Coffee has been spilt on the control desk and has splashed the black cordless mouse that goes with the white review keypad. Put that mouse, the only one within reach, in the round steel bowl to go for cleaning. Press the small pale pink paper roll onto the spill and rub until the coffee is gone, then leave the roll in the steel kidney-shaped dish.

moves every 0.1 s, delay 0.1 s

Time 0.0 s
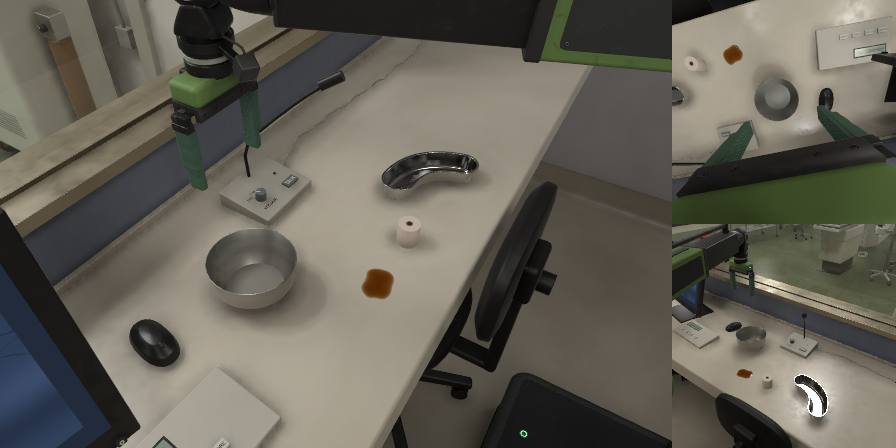C544 R460616402500600500447500415110e485549397

hold
R500501500
R500505500e500505500
R500511500e500511500
R500517500e500517500
R500523500e500522500
R500528500e500525500
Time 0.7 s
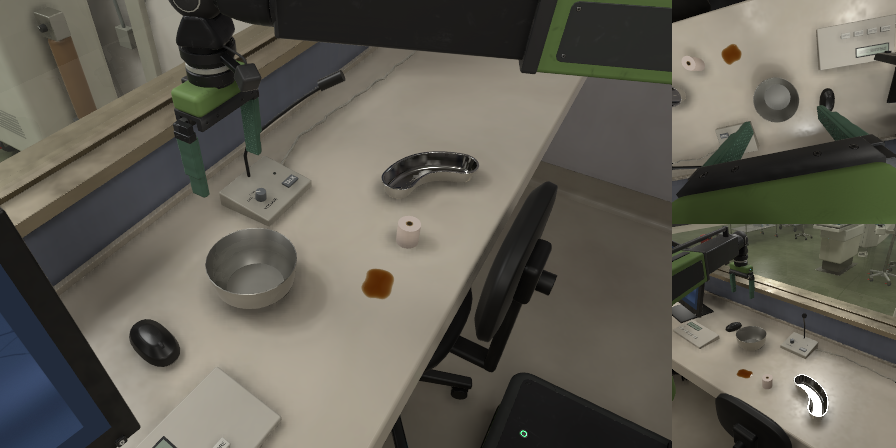C544 R460620402500600500447500415110e485552397

R500533500e500527500
R500534500e500527500
R500534500e500527500
R500533500e500527500
R500534500e500527500
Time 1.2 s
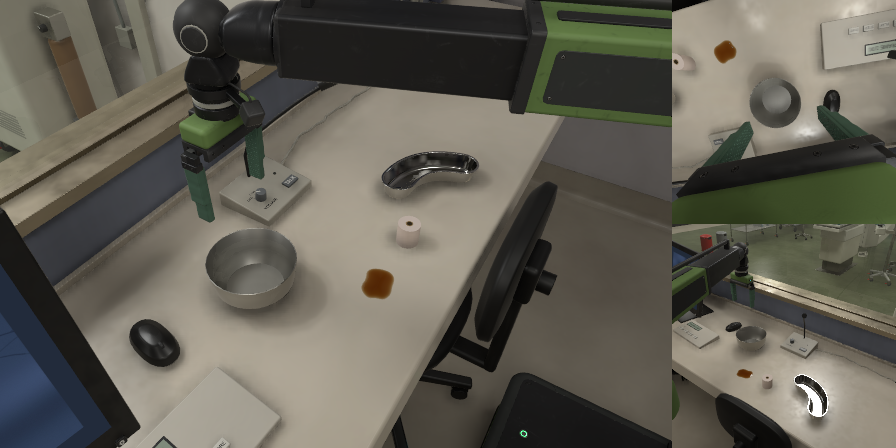C544 R460632402500600500447500415110e485564397

R500534500e500527500
R500534500e500527500
R500533500e500527500
R500533500e500527500
R500534500e500527500
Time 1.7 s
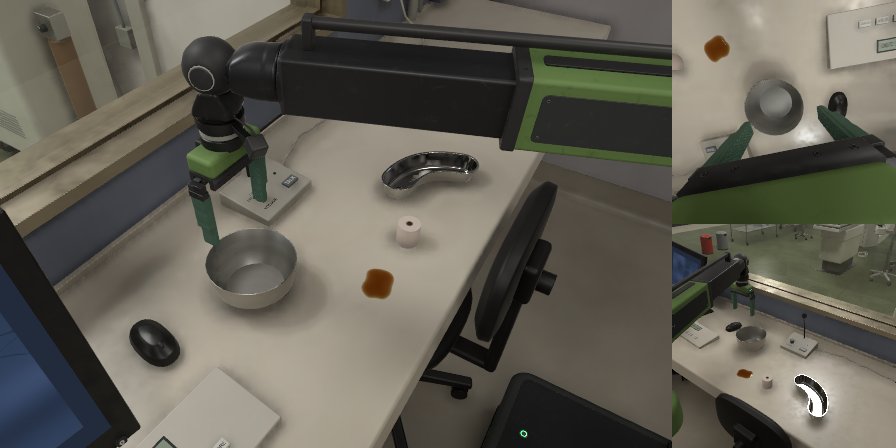C544 R460645402500600500447500415110e485577397

R500533500e500527500
R499533500e500527500
R499533500e499527500
R500533500e500527500
R500534500e500527500
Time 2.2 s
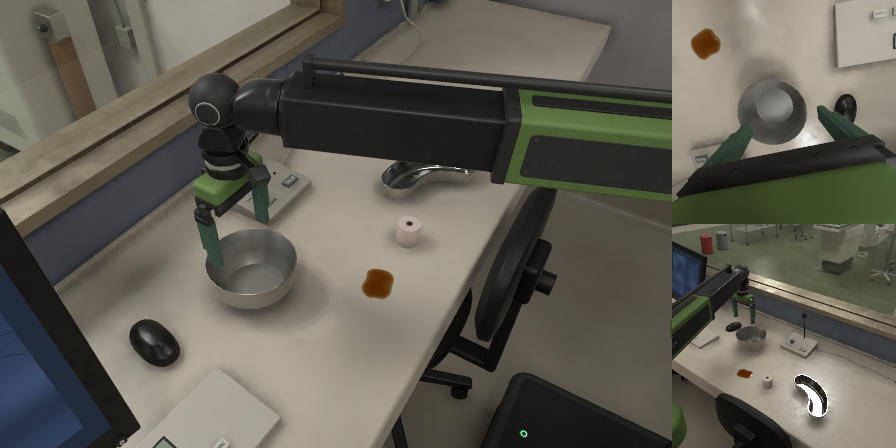C544 R460659402500600500447500415110e485592397

R500533500e500527500
R500531501e500527500
R500527501e500527500
R500521500e500521500
R500512500e500512500
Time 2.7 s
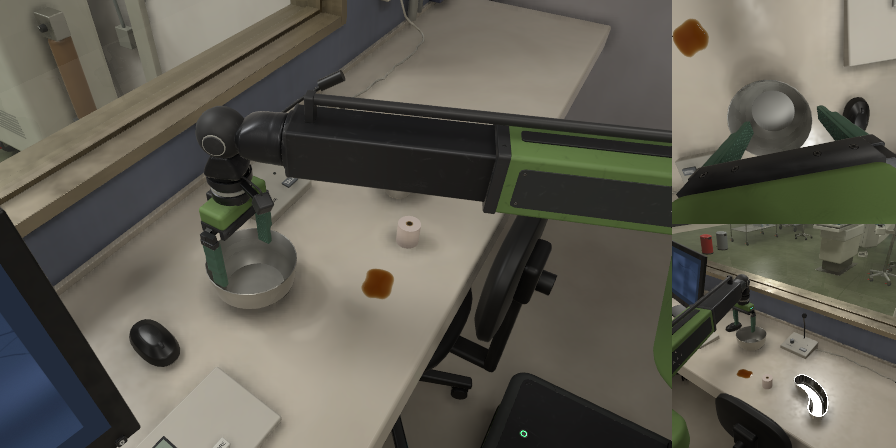C544 R460671402500600500447500415110e485604397

hold
hold
hold
R486500491501502501484
R472500482501504502500
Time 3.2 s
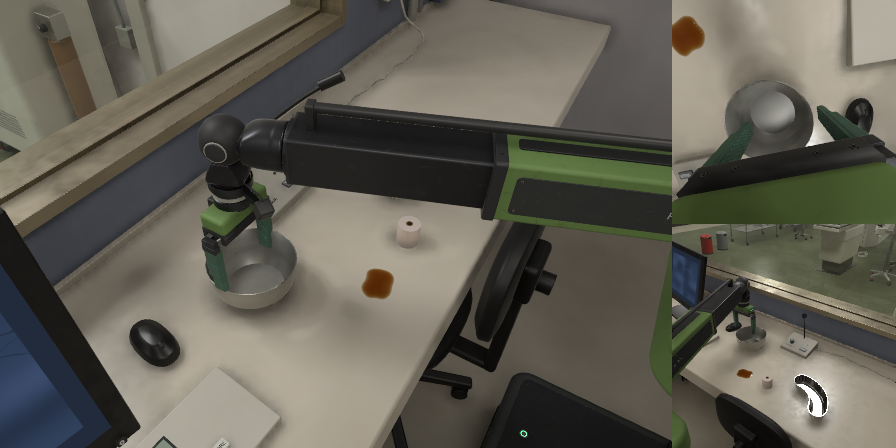C544 R460672402500600500447500415110e485605397

R457500471502505502500
R449500467502506503500
R445500464503507503500
R445499464503507504500
R447499465502506504500
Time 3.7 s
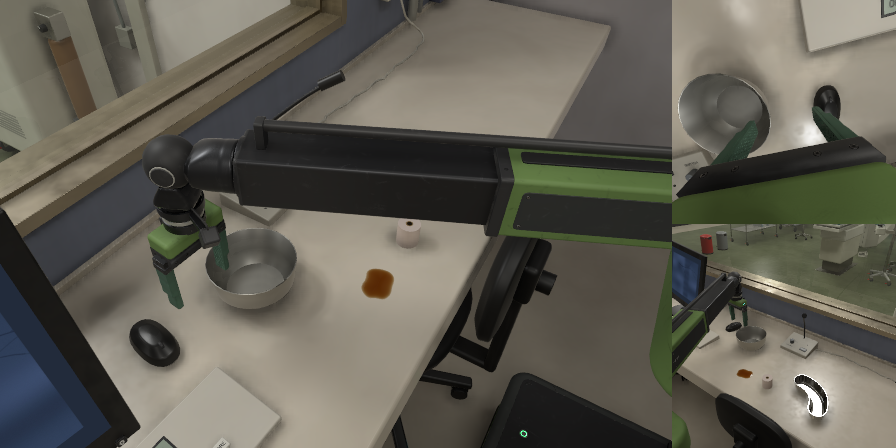C544 R440672389497600504440501420094e469605386

R451499468502506504500
R460499474501505503500
R471499480501504503500
R484499489
hold
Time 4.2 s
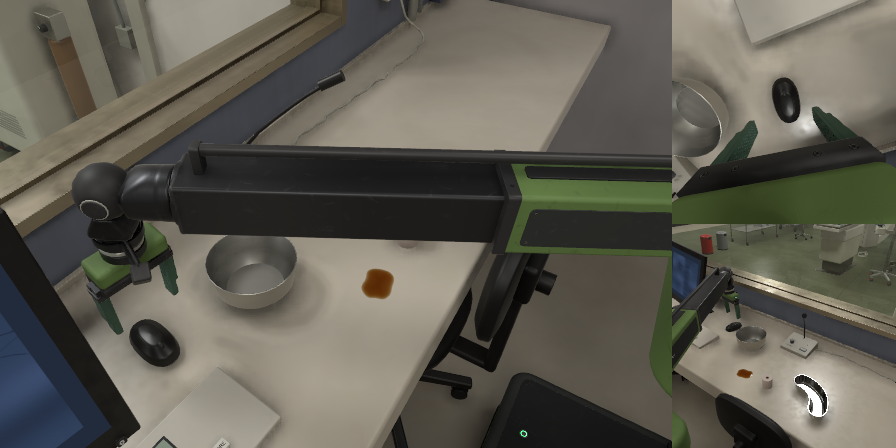C544 R422671377493599507433500425094e452605372

R498500499
hold
R500500500
hold
hold
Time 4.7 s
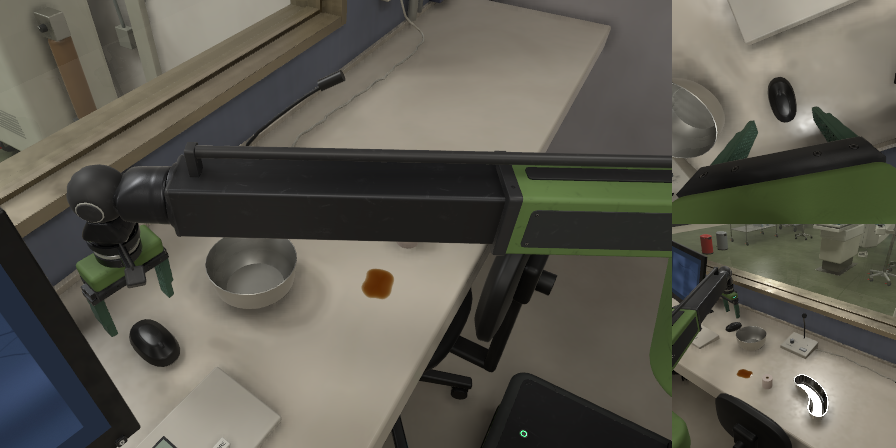C544 R421671376492599507433500425094e451605371

R500502500
R500508500e499508500
R500516500e499516500
R500525500e499522501
R500532500e498526501
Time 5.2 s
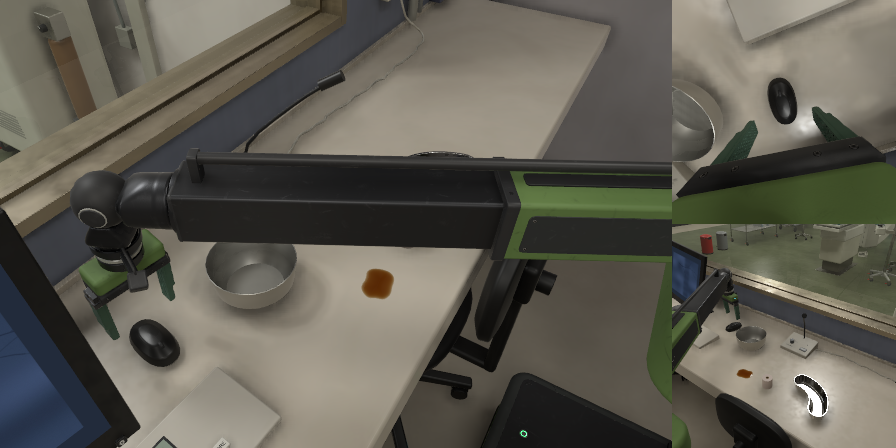C544 R421675376492599507433500425094e451607371

R500534500e498527501
R500534500e498527501
R500534500e499527501
R500534500e499527501
R500531500e500527500
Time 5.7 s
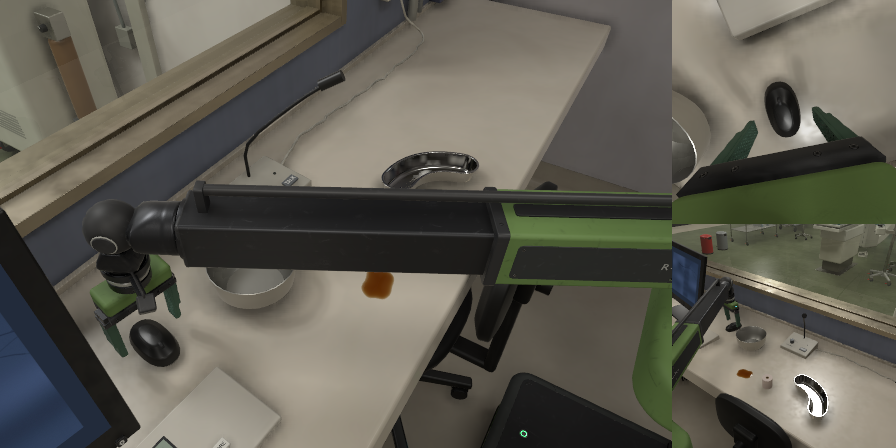C544 R421687376493600506433500425094e451619371

R500524500e501525499
hold
hold
R500500500
hold
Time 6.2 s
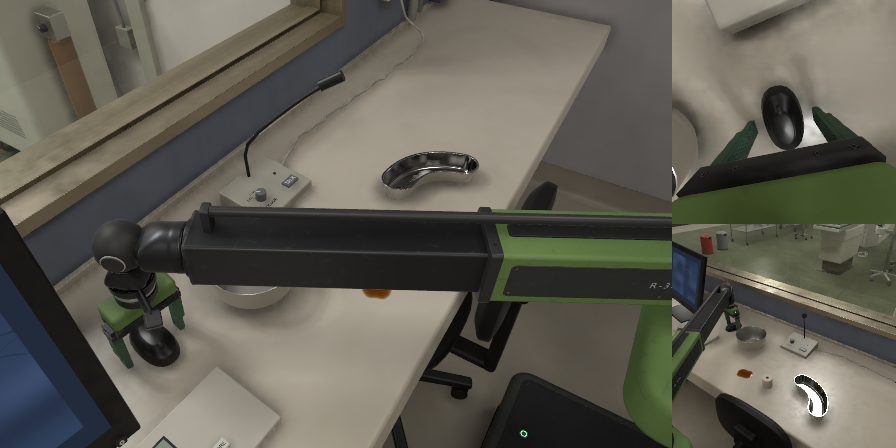C544 R421695376492599507433500425094e451628371

hold
R500500500500500500463
hold
hold
hold
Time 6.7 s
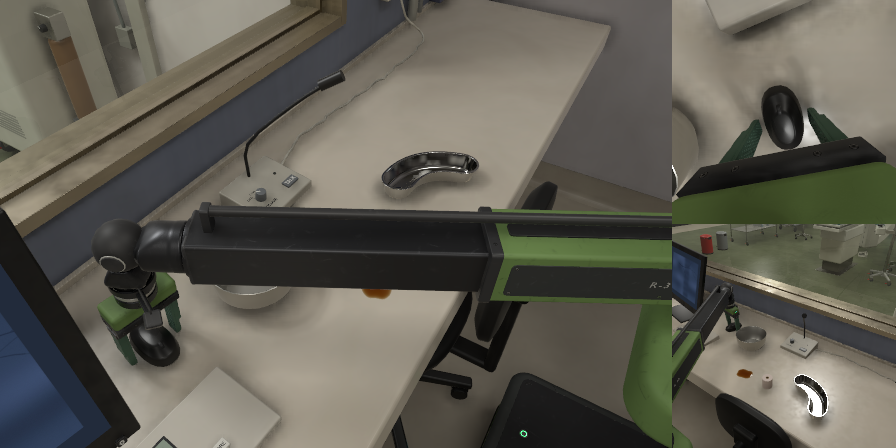C544 R421695376492599507433500425072e451628371

hold
hold
hold
R500500500500500500493
R500500500500500500504
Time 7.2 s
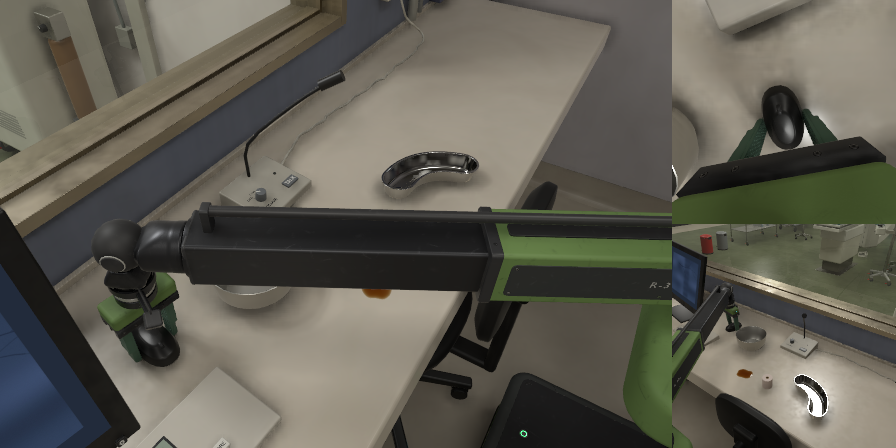C544 R421695376492599507433500425063e451628371

hold
hold
hold
hold
hold
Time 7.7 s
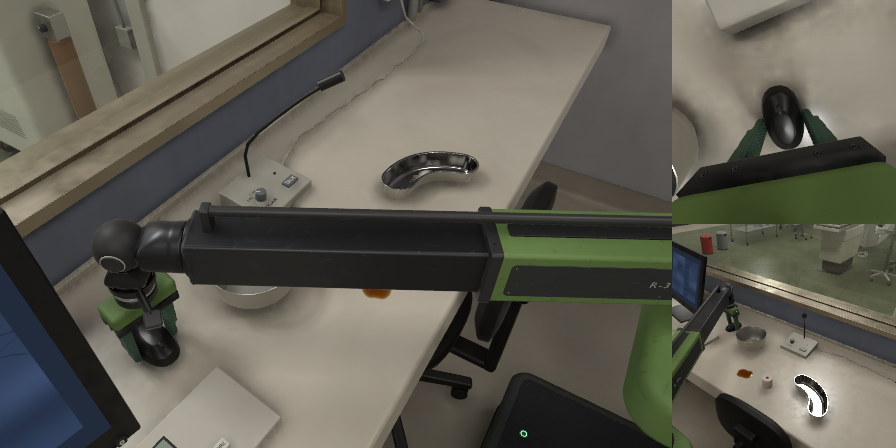C544 R421695376492599507433500425063e451628371

R500495500e499495500
R500488500e499488500
R500478500e500480500
R500470500e500475500
R500465500e501473499
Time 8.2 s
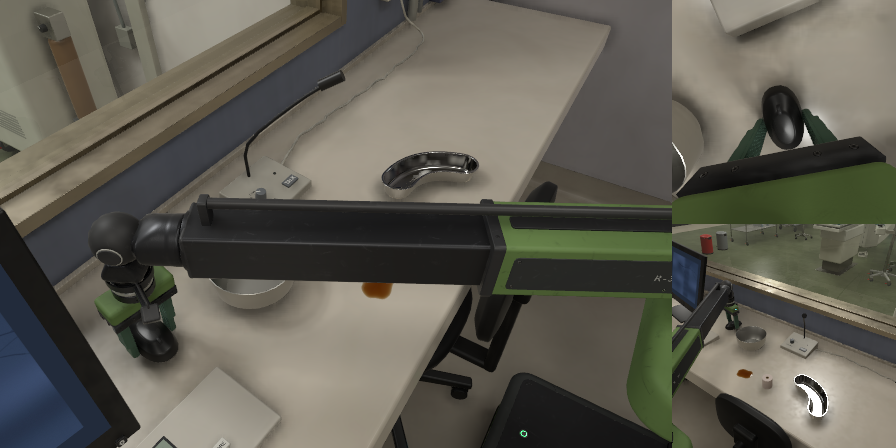C544 R421689376492599507433500425063e451622371

R500466500e501473499
R500466500e500473500
R500466501e500473500
R500468501e499473501
R500472500e498473501
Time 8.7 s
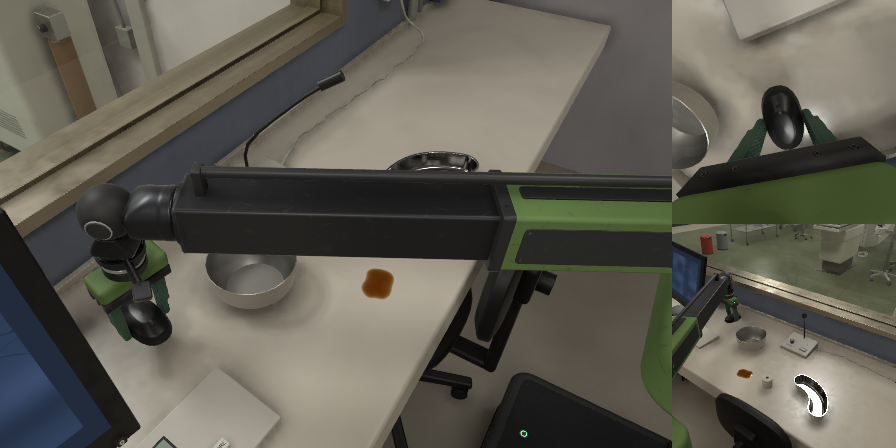C544 R421677376492599507433500425063e451612371

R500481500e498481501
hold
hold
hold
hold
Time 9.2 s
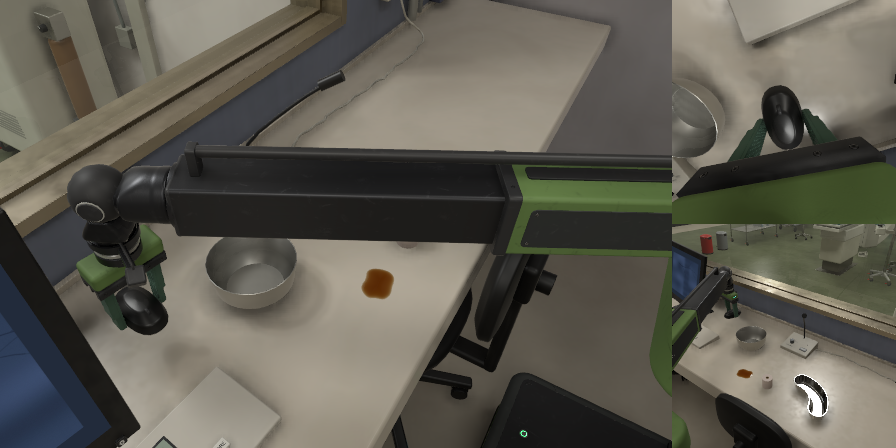C544 R421671376492599507433500425063e451605371

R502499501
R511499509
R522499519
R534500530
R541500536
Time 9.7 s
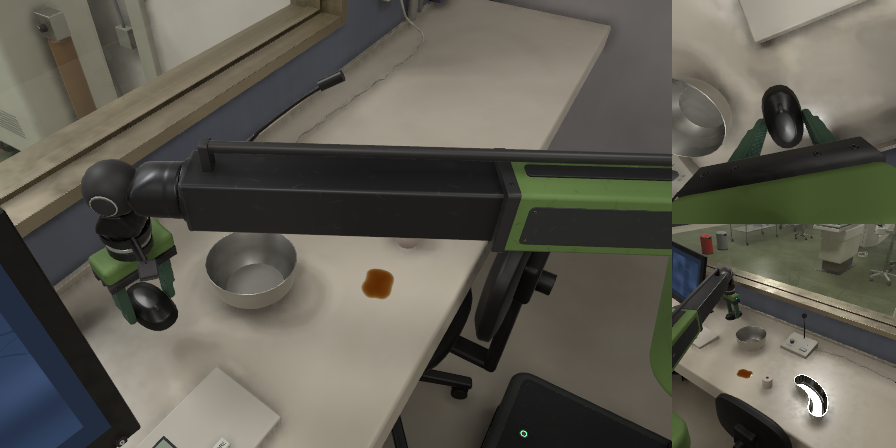C544 R427671382492599507433500425057e458604376

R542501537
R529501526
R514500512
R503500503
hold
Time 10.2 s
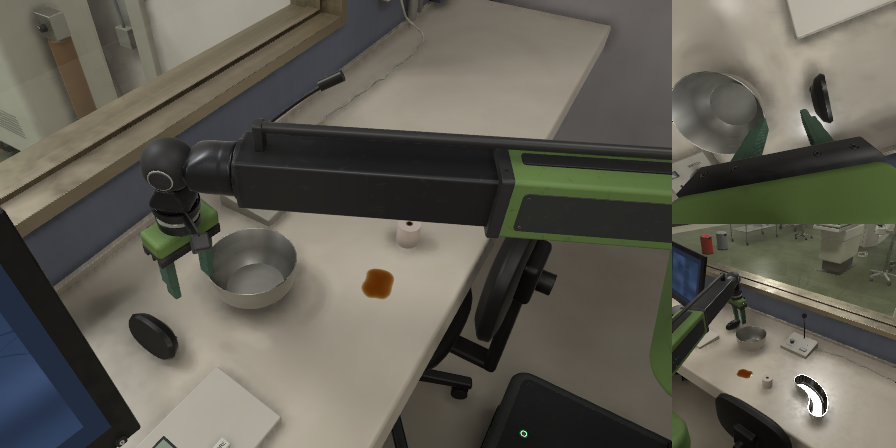C544 R438671391492599507433499425057e469605384

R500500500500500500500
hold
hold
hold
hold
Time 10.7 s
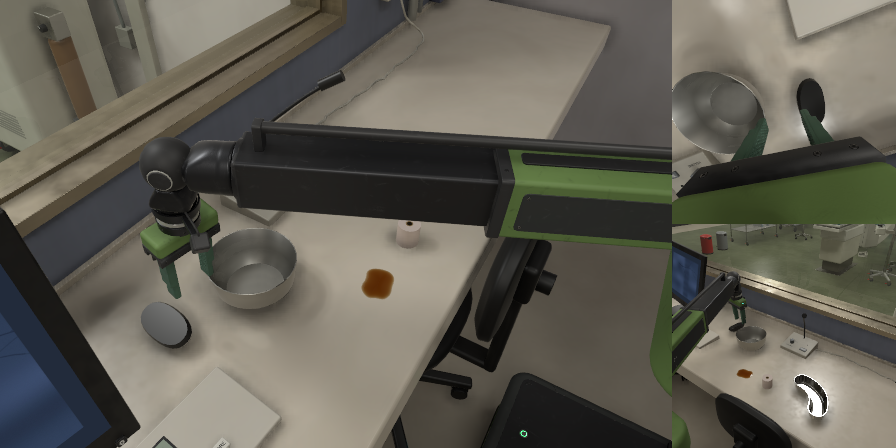C544 R438671391492599507433500425057e469605384

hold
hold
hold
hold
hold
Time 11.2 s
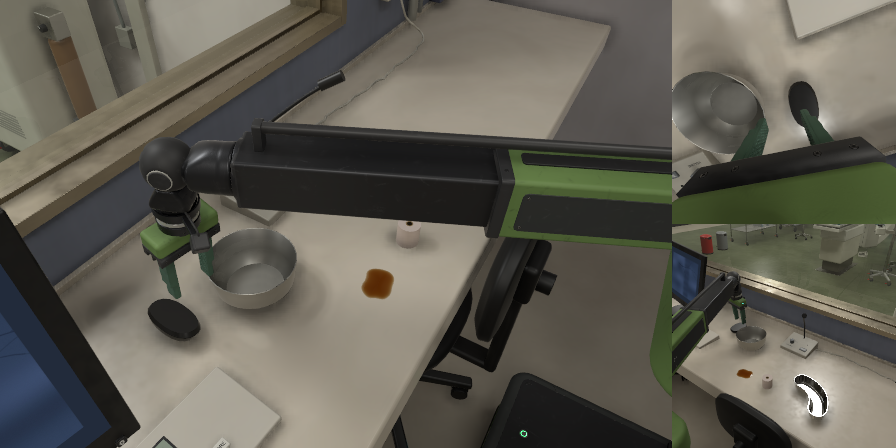C544 R438671391492599507433500425057e469605384

R488501493498498497532
R477502486496495494500
R471502482495494493500
R475501485495495494500
R485499490
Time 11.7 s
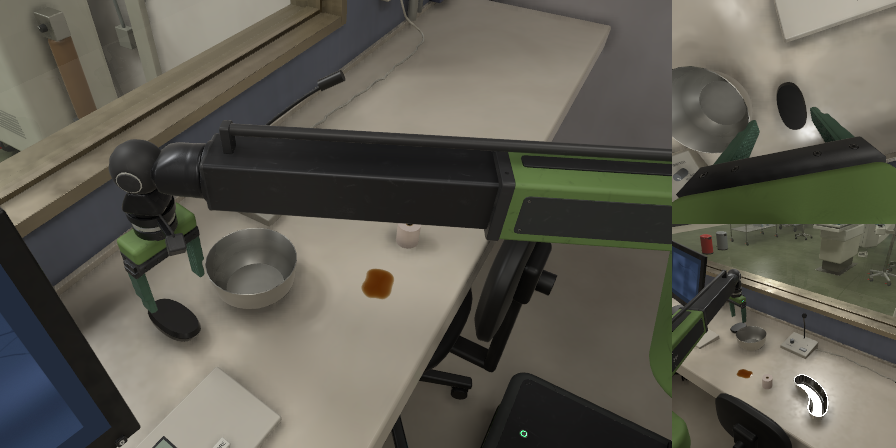C544 R430672386499600501438500422089e456605383

hold
hold
R500500500
hold
hold
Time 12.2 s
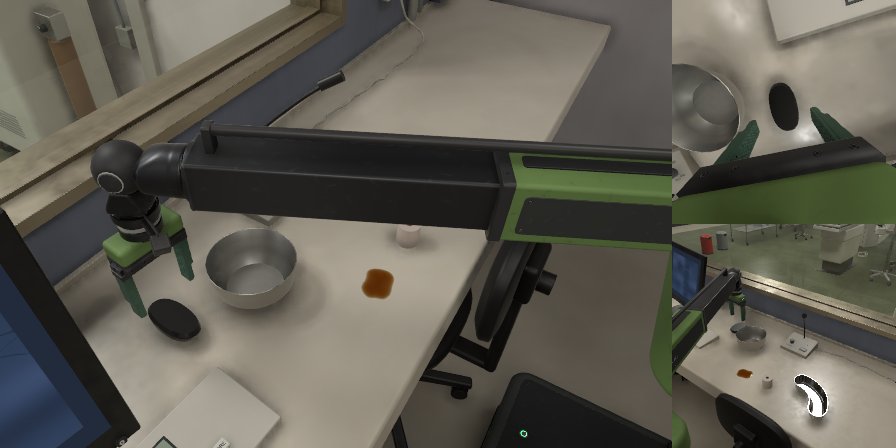C544 R428672385500600500439500421089e453605383

hold
R500502500
R500508500e499508500
R500517500e499517500
R500526500e499523500
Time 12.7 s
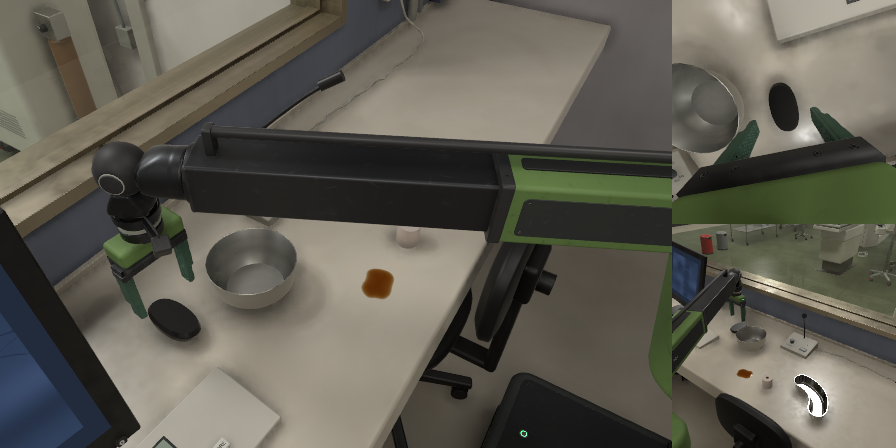C544 R428673385500600500439500421089e453605383

R500532500e499527500
R500533500e499527500
R500533500e499527500
R500534500e499527500
R500532500e499527500
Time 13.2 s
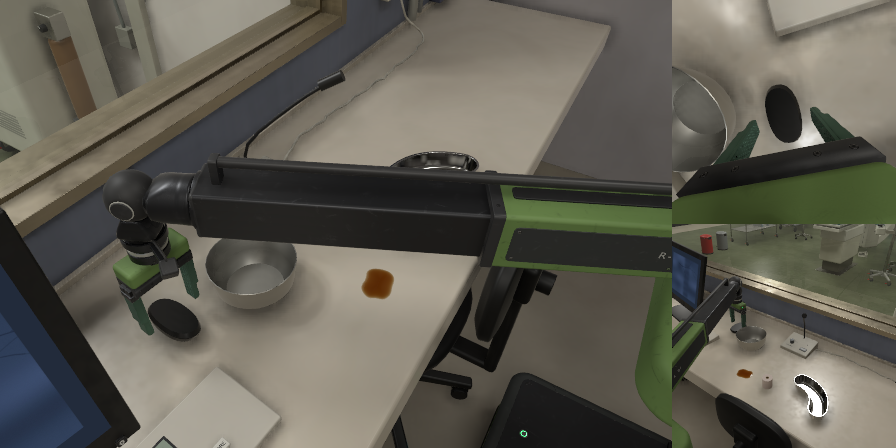C544 R428685385500600500439500421089e454617383

R500526500e499526500
R500517500e499517500
hold
hold
hold
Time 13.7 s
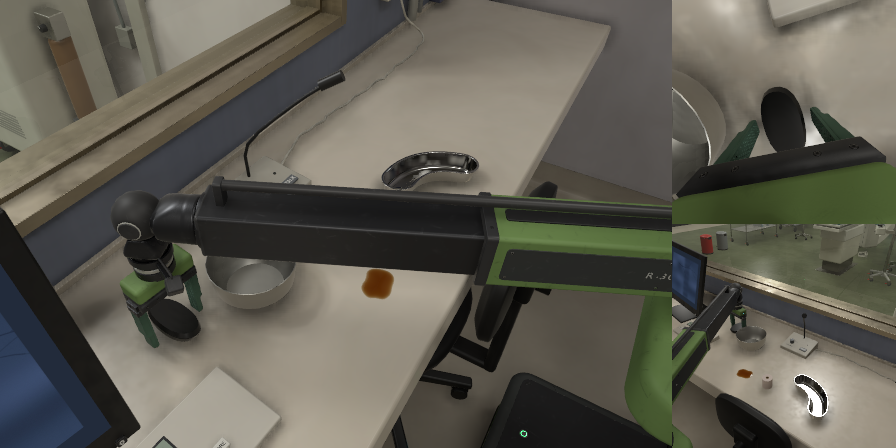C544 R428693385500600500439500421089e454626383

R500500500500499500466
R500500500
hold
hold
hold
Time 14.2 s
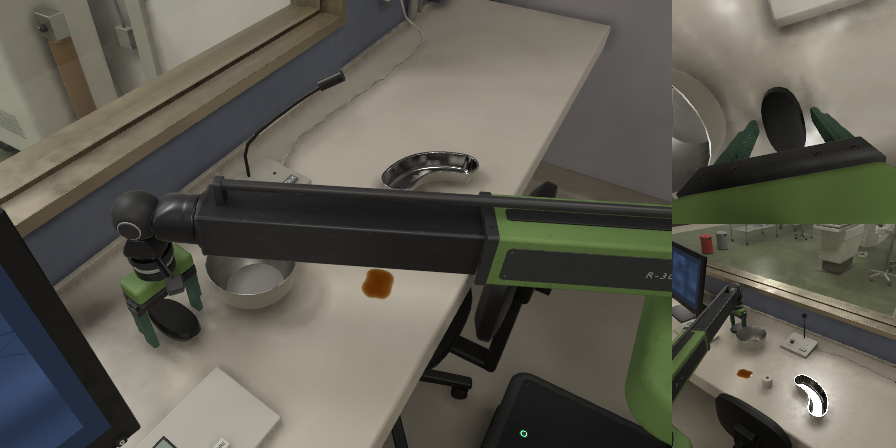C544 R429693385500600500439500421089e454626383

hold
hold
hold
hold
R500500500500500500493
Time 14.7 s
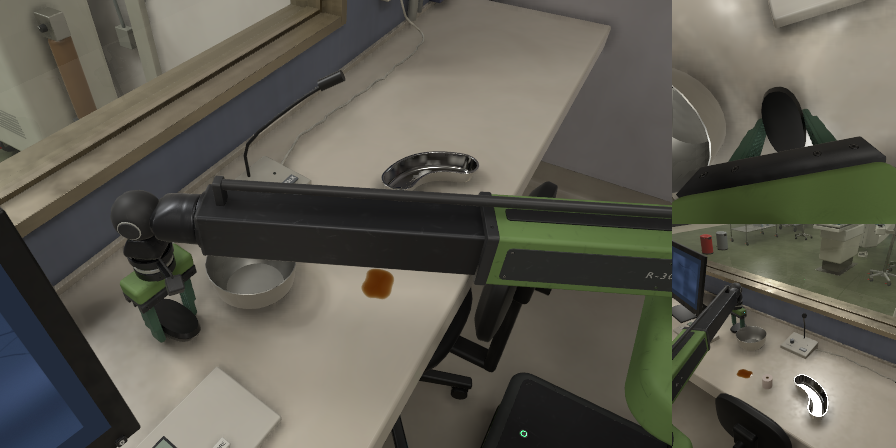C544 R429693385500600500439500421061e454626383

R500500500500500500504
hold
hold
hold
hold
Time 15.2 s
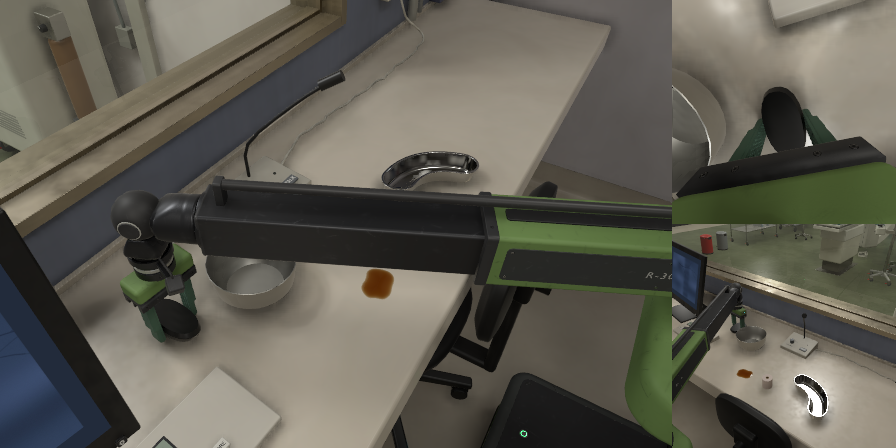C544 R429693385500600500439500421061e454626383

R500498500
R500493500e499493500
R500484500e499484500
R500475500e499478500
R500467500e499473500
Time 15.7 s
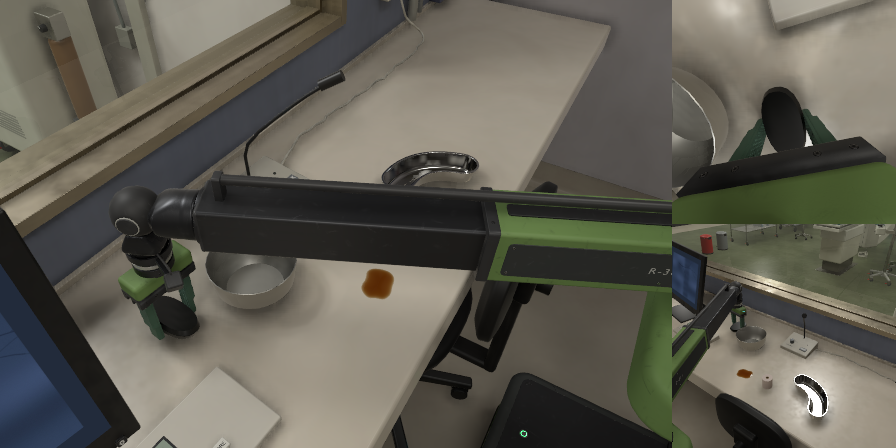C544 R428690385500600500439500421061e454624383

R500466500e499472500
R500465500e499473500
R500466500e499473500
R500466500e499473500
R500468500e499473500
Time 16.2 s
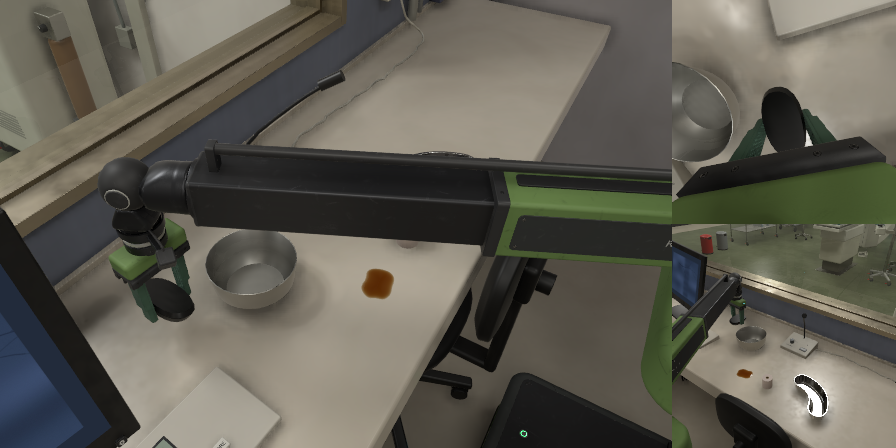C544 R428678385500600500439500421061e454612383

R500475500e499475500
hold
R500494500
hold
hold
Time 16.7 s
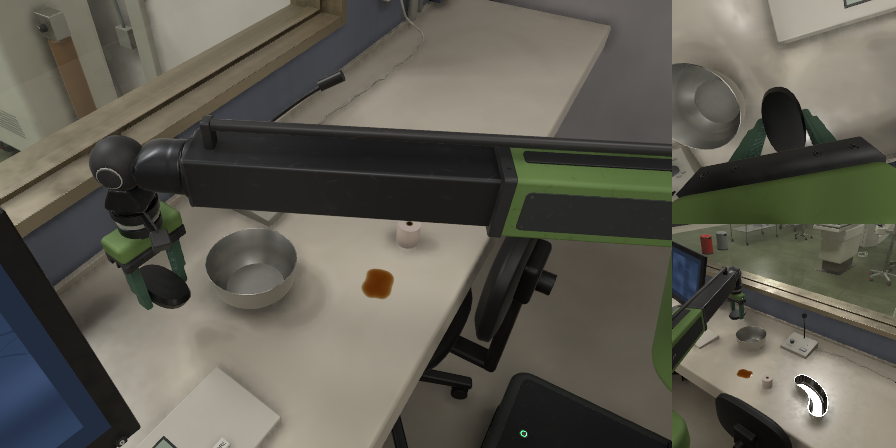C544 R428670385500600500439500421061e454603383

hold
R511499509
R523499518
R536499528
R543500533
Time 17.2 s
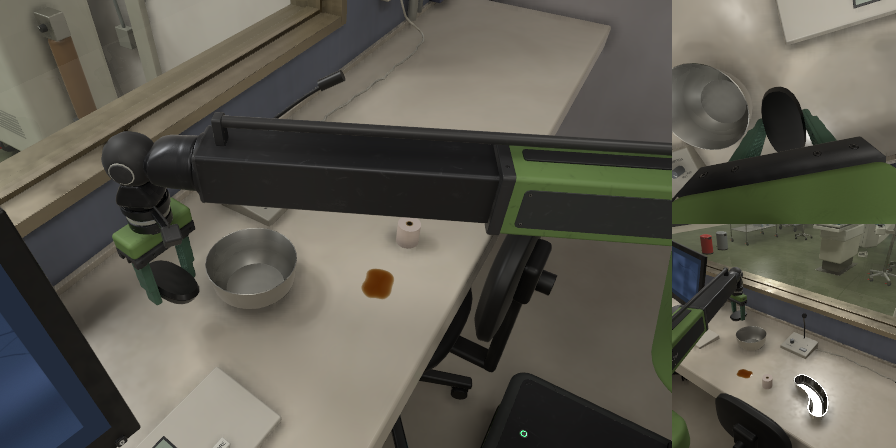C544 R433670389499600500439500421061e457603385

R546500536500500499500
R546500536
R544500534
R541500532
R533500526
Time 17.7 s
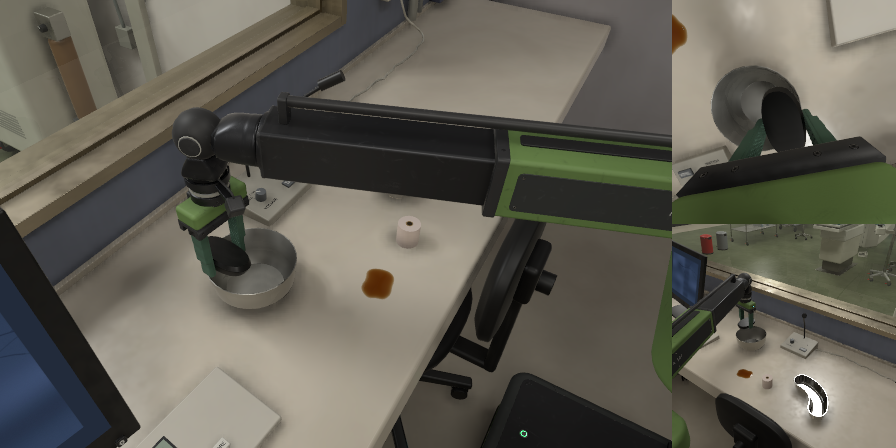C544 R453670404500600500439500421061e476603398

R524500520
R513500511
hold
hold
hold
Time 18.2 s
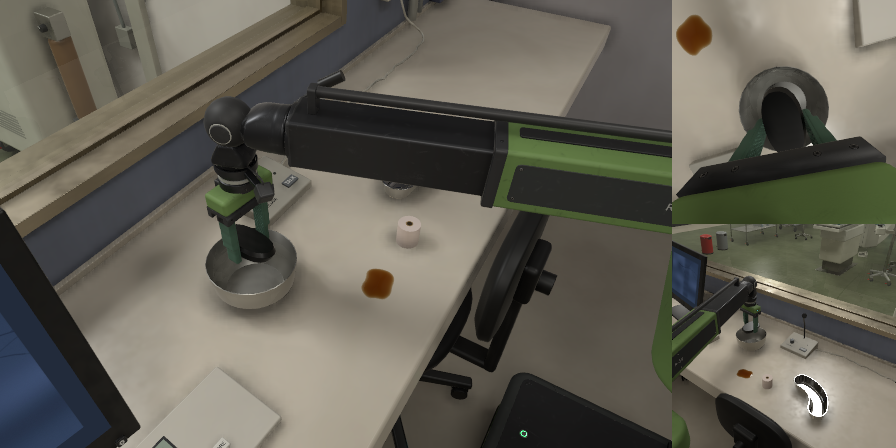C544 R461670411500600500439500421061e485603405

hold
hold
hold
R500502500
R500507500e501508499
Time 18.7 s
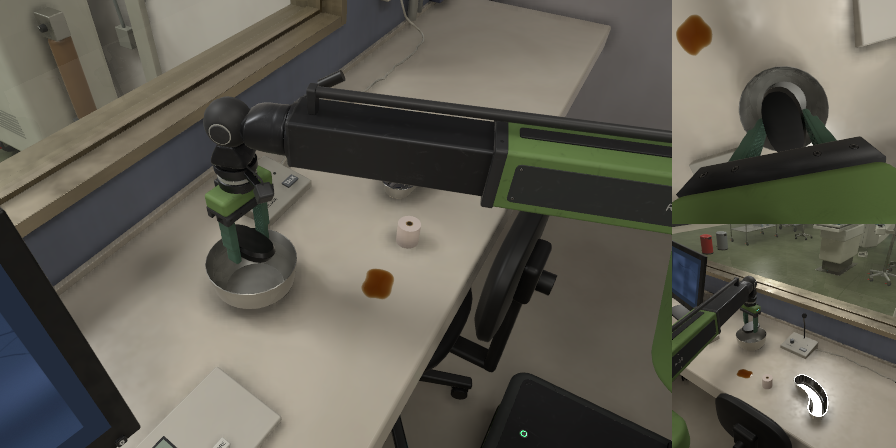C544 R461670411500600500439500421061e485603405

R500516500e501516500
R500525500e501523500
R500532500e501527500
R500534500e501527500
R500533500e501527500
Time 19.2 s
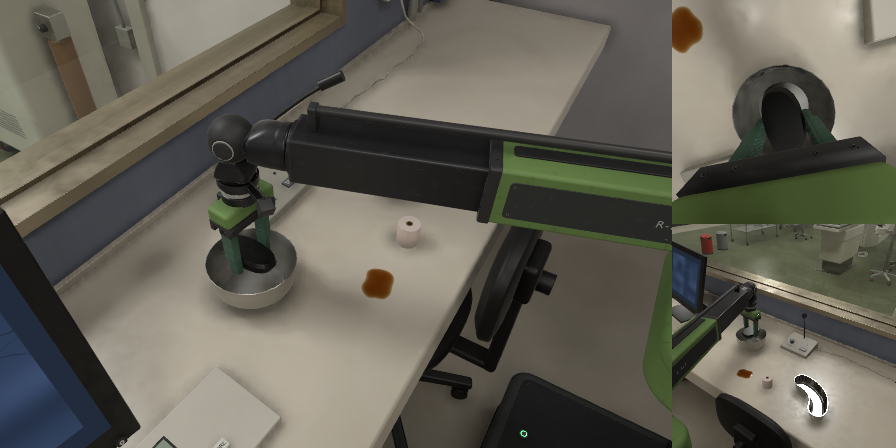C544 R461678411500600500439500421061e485610405

R500533500e501527500
R500532500e501527500
R500528500e501527500
R500519500e501520500
hold
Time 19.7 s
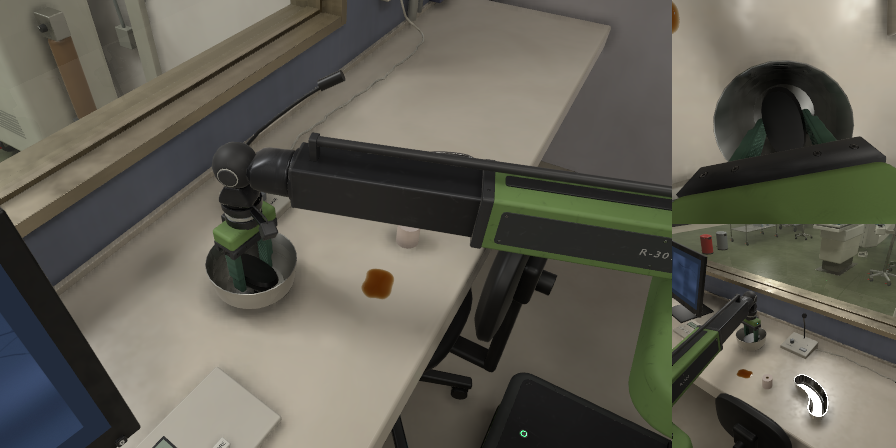C544 R461691411500600500439500421061e485623405

hold
hold
hold
R500500500500500500514
hold
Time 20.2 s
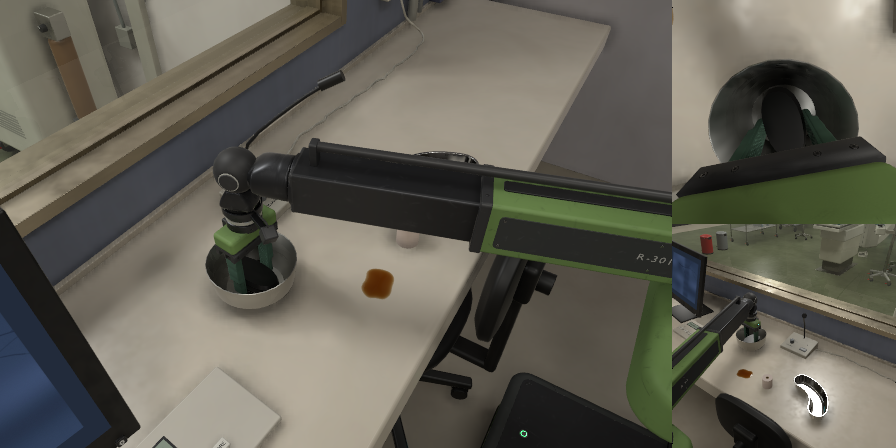C544 R461692411500600500439500421061e485625405

hold
hold
hold
hold
hold
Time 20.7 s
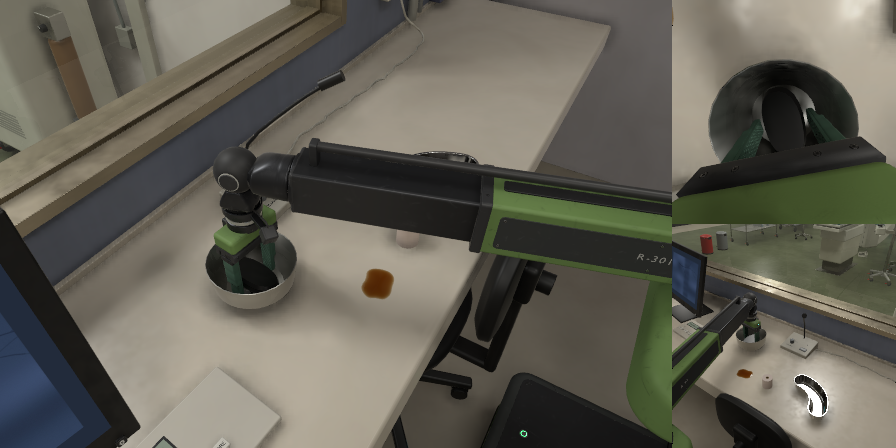C544 R461692411500600500439500421075e485625405

R500495500e501495500
R500487500e501487500
R500477500e501479500
R500470500e501474500
R500465500e501473500
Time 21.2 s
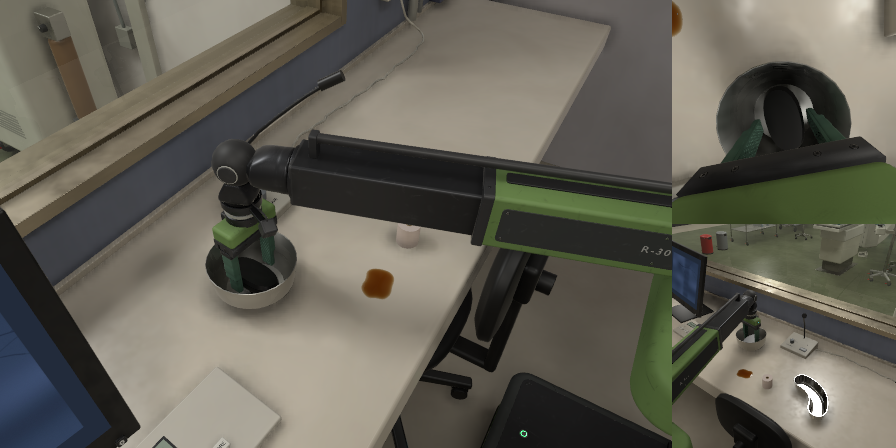C544 R461686411500600500439500421075e485619405

R500466500e501473500
R500467500e501473500
R500470500e501473500
R500478500e501478500
hold
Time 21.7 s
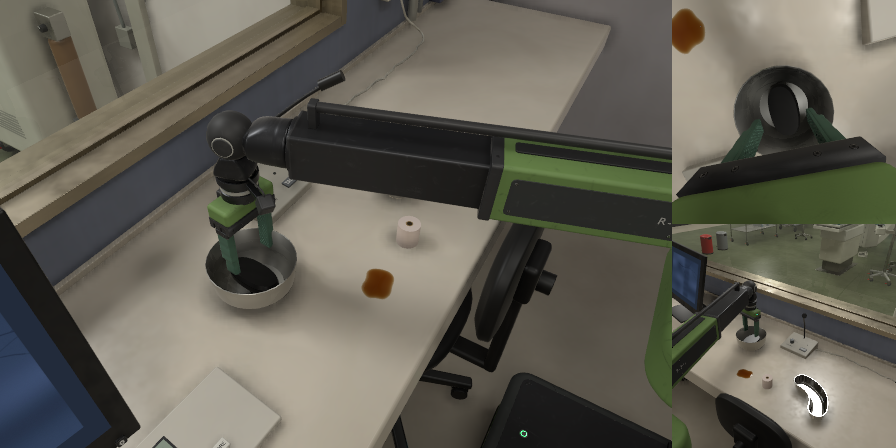C544 R461675411500600500439500421075e485609405

hold
hold
R515500506500500500505
R532500513
R549500520499500499500
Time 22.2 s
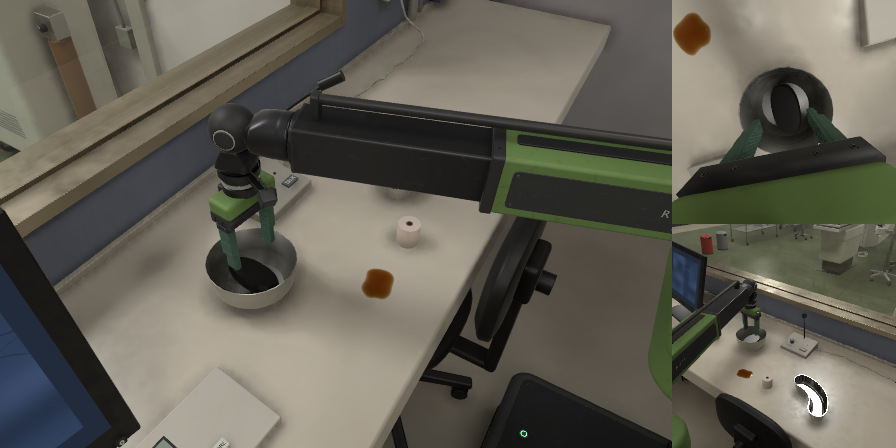C544 R466673412500600500439500421080e490606406

R557499523
R561500525499500498500
R562500525
R563500525499500498500
R563500526499500498500
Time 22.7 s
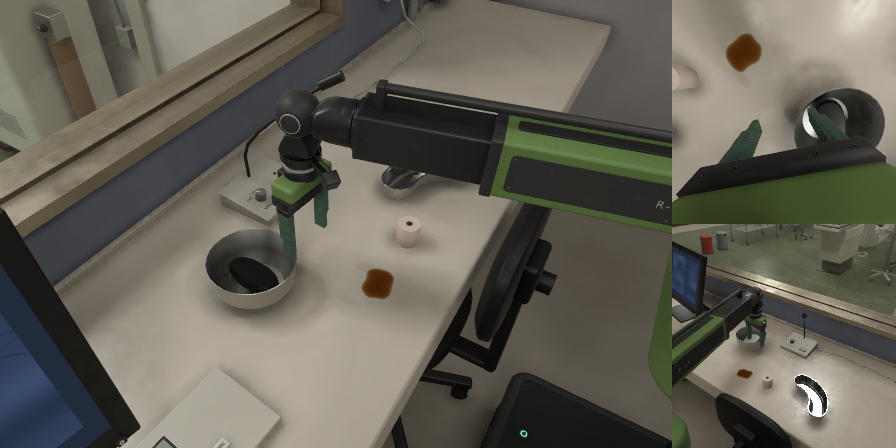C544 R489673422501600499439500421080e509606413

R563499526
R562499526499501498500
R562500526499500497500
R562500526
R559500524
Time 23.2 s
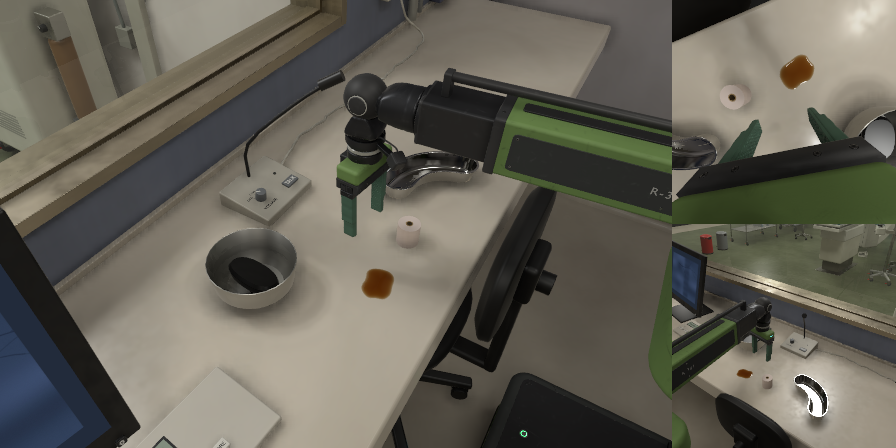C544 R517673433503600496439499421080e535606423

R555499522500500498500
R544500518
R533500514
R519500508
R508500504500500499500
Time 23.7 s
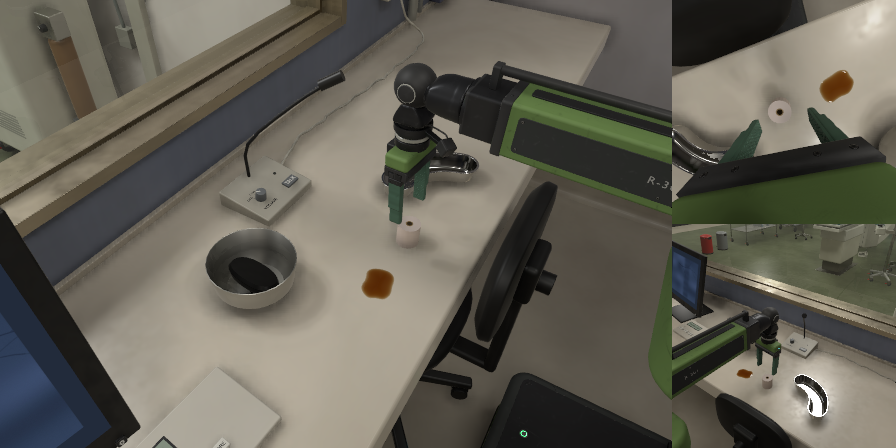C544 R539673442505600496439500421080e556606430

hold
hold
hold
hold
hold
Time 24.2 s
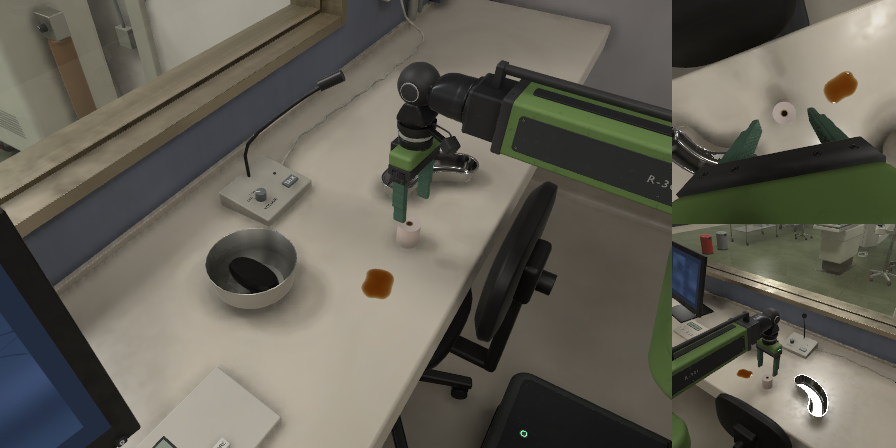C544 R539673442505600496439500421080e556606430

R500502500
R500508500e499508500
R500517500e500517500
R500526500e500523500
R500533500e500527500
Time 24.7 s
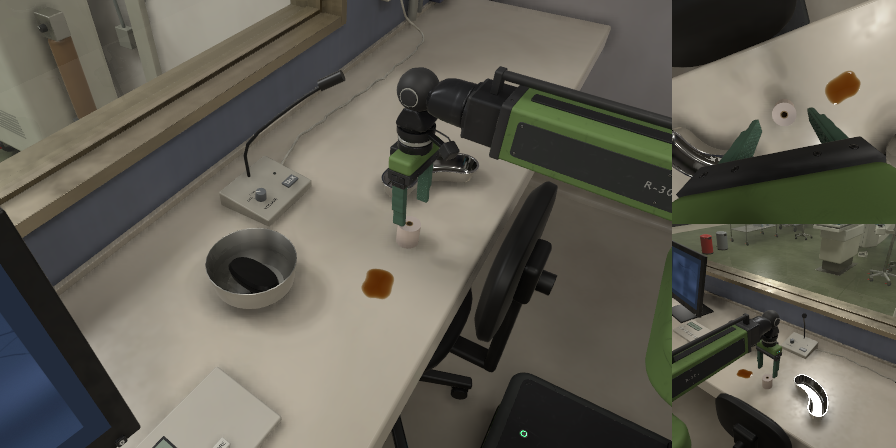C544 R539676442505600496439500421080e556608430

R500534500e500527500
R500533500e500527500
R500532500e499527500
R500527500e498527501
R500518500e498519501
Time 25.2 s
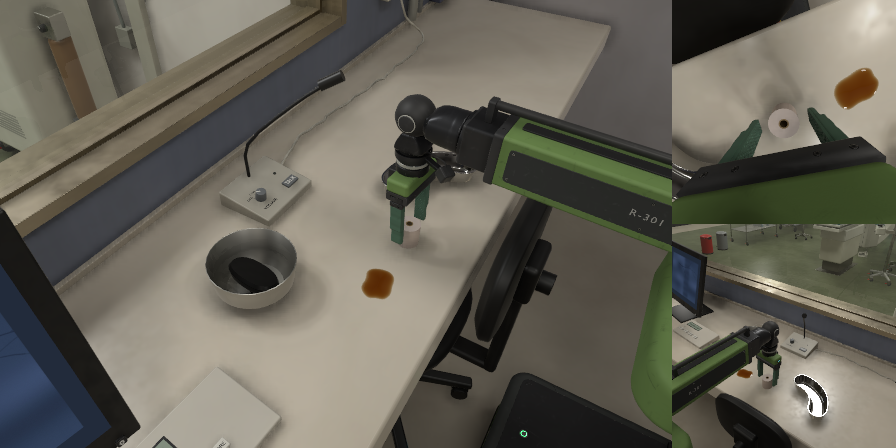C544 R539689442505600496439500421080e556621430

hold
R500501500
hold
hold
R500500500500500500460
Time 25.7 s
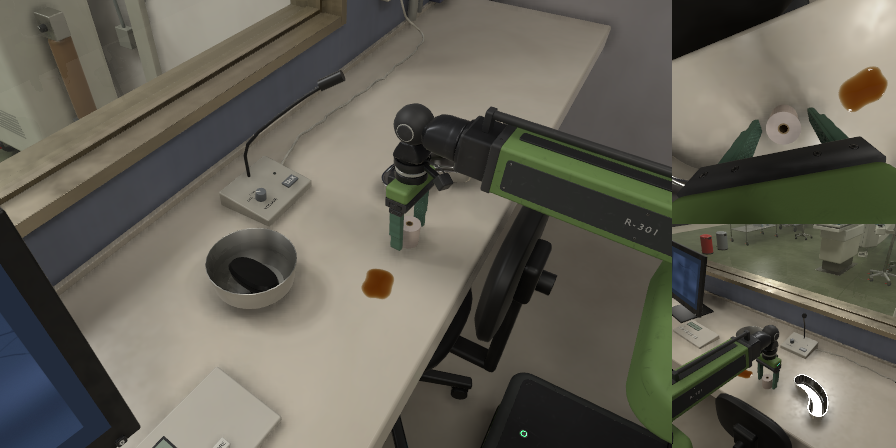C544 R539692442505600496439500421080e556625430

R500500500500500500460
R500500500500500500460
R500500500500500500473
hold
hold
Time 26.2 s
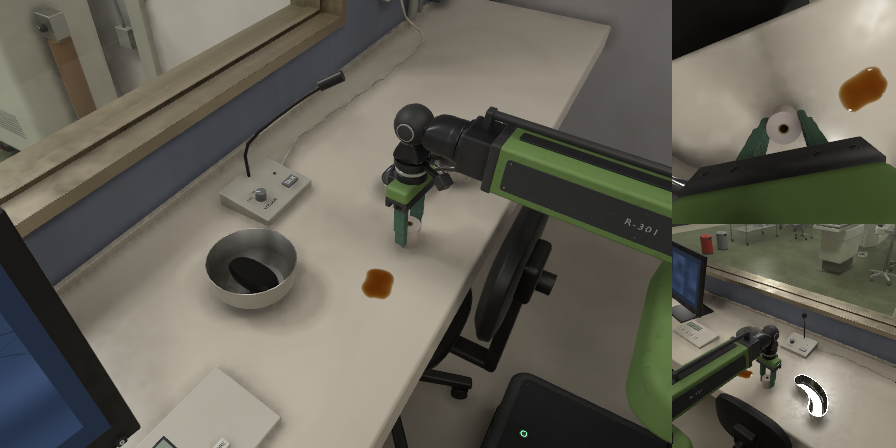C544 R539692442505600496439500421047e556625430

hold
hold
R500499500
R500495500e499495501
R500488500e499489501
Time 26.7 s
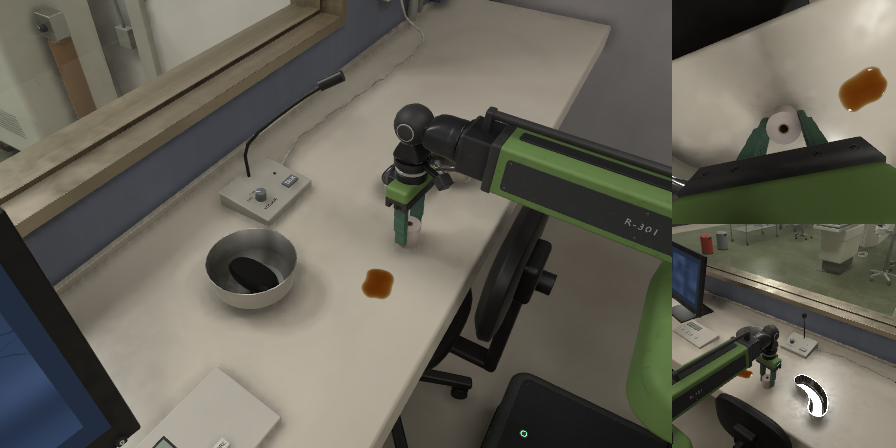C544 R539692442505600496439500421047e556625430

R500485500e499485501
R500488500e499488501
hold
hold
hold
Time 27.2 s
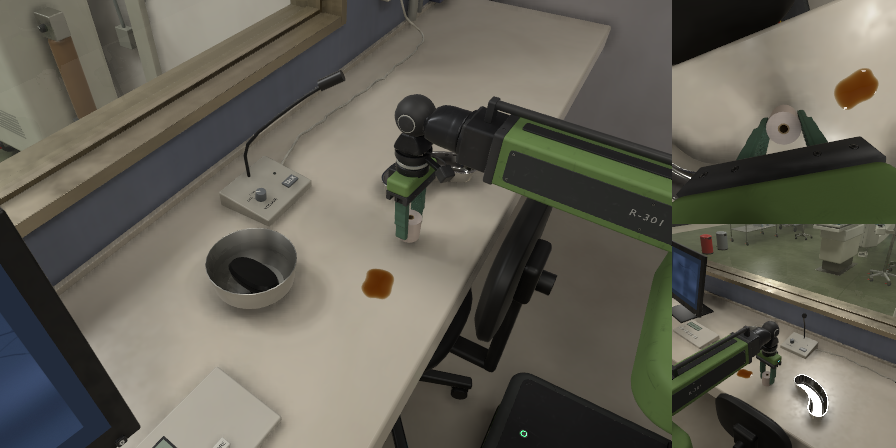C544 R539687442505600496439500421047e556621430

R492500486
R483500472
R474500457
R470500449
R469500447
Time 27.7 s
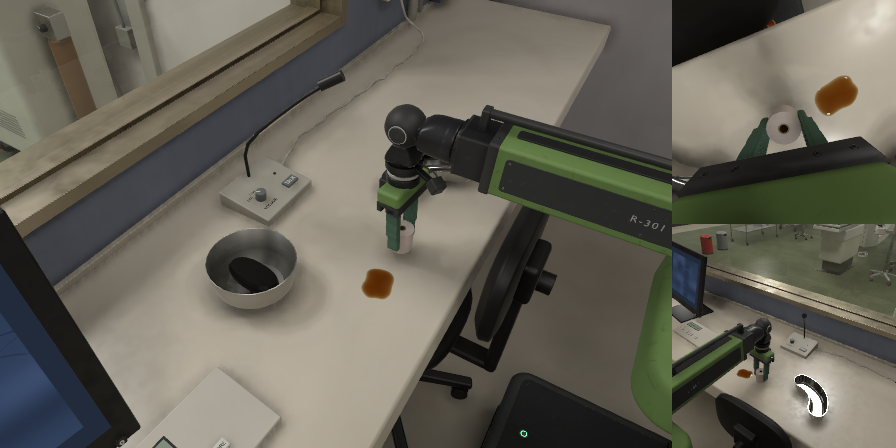C544 R533688432506600497439501421047e552621423

R471500450
R477500460
R483500470
R490500483
hold
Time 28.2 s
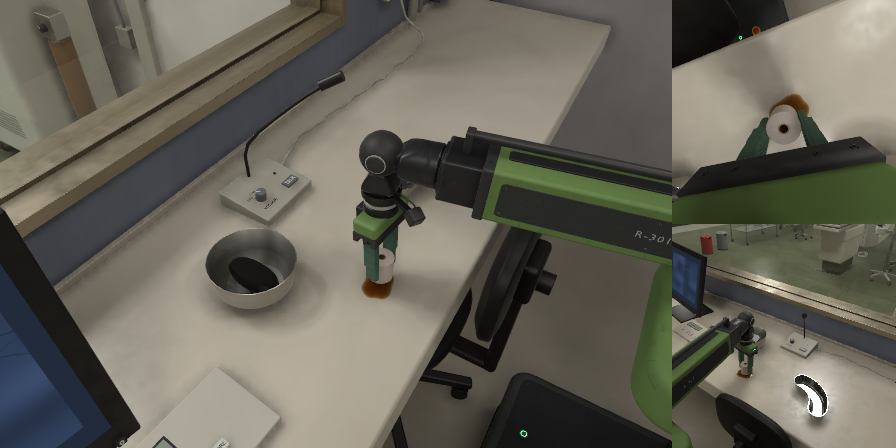C544 R522688413506600496439501421047e542621407

hold
hold
R500500500
R500504500e499505500
R500511500e499511500
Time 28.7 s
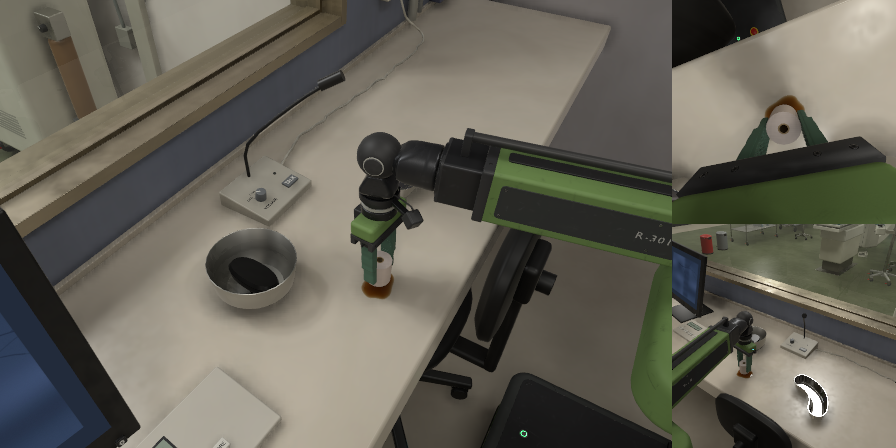C544 R522688412505600496439500421047e541621406

R500516500e499516500
R500514500e499514501
hold
hold
hold
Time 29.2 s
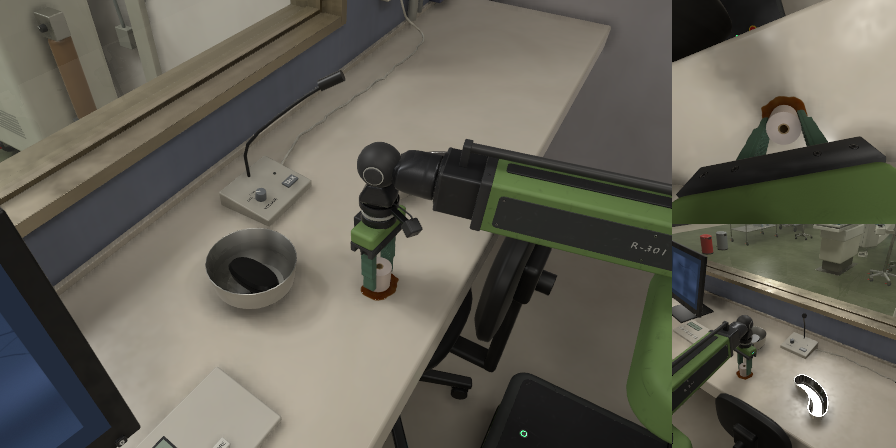C544 R522692412505600496439500421047e541625406

R498501504
R496501507
R492501507
R489501501
R487501492
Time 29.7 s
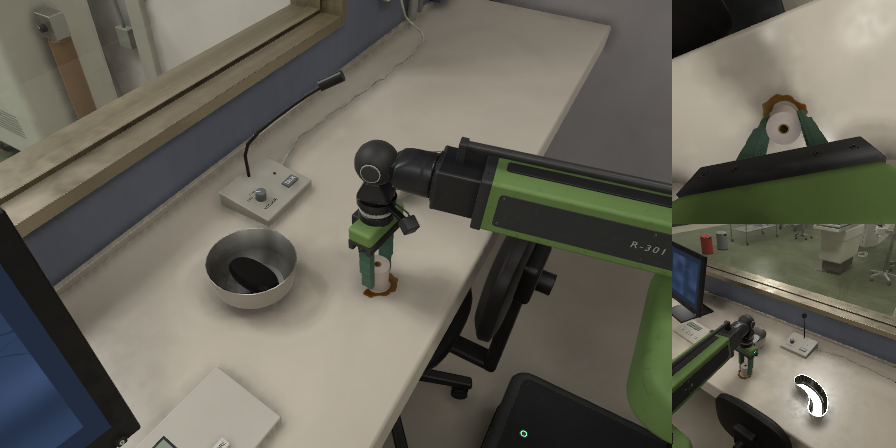C544 R520692414506600496439500421047e539625407

R489501483500500500500
R495501477
R503501476
R512501482
R519501491
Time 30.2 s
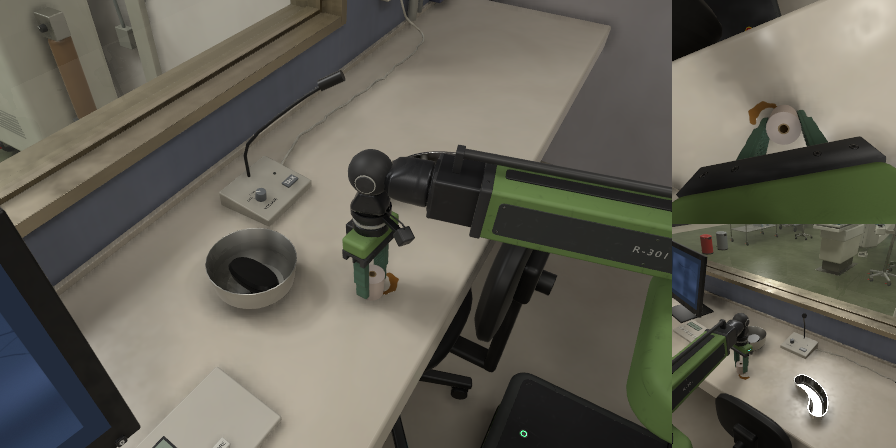C544 R519692406505600496439500421047e539625401

R522501503
R523501514
R518501525
R512501532
R501501533
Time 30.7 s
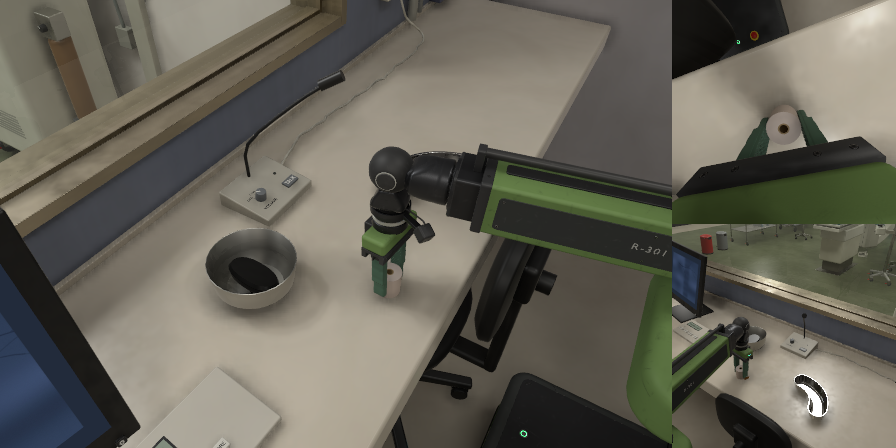C544 R527692411505600495439500421047e547626405

R493501530
R484501522
R478501513
R475501501
R475501490
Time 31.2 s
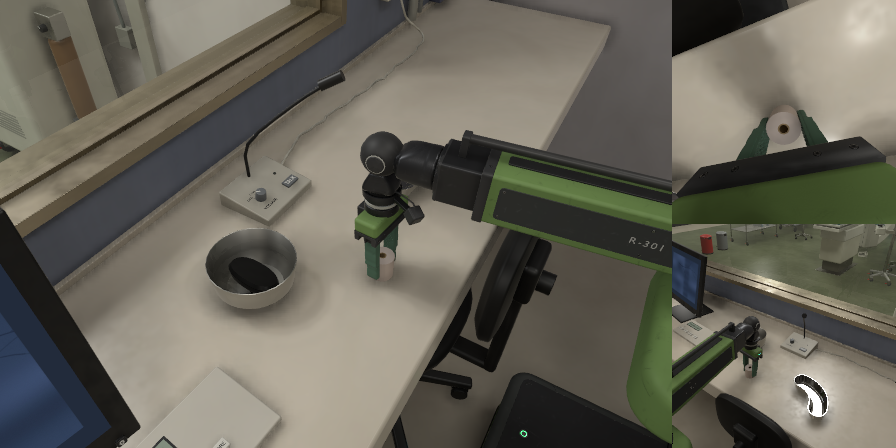C544 R523692419506600495439500421047e542626412

R479501479
R484501471
R493501468
R501501468
R511501475
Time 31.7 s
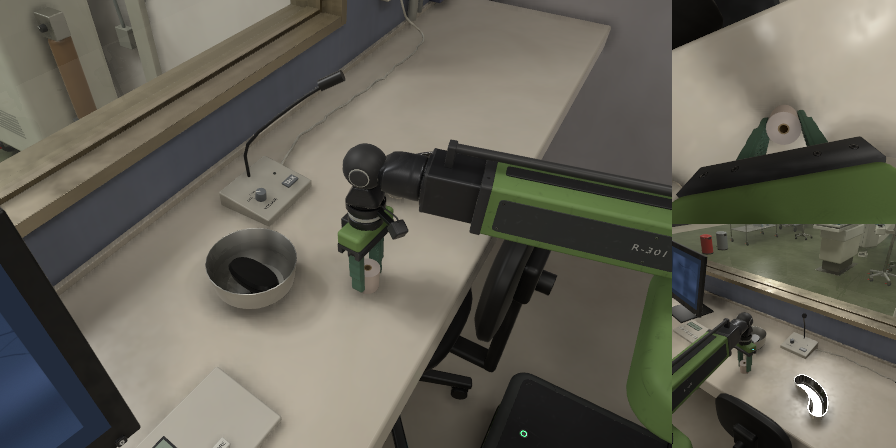C544 R516692410505600496439500421047e536625405

R517501483
R522501494
R524501505
R523501517
R519501527
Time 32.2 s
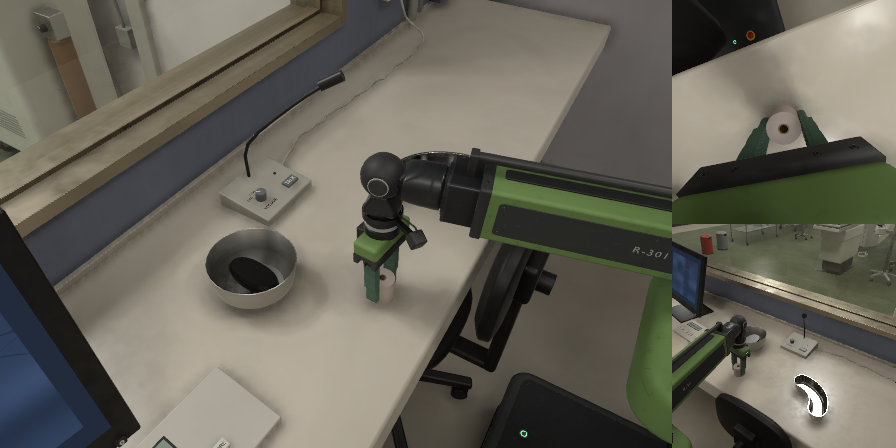C544 R525692406505600496439500421047e545626402

R510501532
R502501533
R492501529
R484501523
R477501512
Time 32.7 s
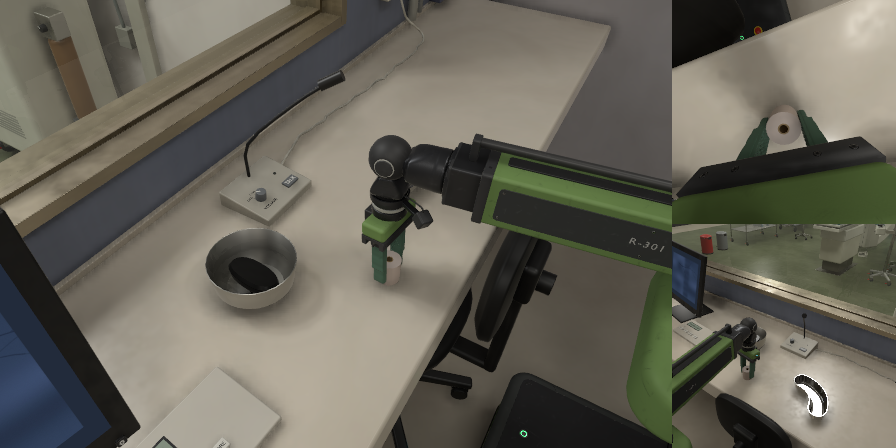C544 R526692418506600495439500421047e546626410

R475501502
R481501498
hold
hold
hold
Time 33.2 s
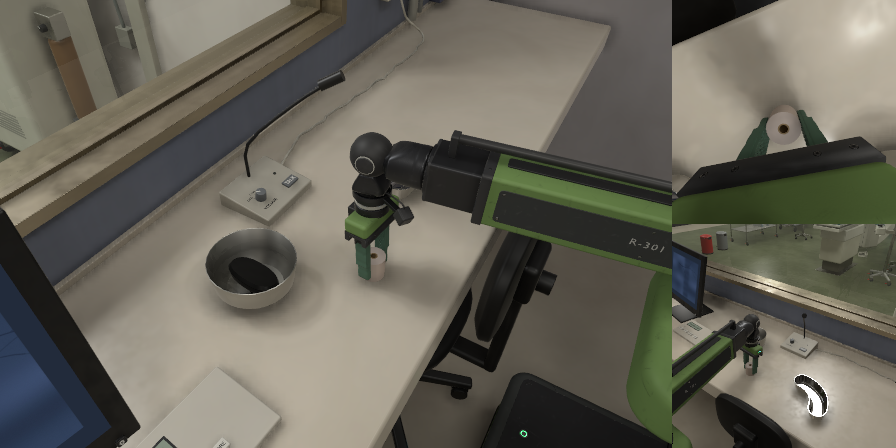C544 R519692419506600496439500421047e538626412

R498500499
R498496499e499495499
R498488500e499487499
R499477500e499479501
R500470500e499474501
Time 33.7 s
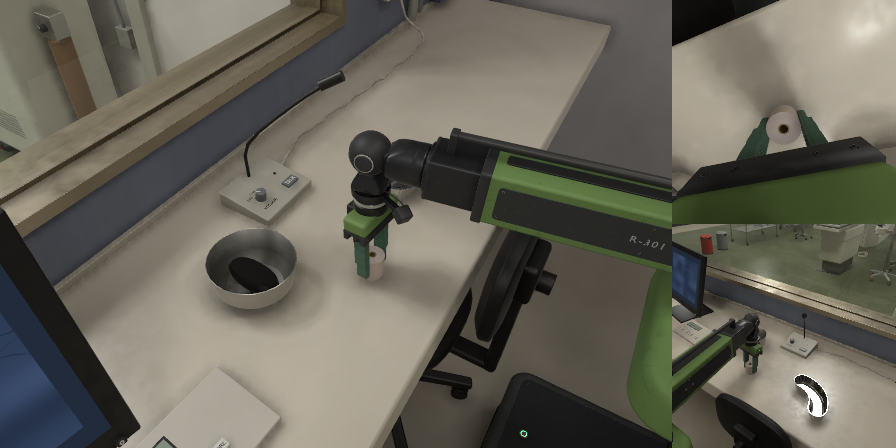C544 R519690419506600496439500421047e538624412

R500468500e499472501
R500471500e500472500
R500478500e500478500
hold
R500496500
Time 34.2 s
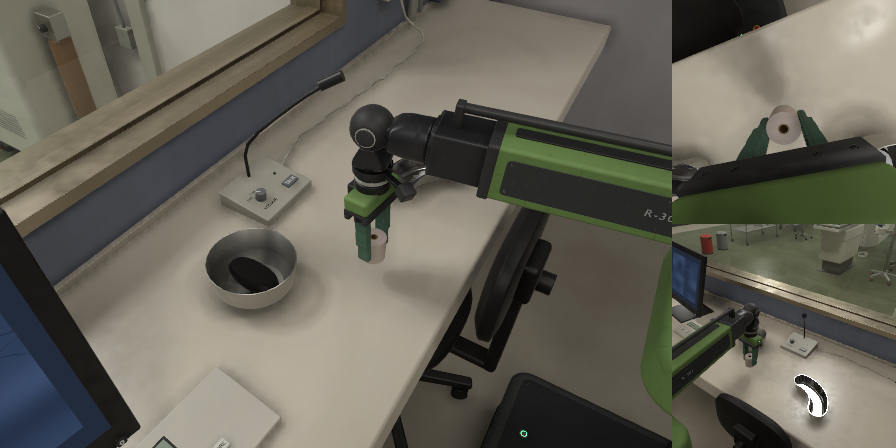C544 R519678419506600496439500421047e538611412

hold
hold
R506500514500503500500
R512500528500506500500
R519500543500509500500
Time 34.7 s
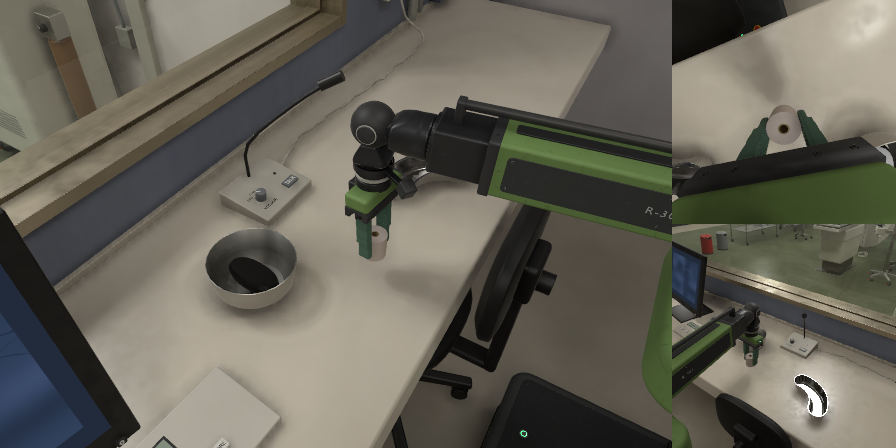C544 R520678421506600496438500422047e538611413

R523500551500510500500
R525500555501511500500
R525500556501511500500
R525500556501511500500
R525500556501511499500
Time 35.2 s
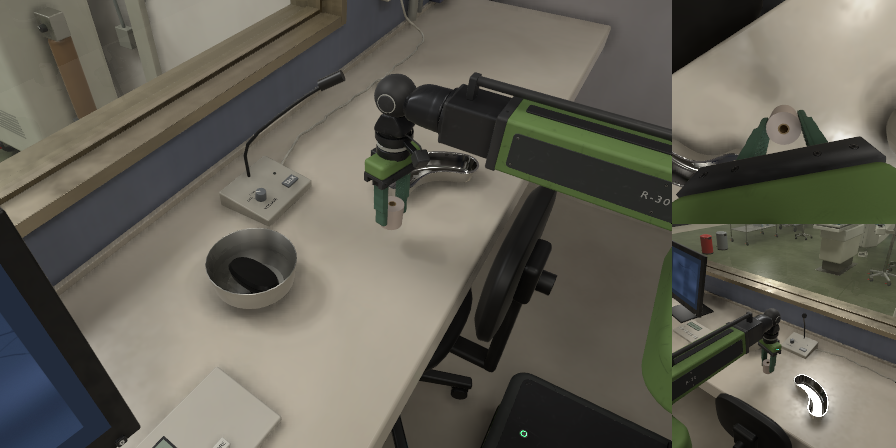C544 R530678444504600495426499433047e547611431

R525500556501512499500
R525500556501512500500
R525500556500511500500
R525500556500511500500
R524500556500511499500
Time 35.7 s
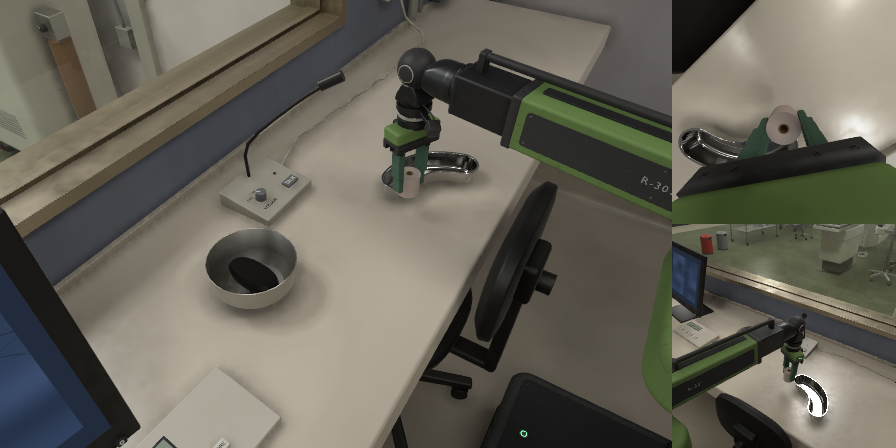C544 R541678469503600494415499447047e556611453

R524500555501511499500
R524500553501511500500
R522500549501510500500
R518500540501508500500
R513500529501506499500
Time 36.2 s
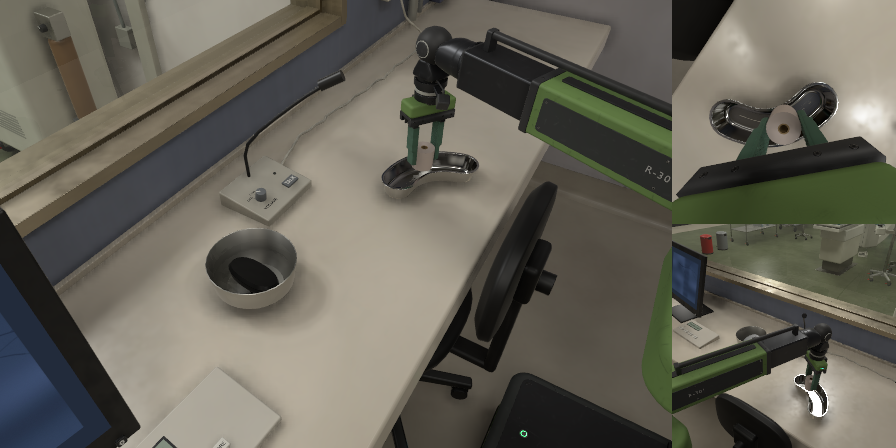C544 R552678492502600493408499461047e565611475

R507500516
R503500507
R501500502500500500500
hold
hold
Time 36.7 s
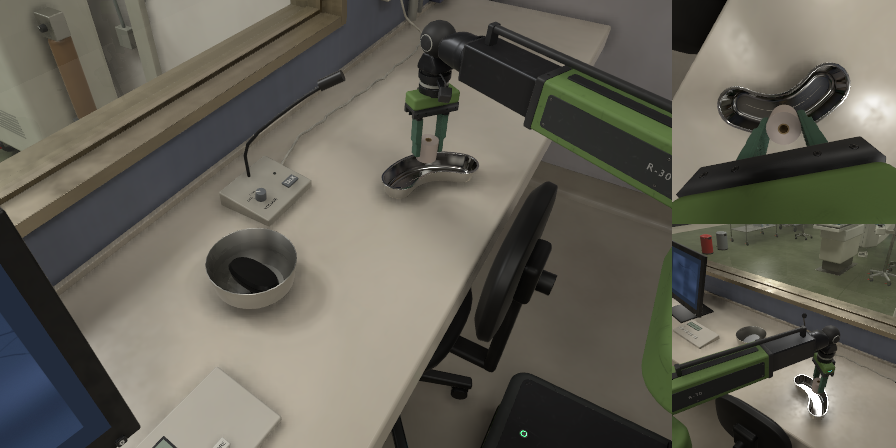C544 R555678498503600494406500465047e567611482

hold
hold
R500503500
R500509500e500509500
R500518500e500517500
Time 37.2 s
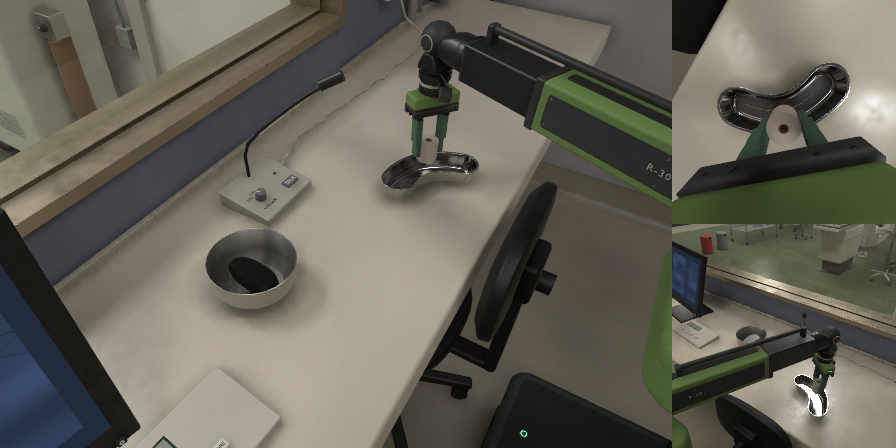C544 R555679498503600494406500465047e567612482

R500526500e500524499
R499530500e500527499
R499528500e500527500
R500521500e500522500
R500512500e501512500
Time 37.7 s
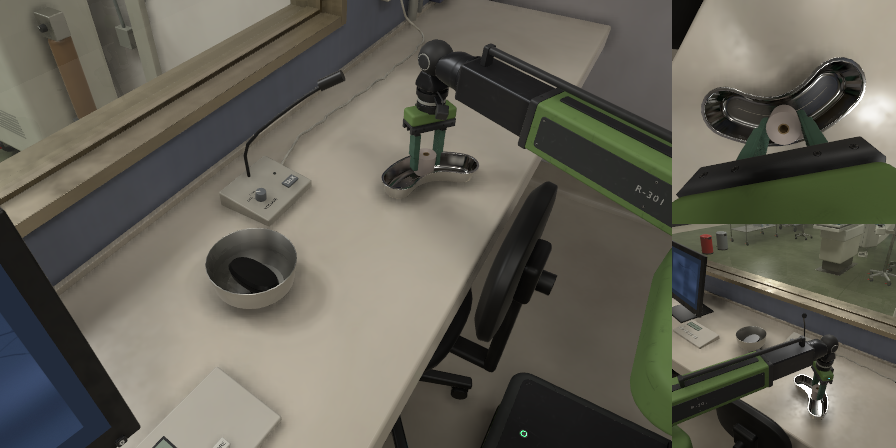C544 R554689498503600494406500465047e567621482

hold
R500500500
hold
hold
R500500500500500500517
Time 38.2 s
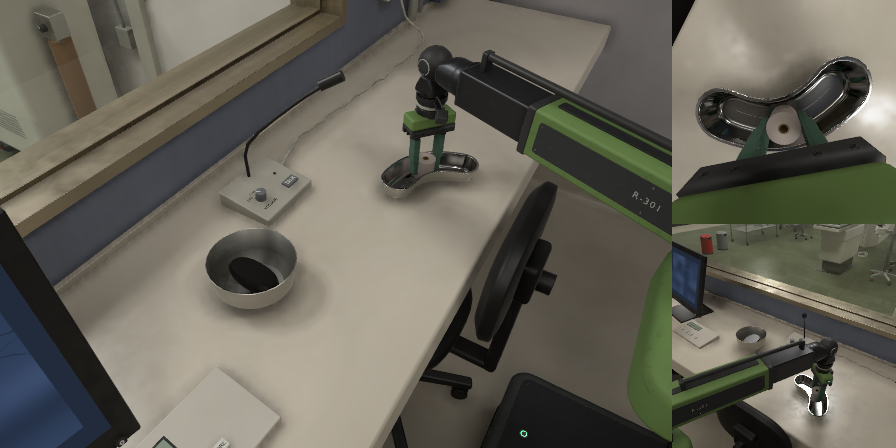C544 R555691498503600494406500465047e567624482

hold
hold
hold
hold
hold
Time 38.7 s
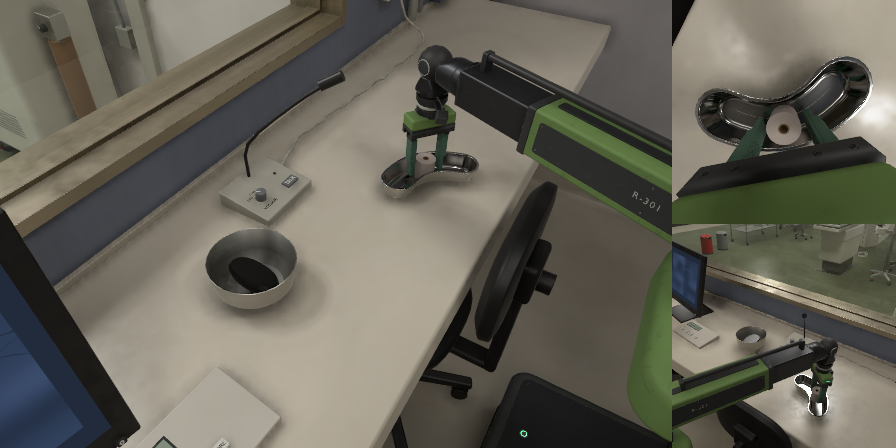C544 R555691498502600494406500465064e567624482

R500499500
R500494500e500494500
R500486500e500487500
R500477500e500479501
R500470500e499474501
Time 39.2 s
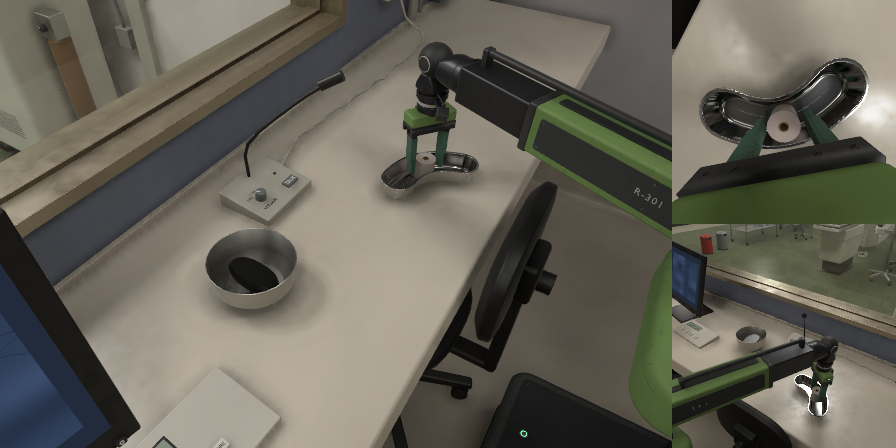C544 R555687498503600494406500465064e567620482

R500466500e499473502
R500466500e499473502
R500466500e499473501
R500466500e499473501
R500466500e499473501
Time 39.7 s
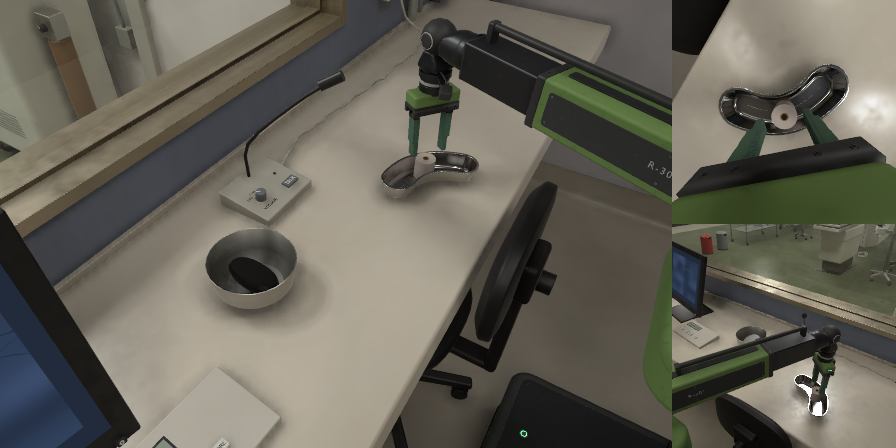C544 R555675498503600493406500465064e567608482

R500469500e500473500
R500475500e500475499
hold
hold
hold
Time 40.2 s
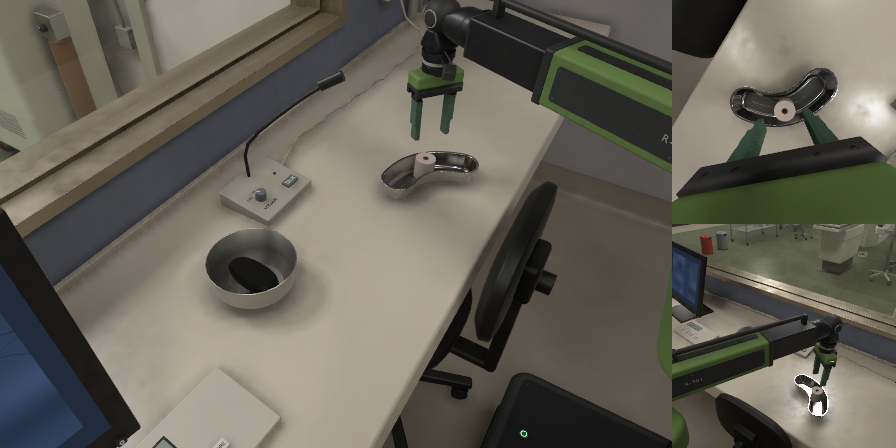C544 R555666498503600494406500465064e567599482

hold
hold
hold
hold
hold
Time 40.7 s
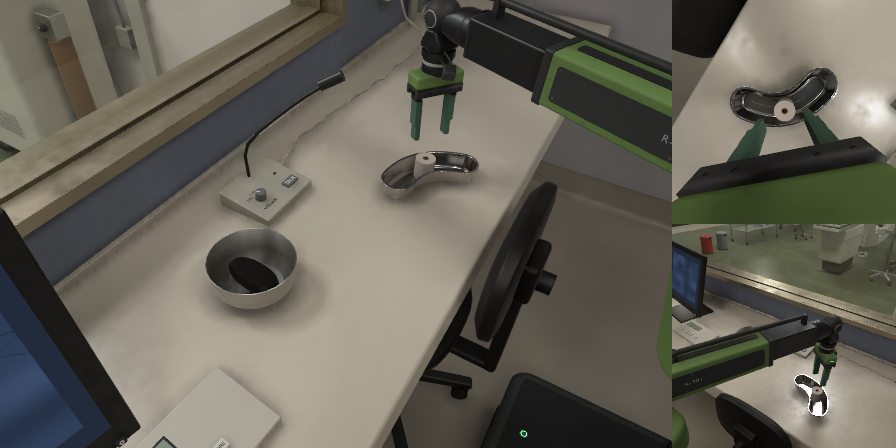C544 R555666498503600494406500465064e567599482

hold
hold
hold
hold
hold
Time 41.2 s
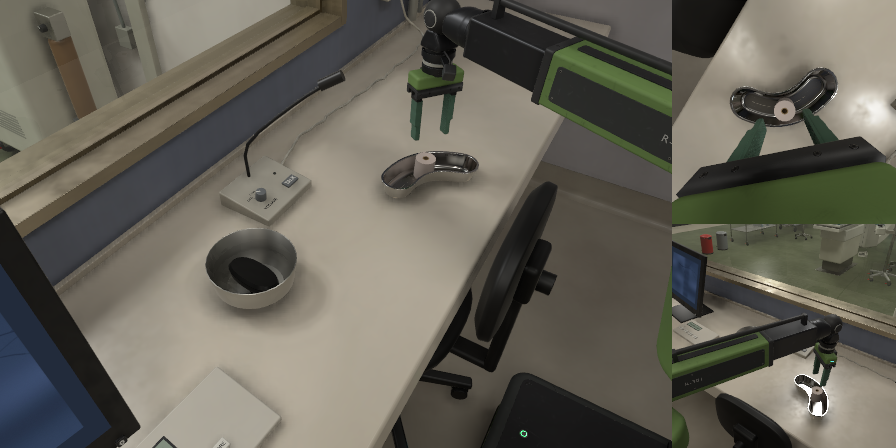C544 R555666498503600494406500465064e567599482

hold
hold
hold
hold
hold
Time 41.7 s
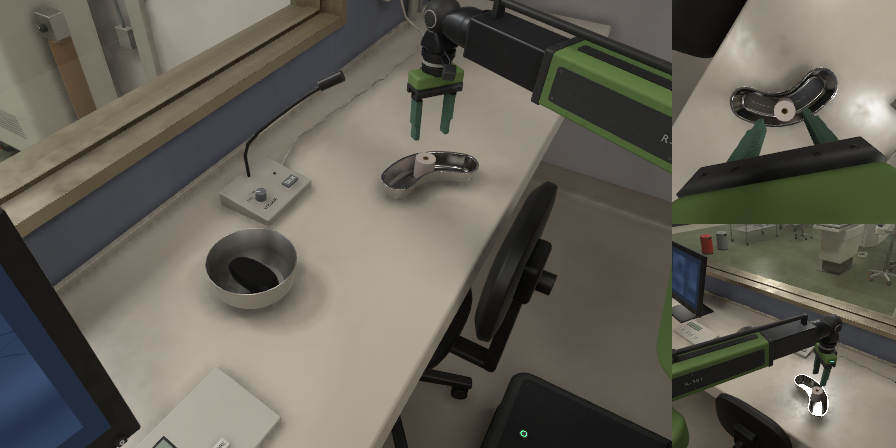C544 R555666498503600494406500465064e567599482

done
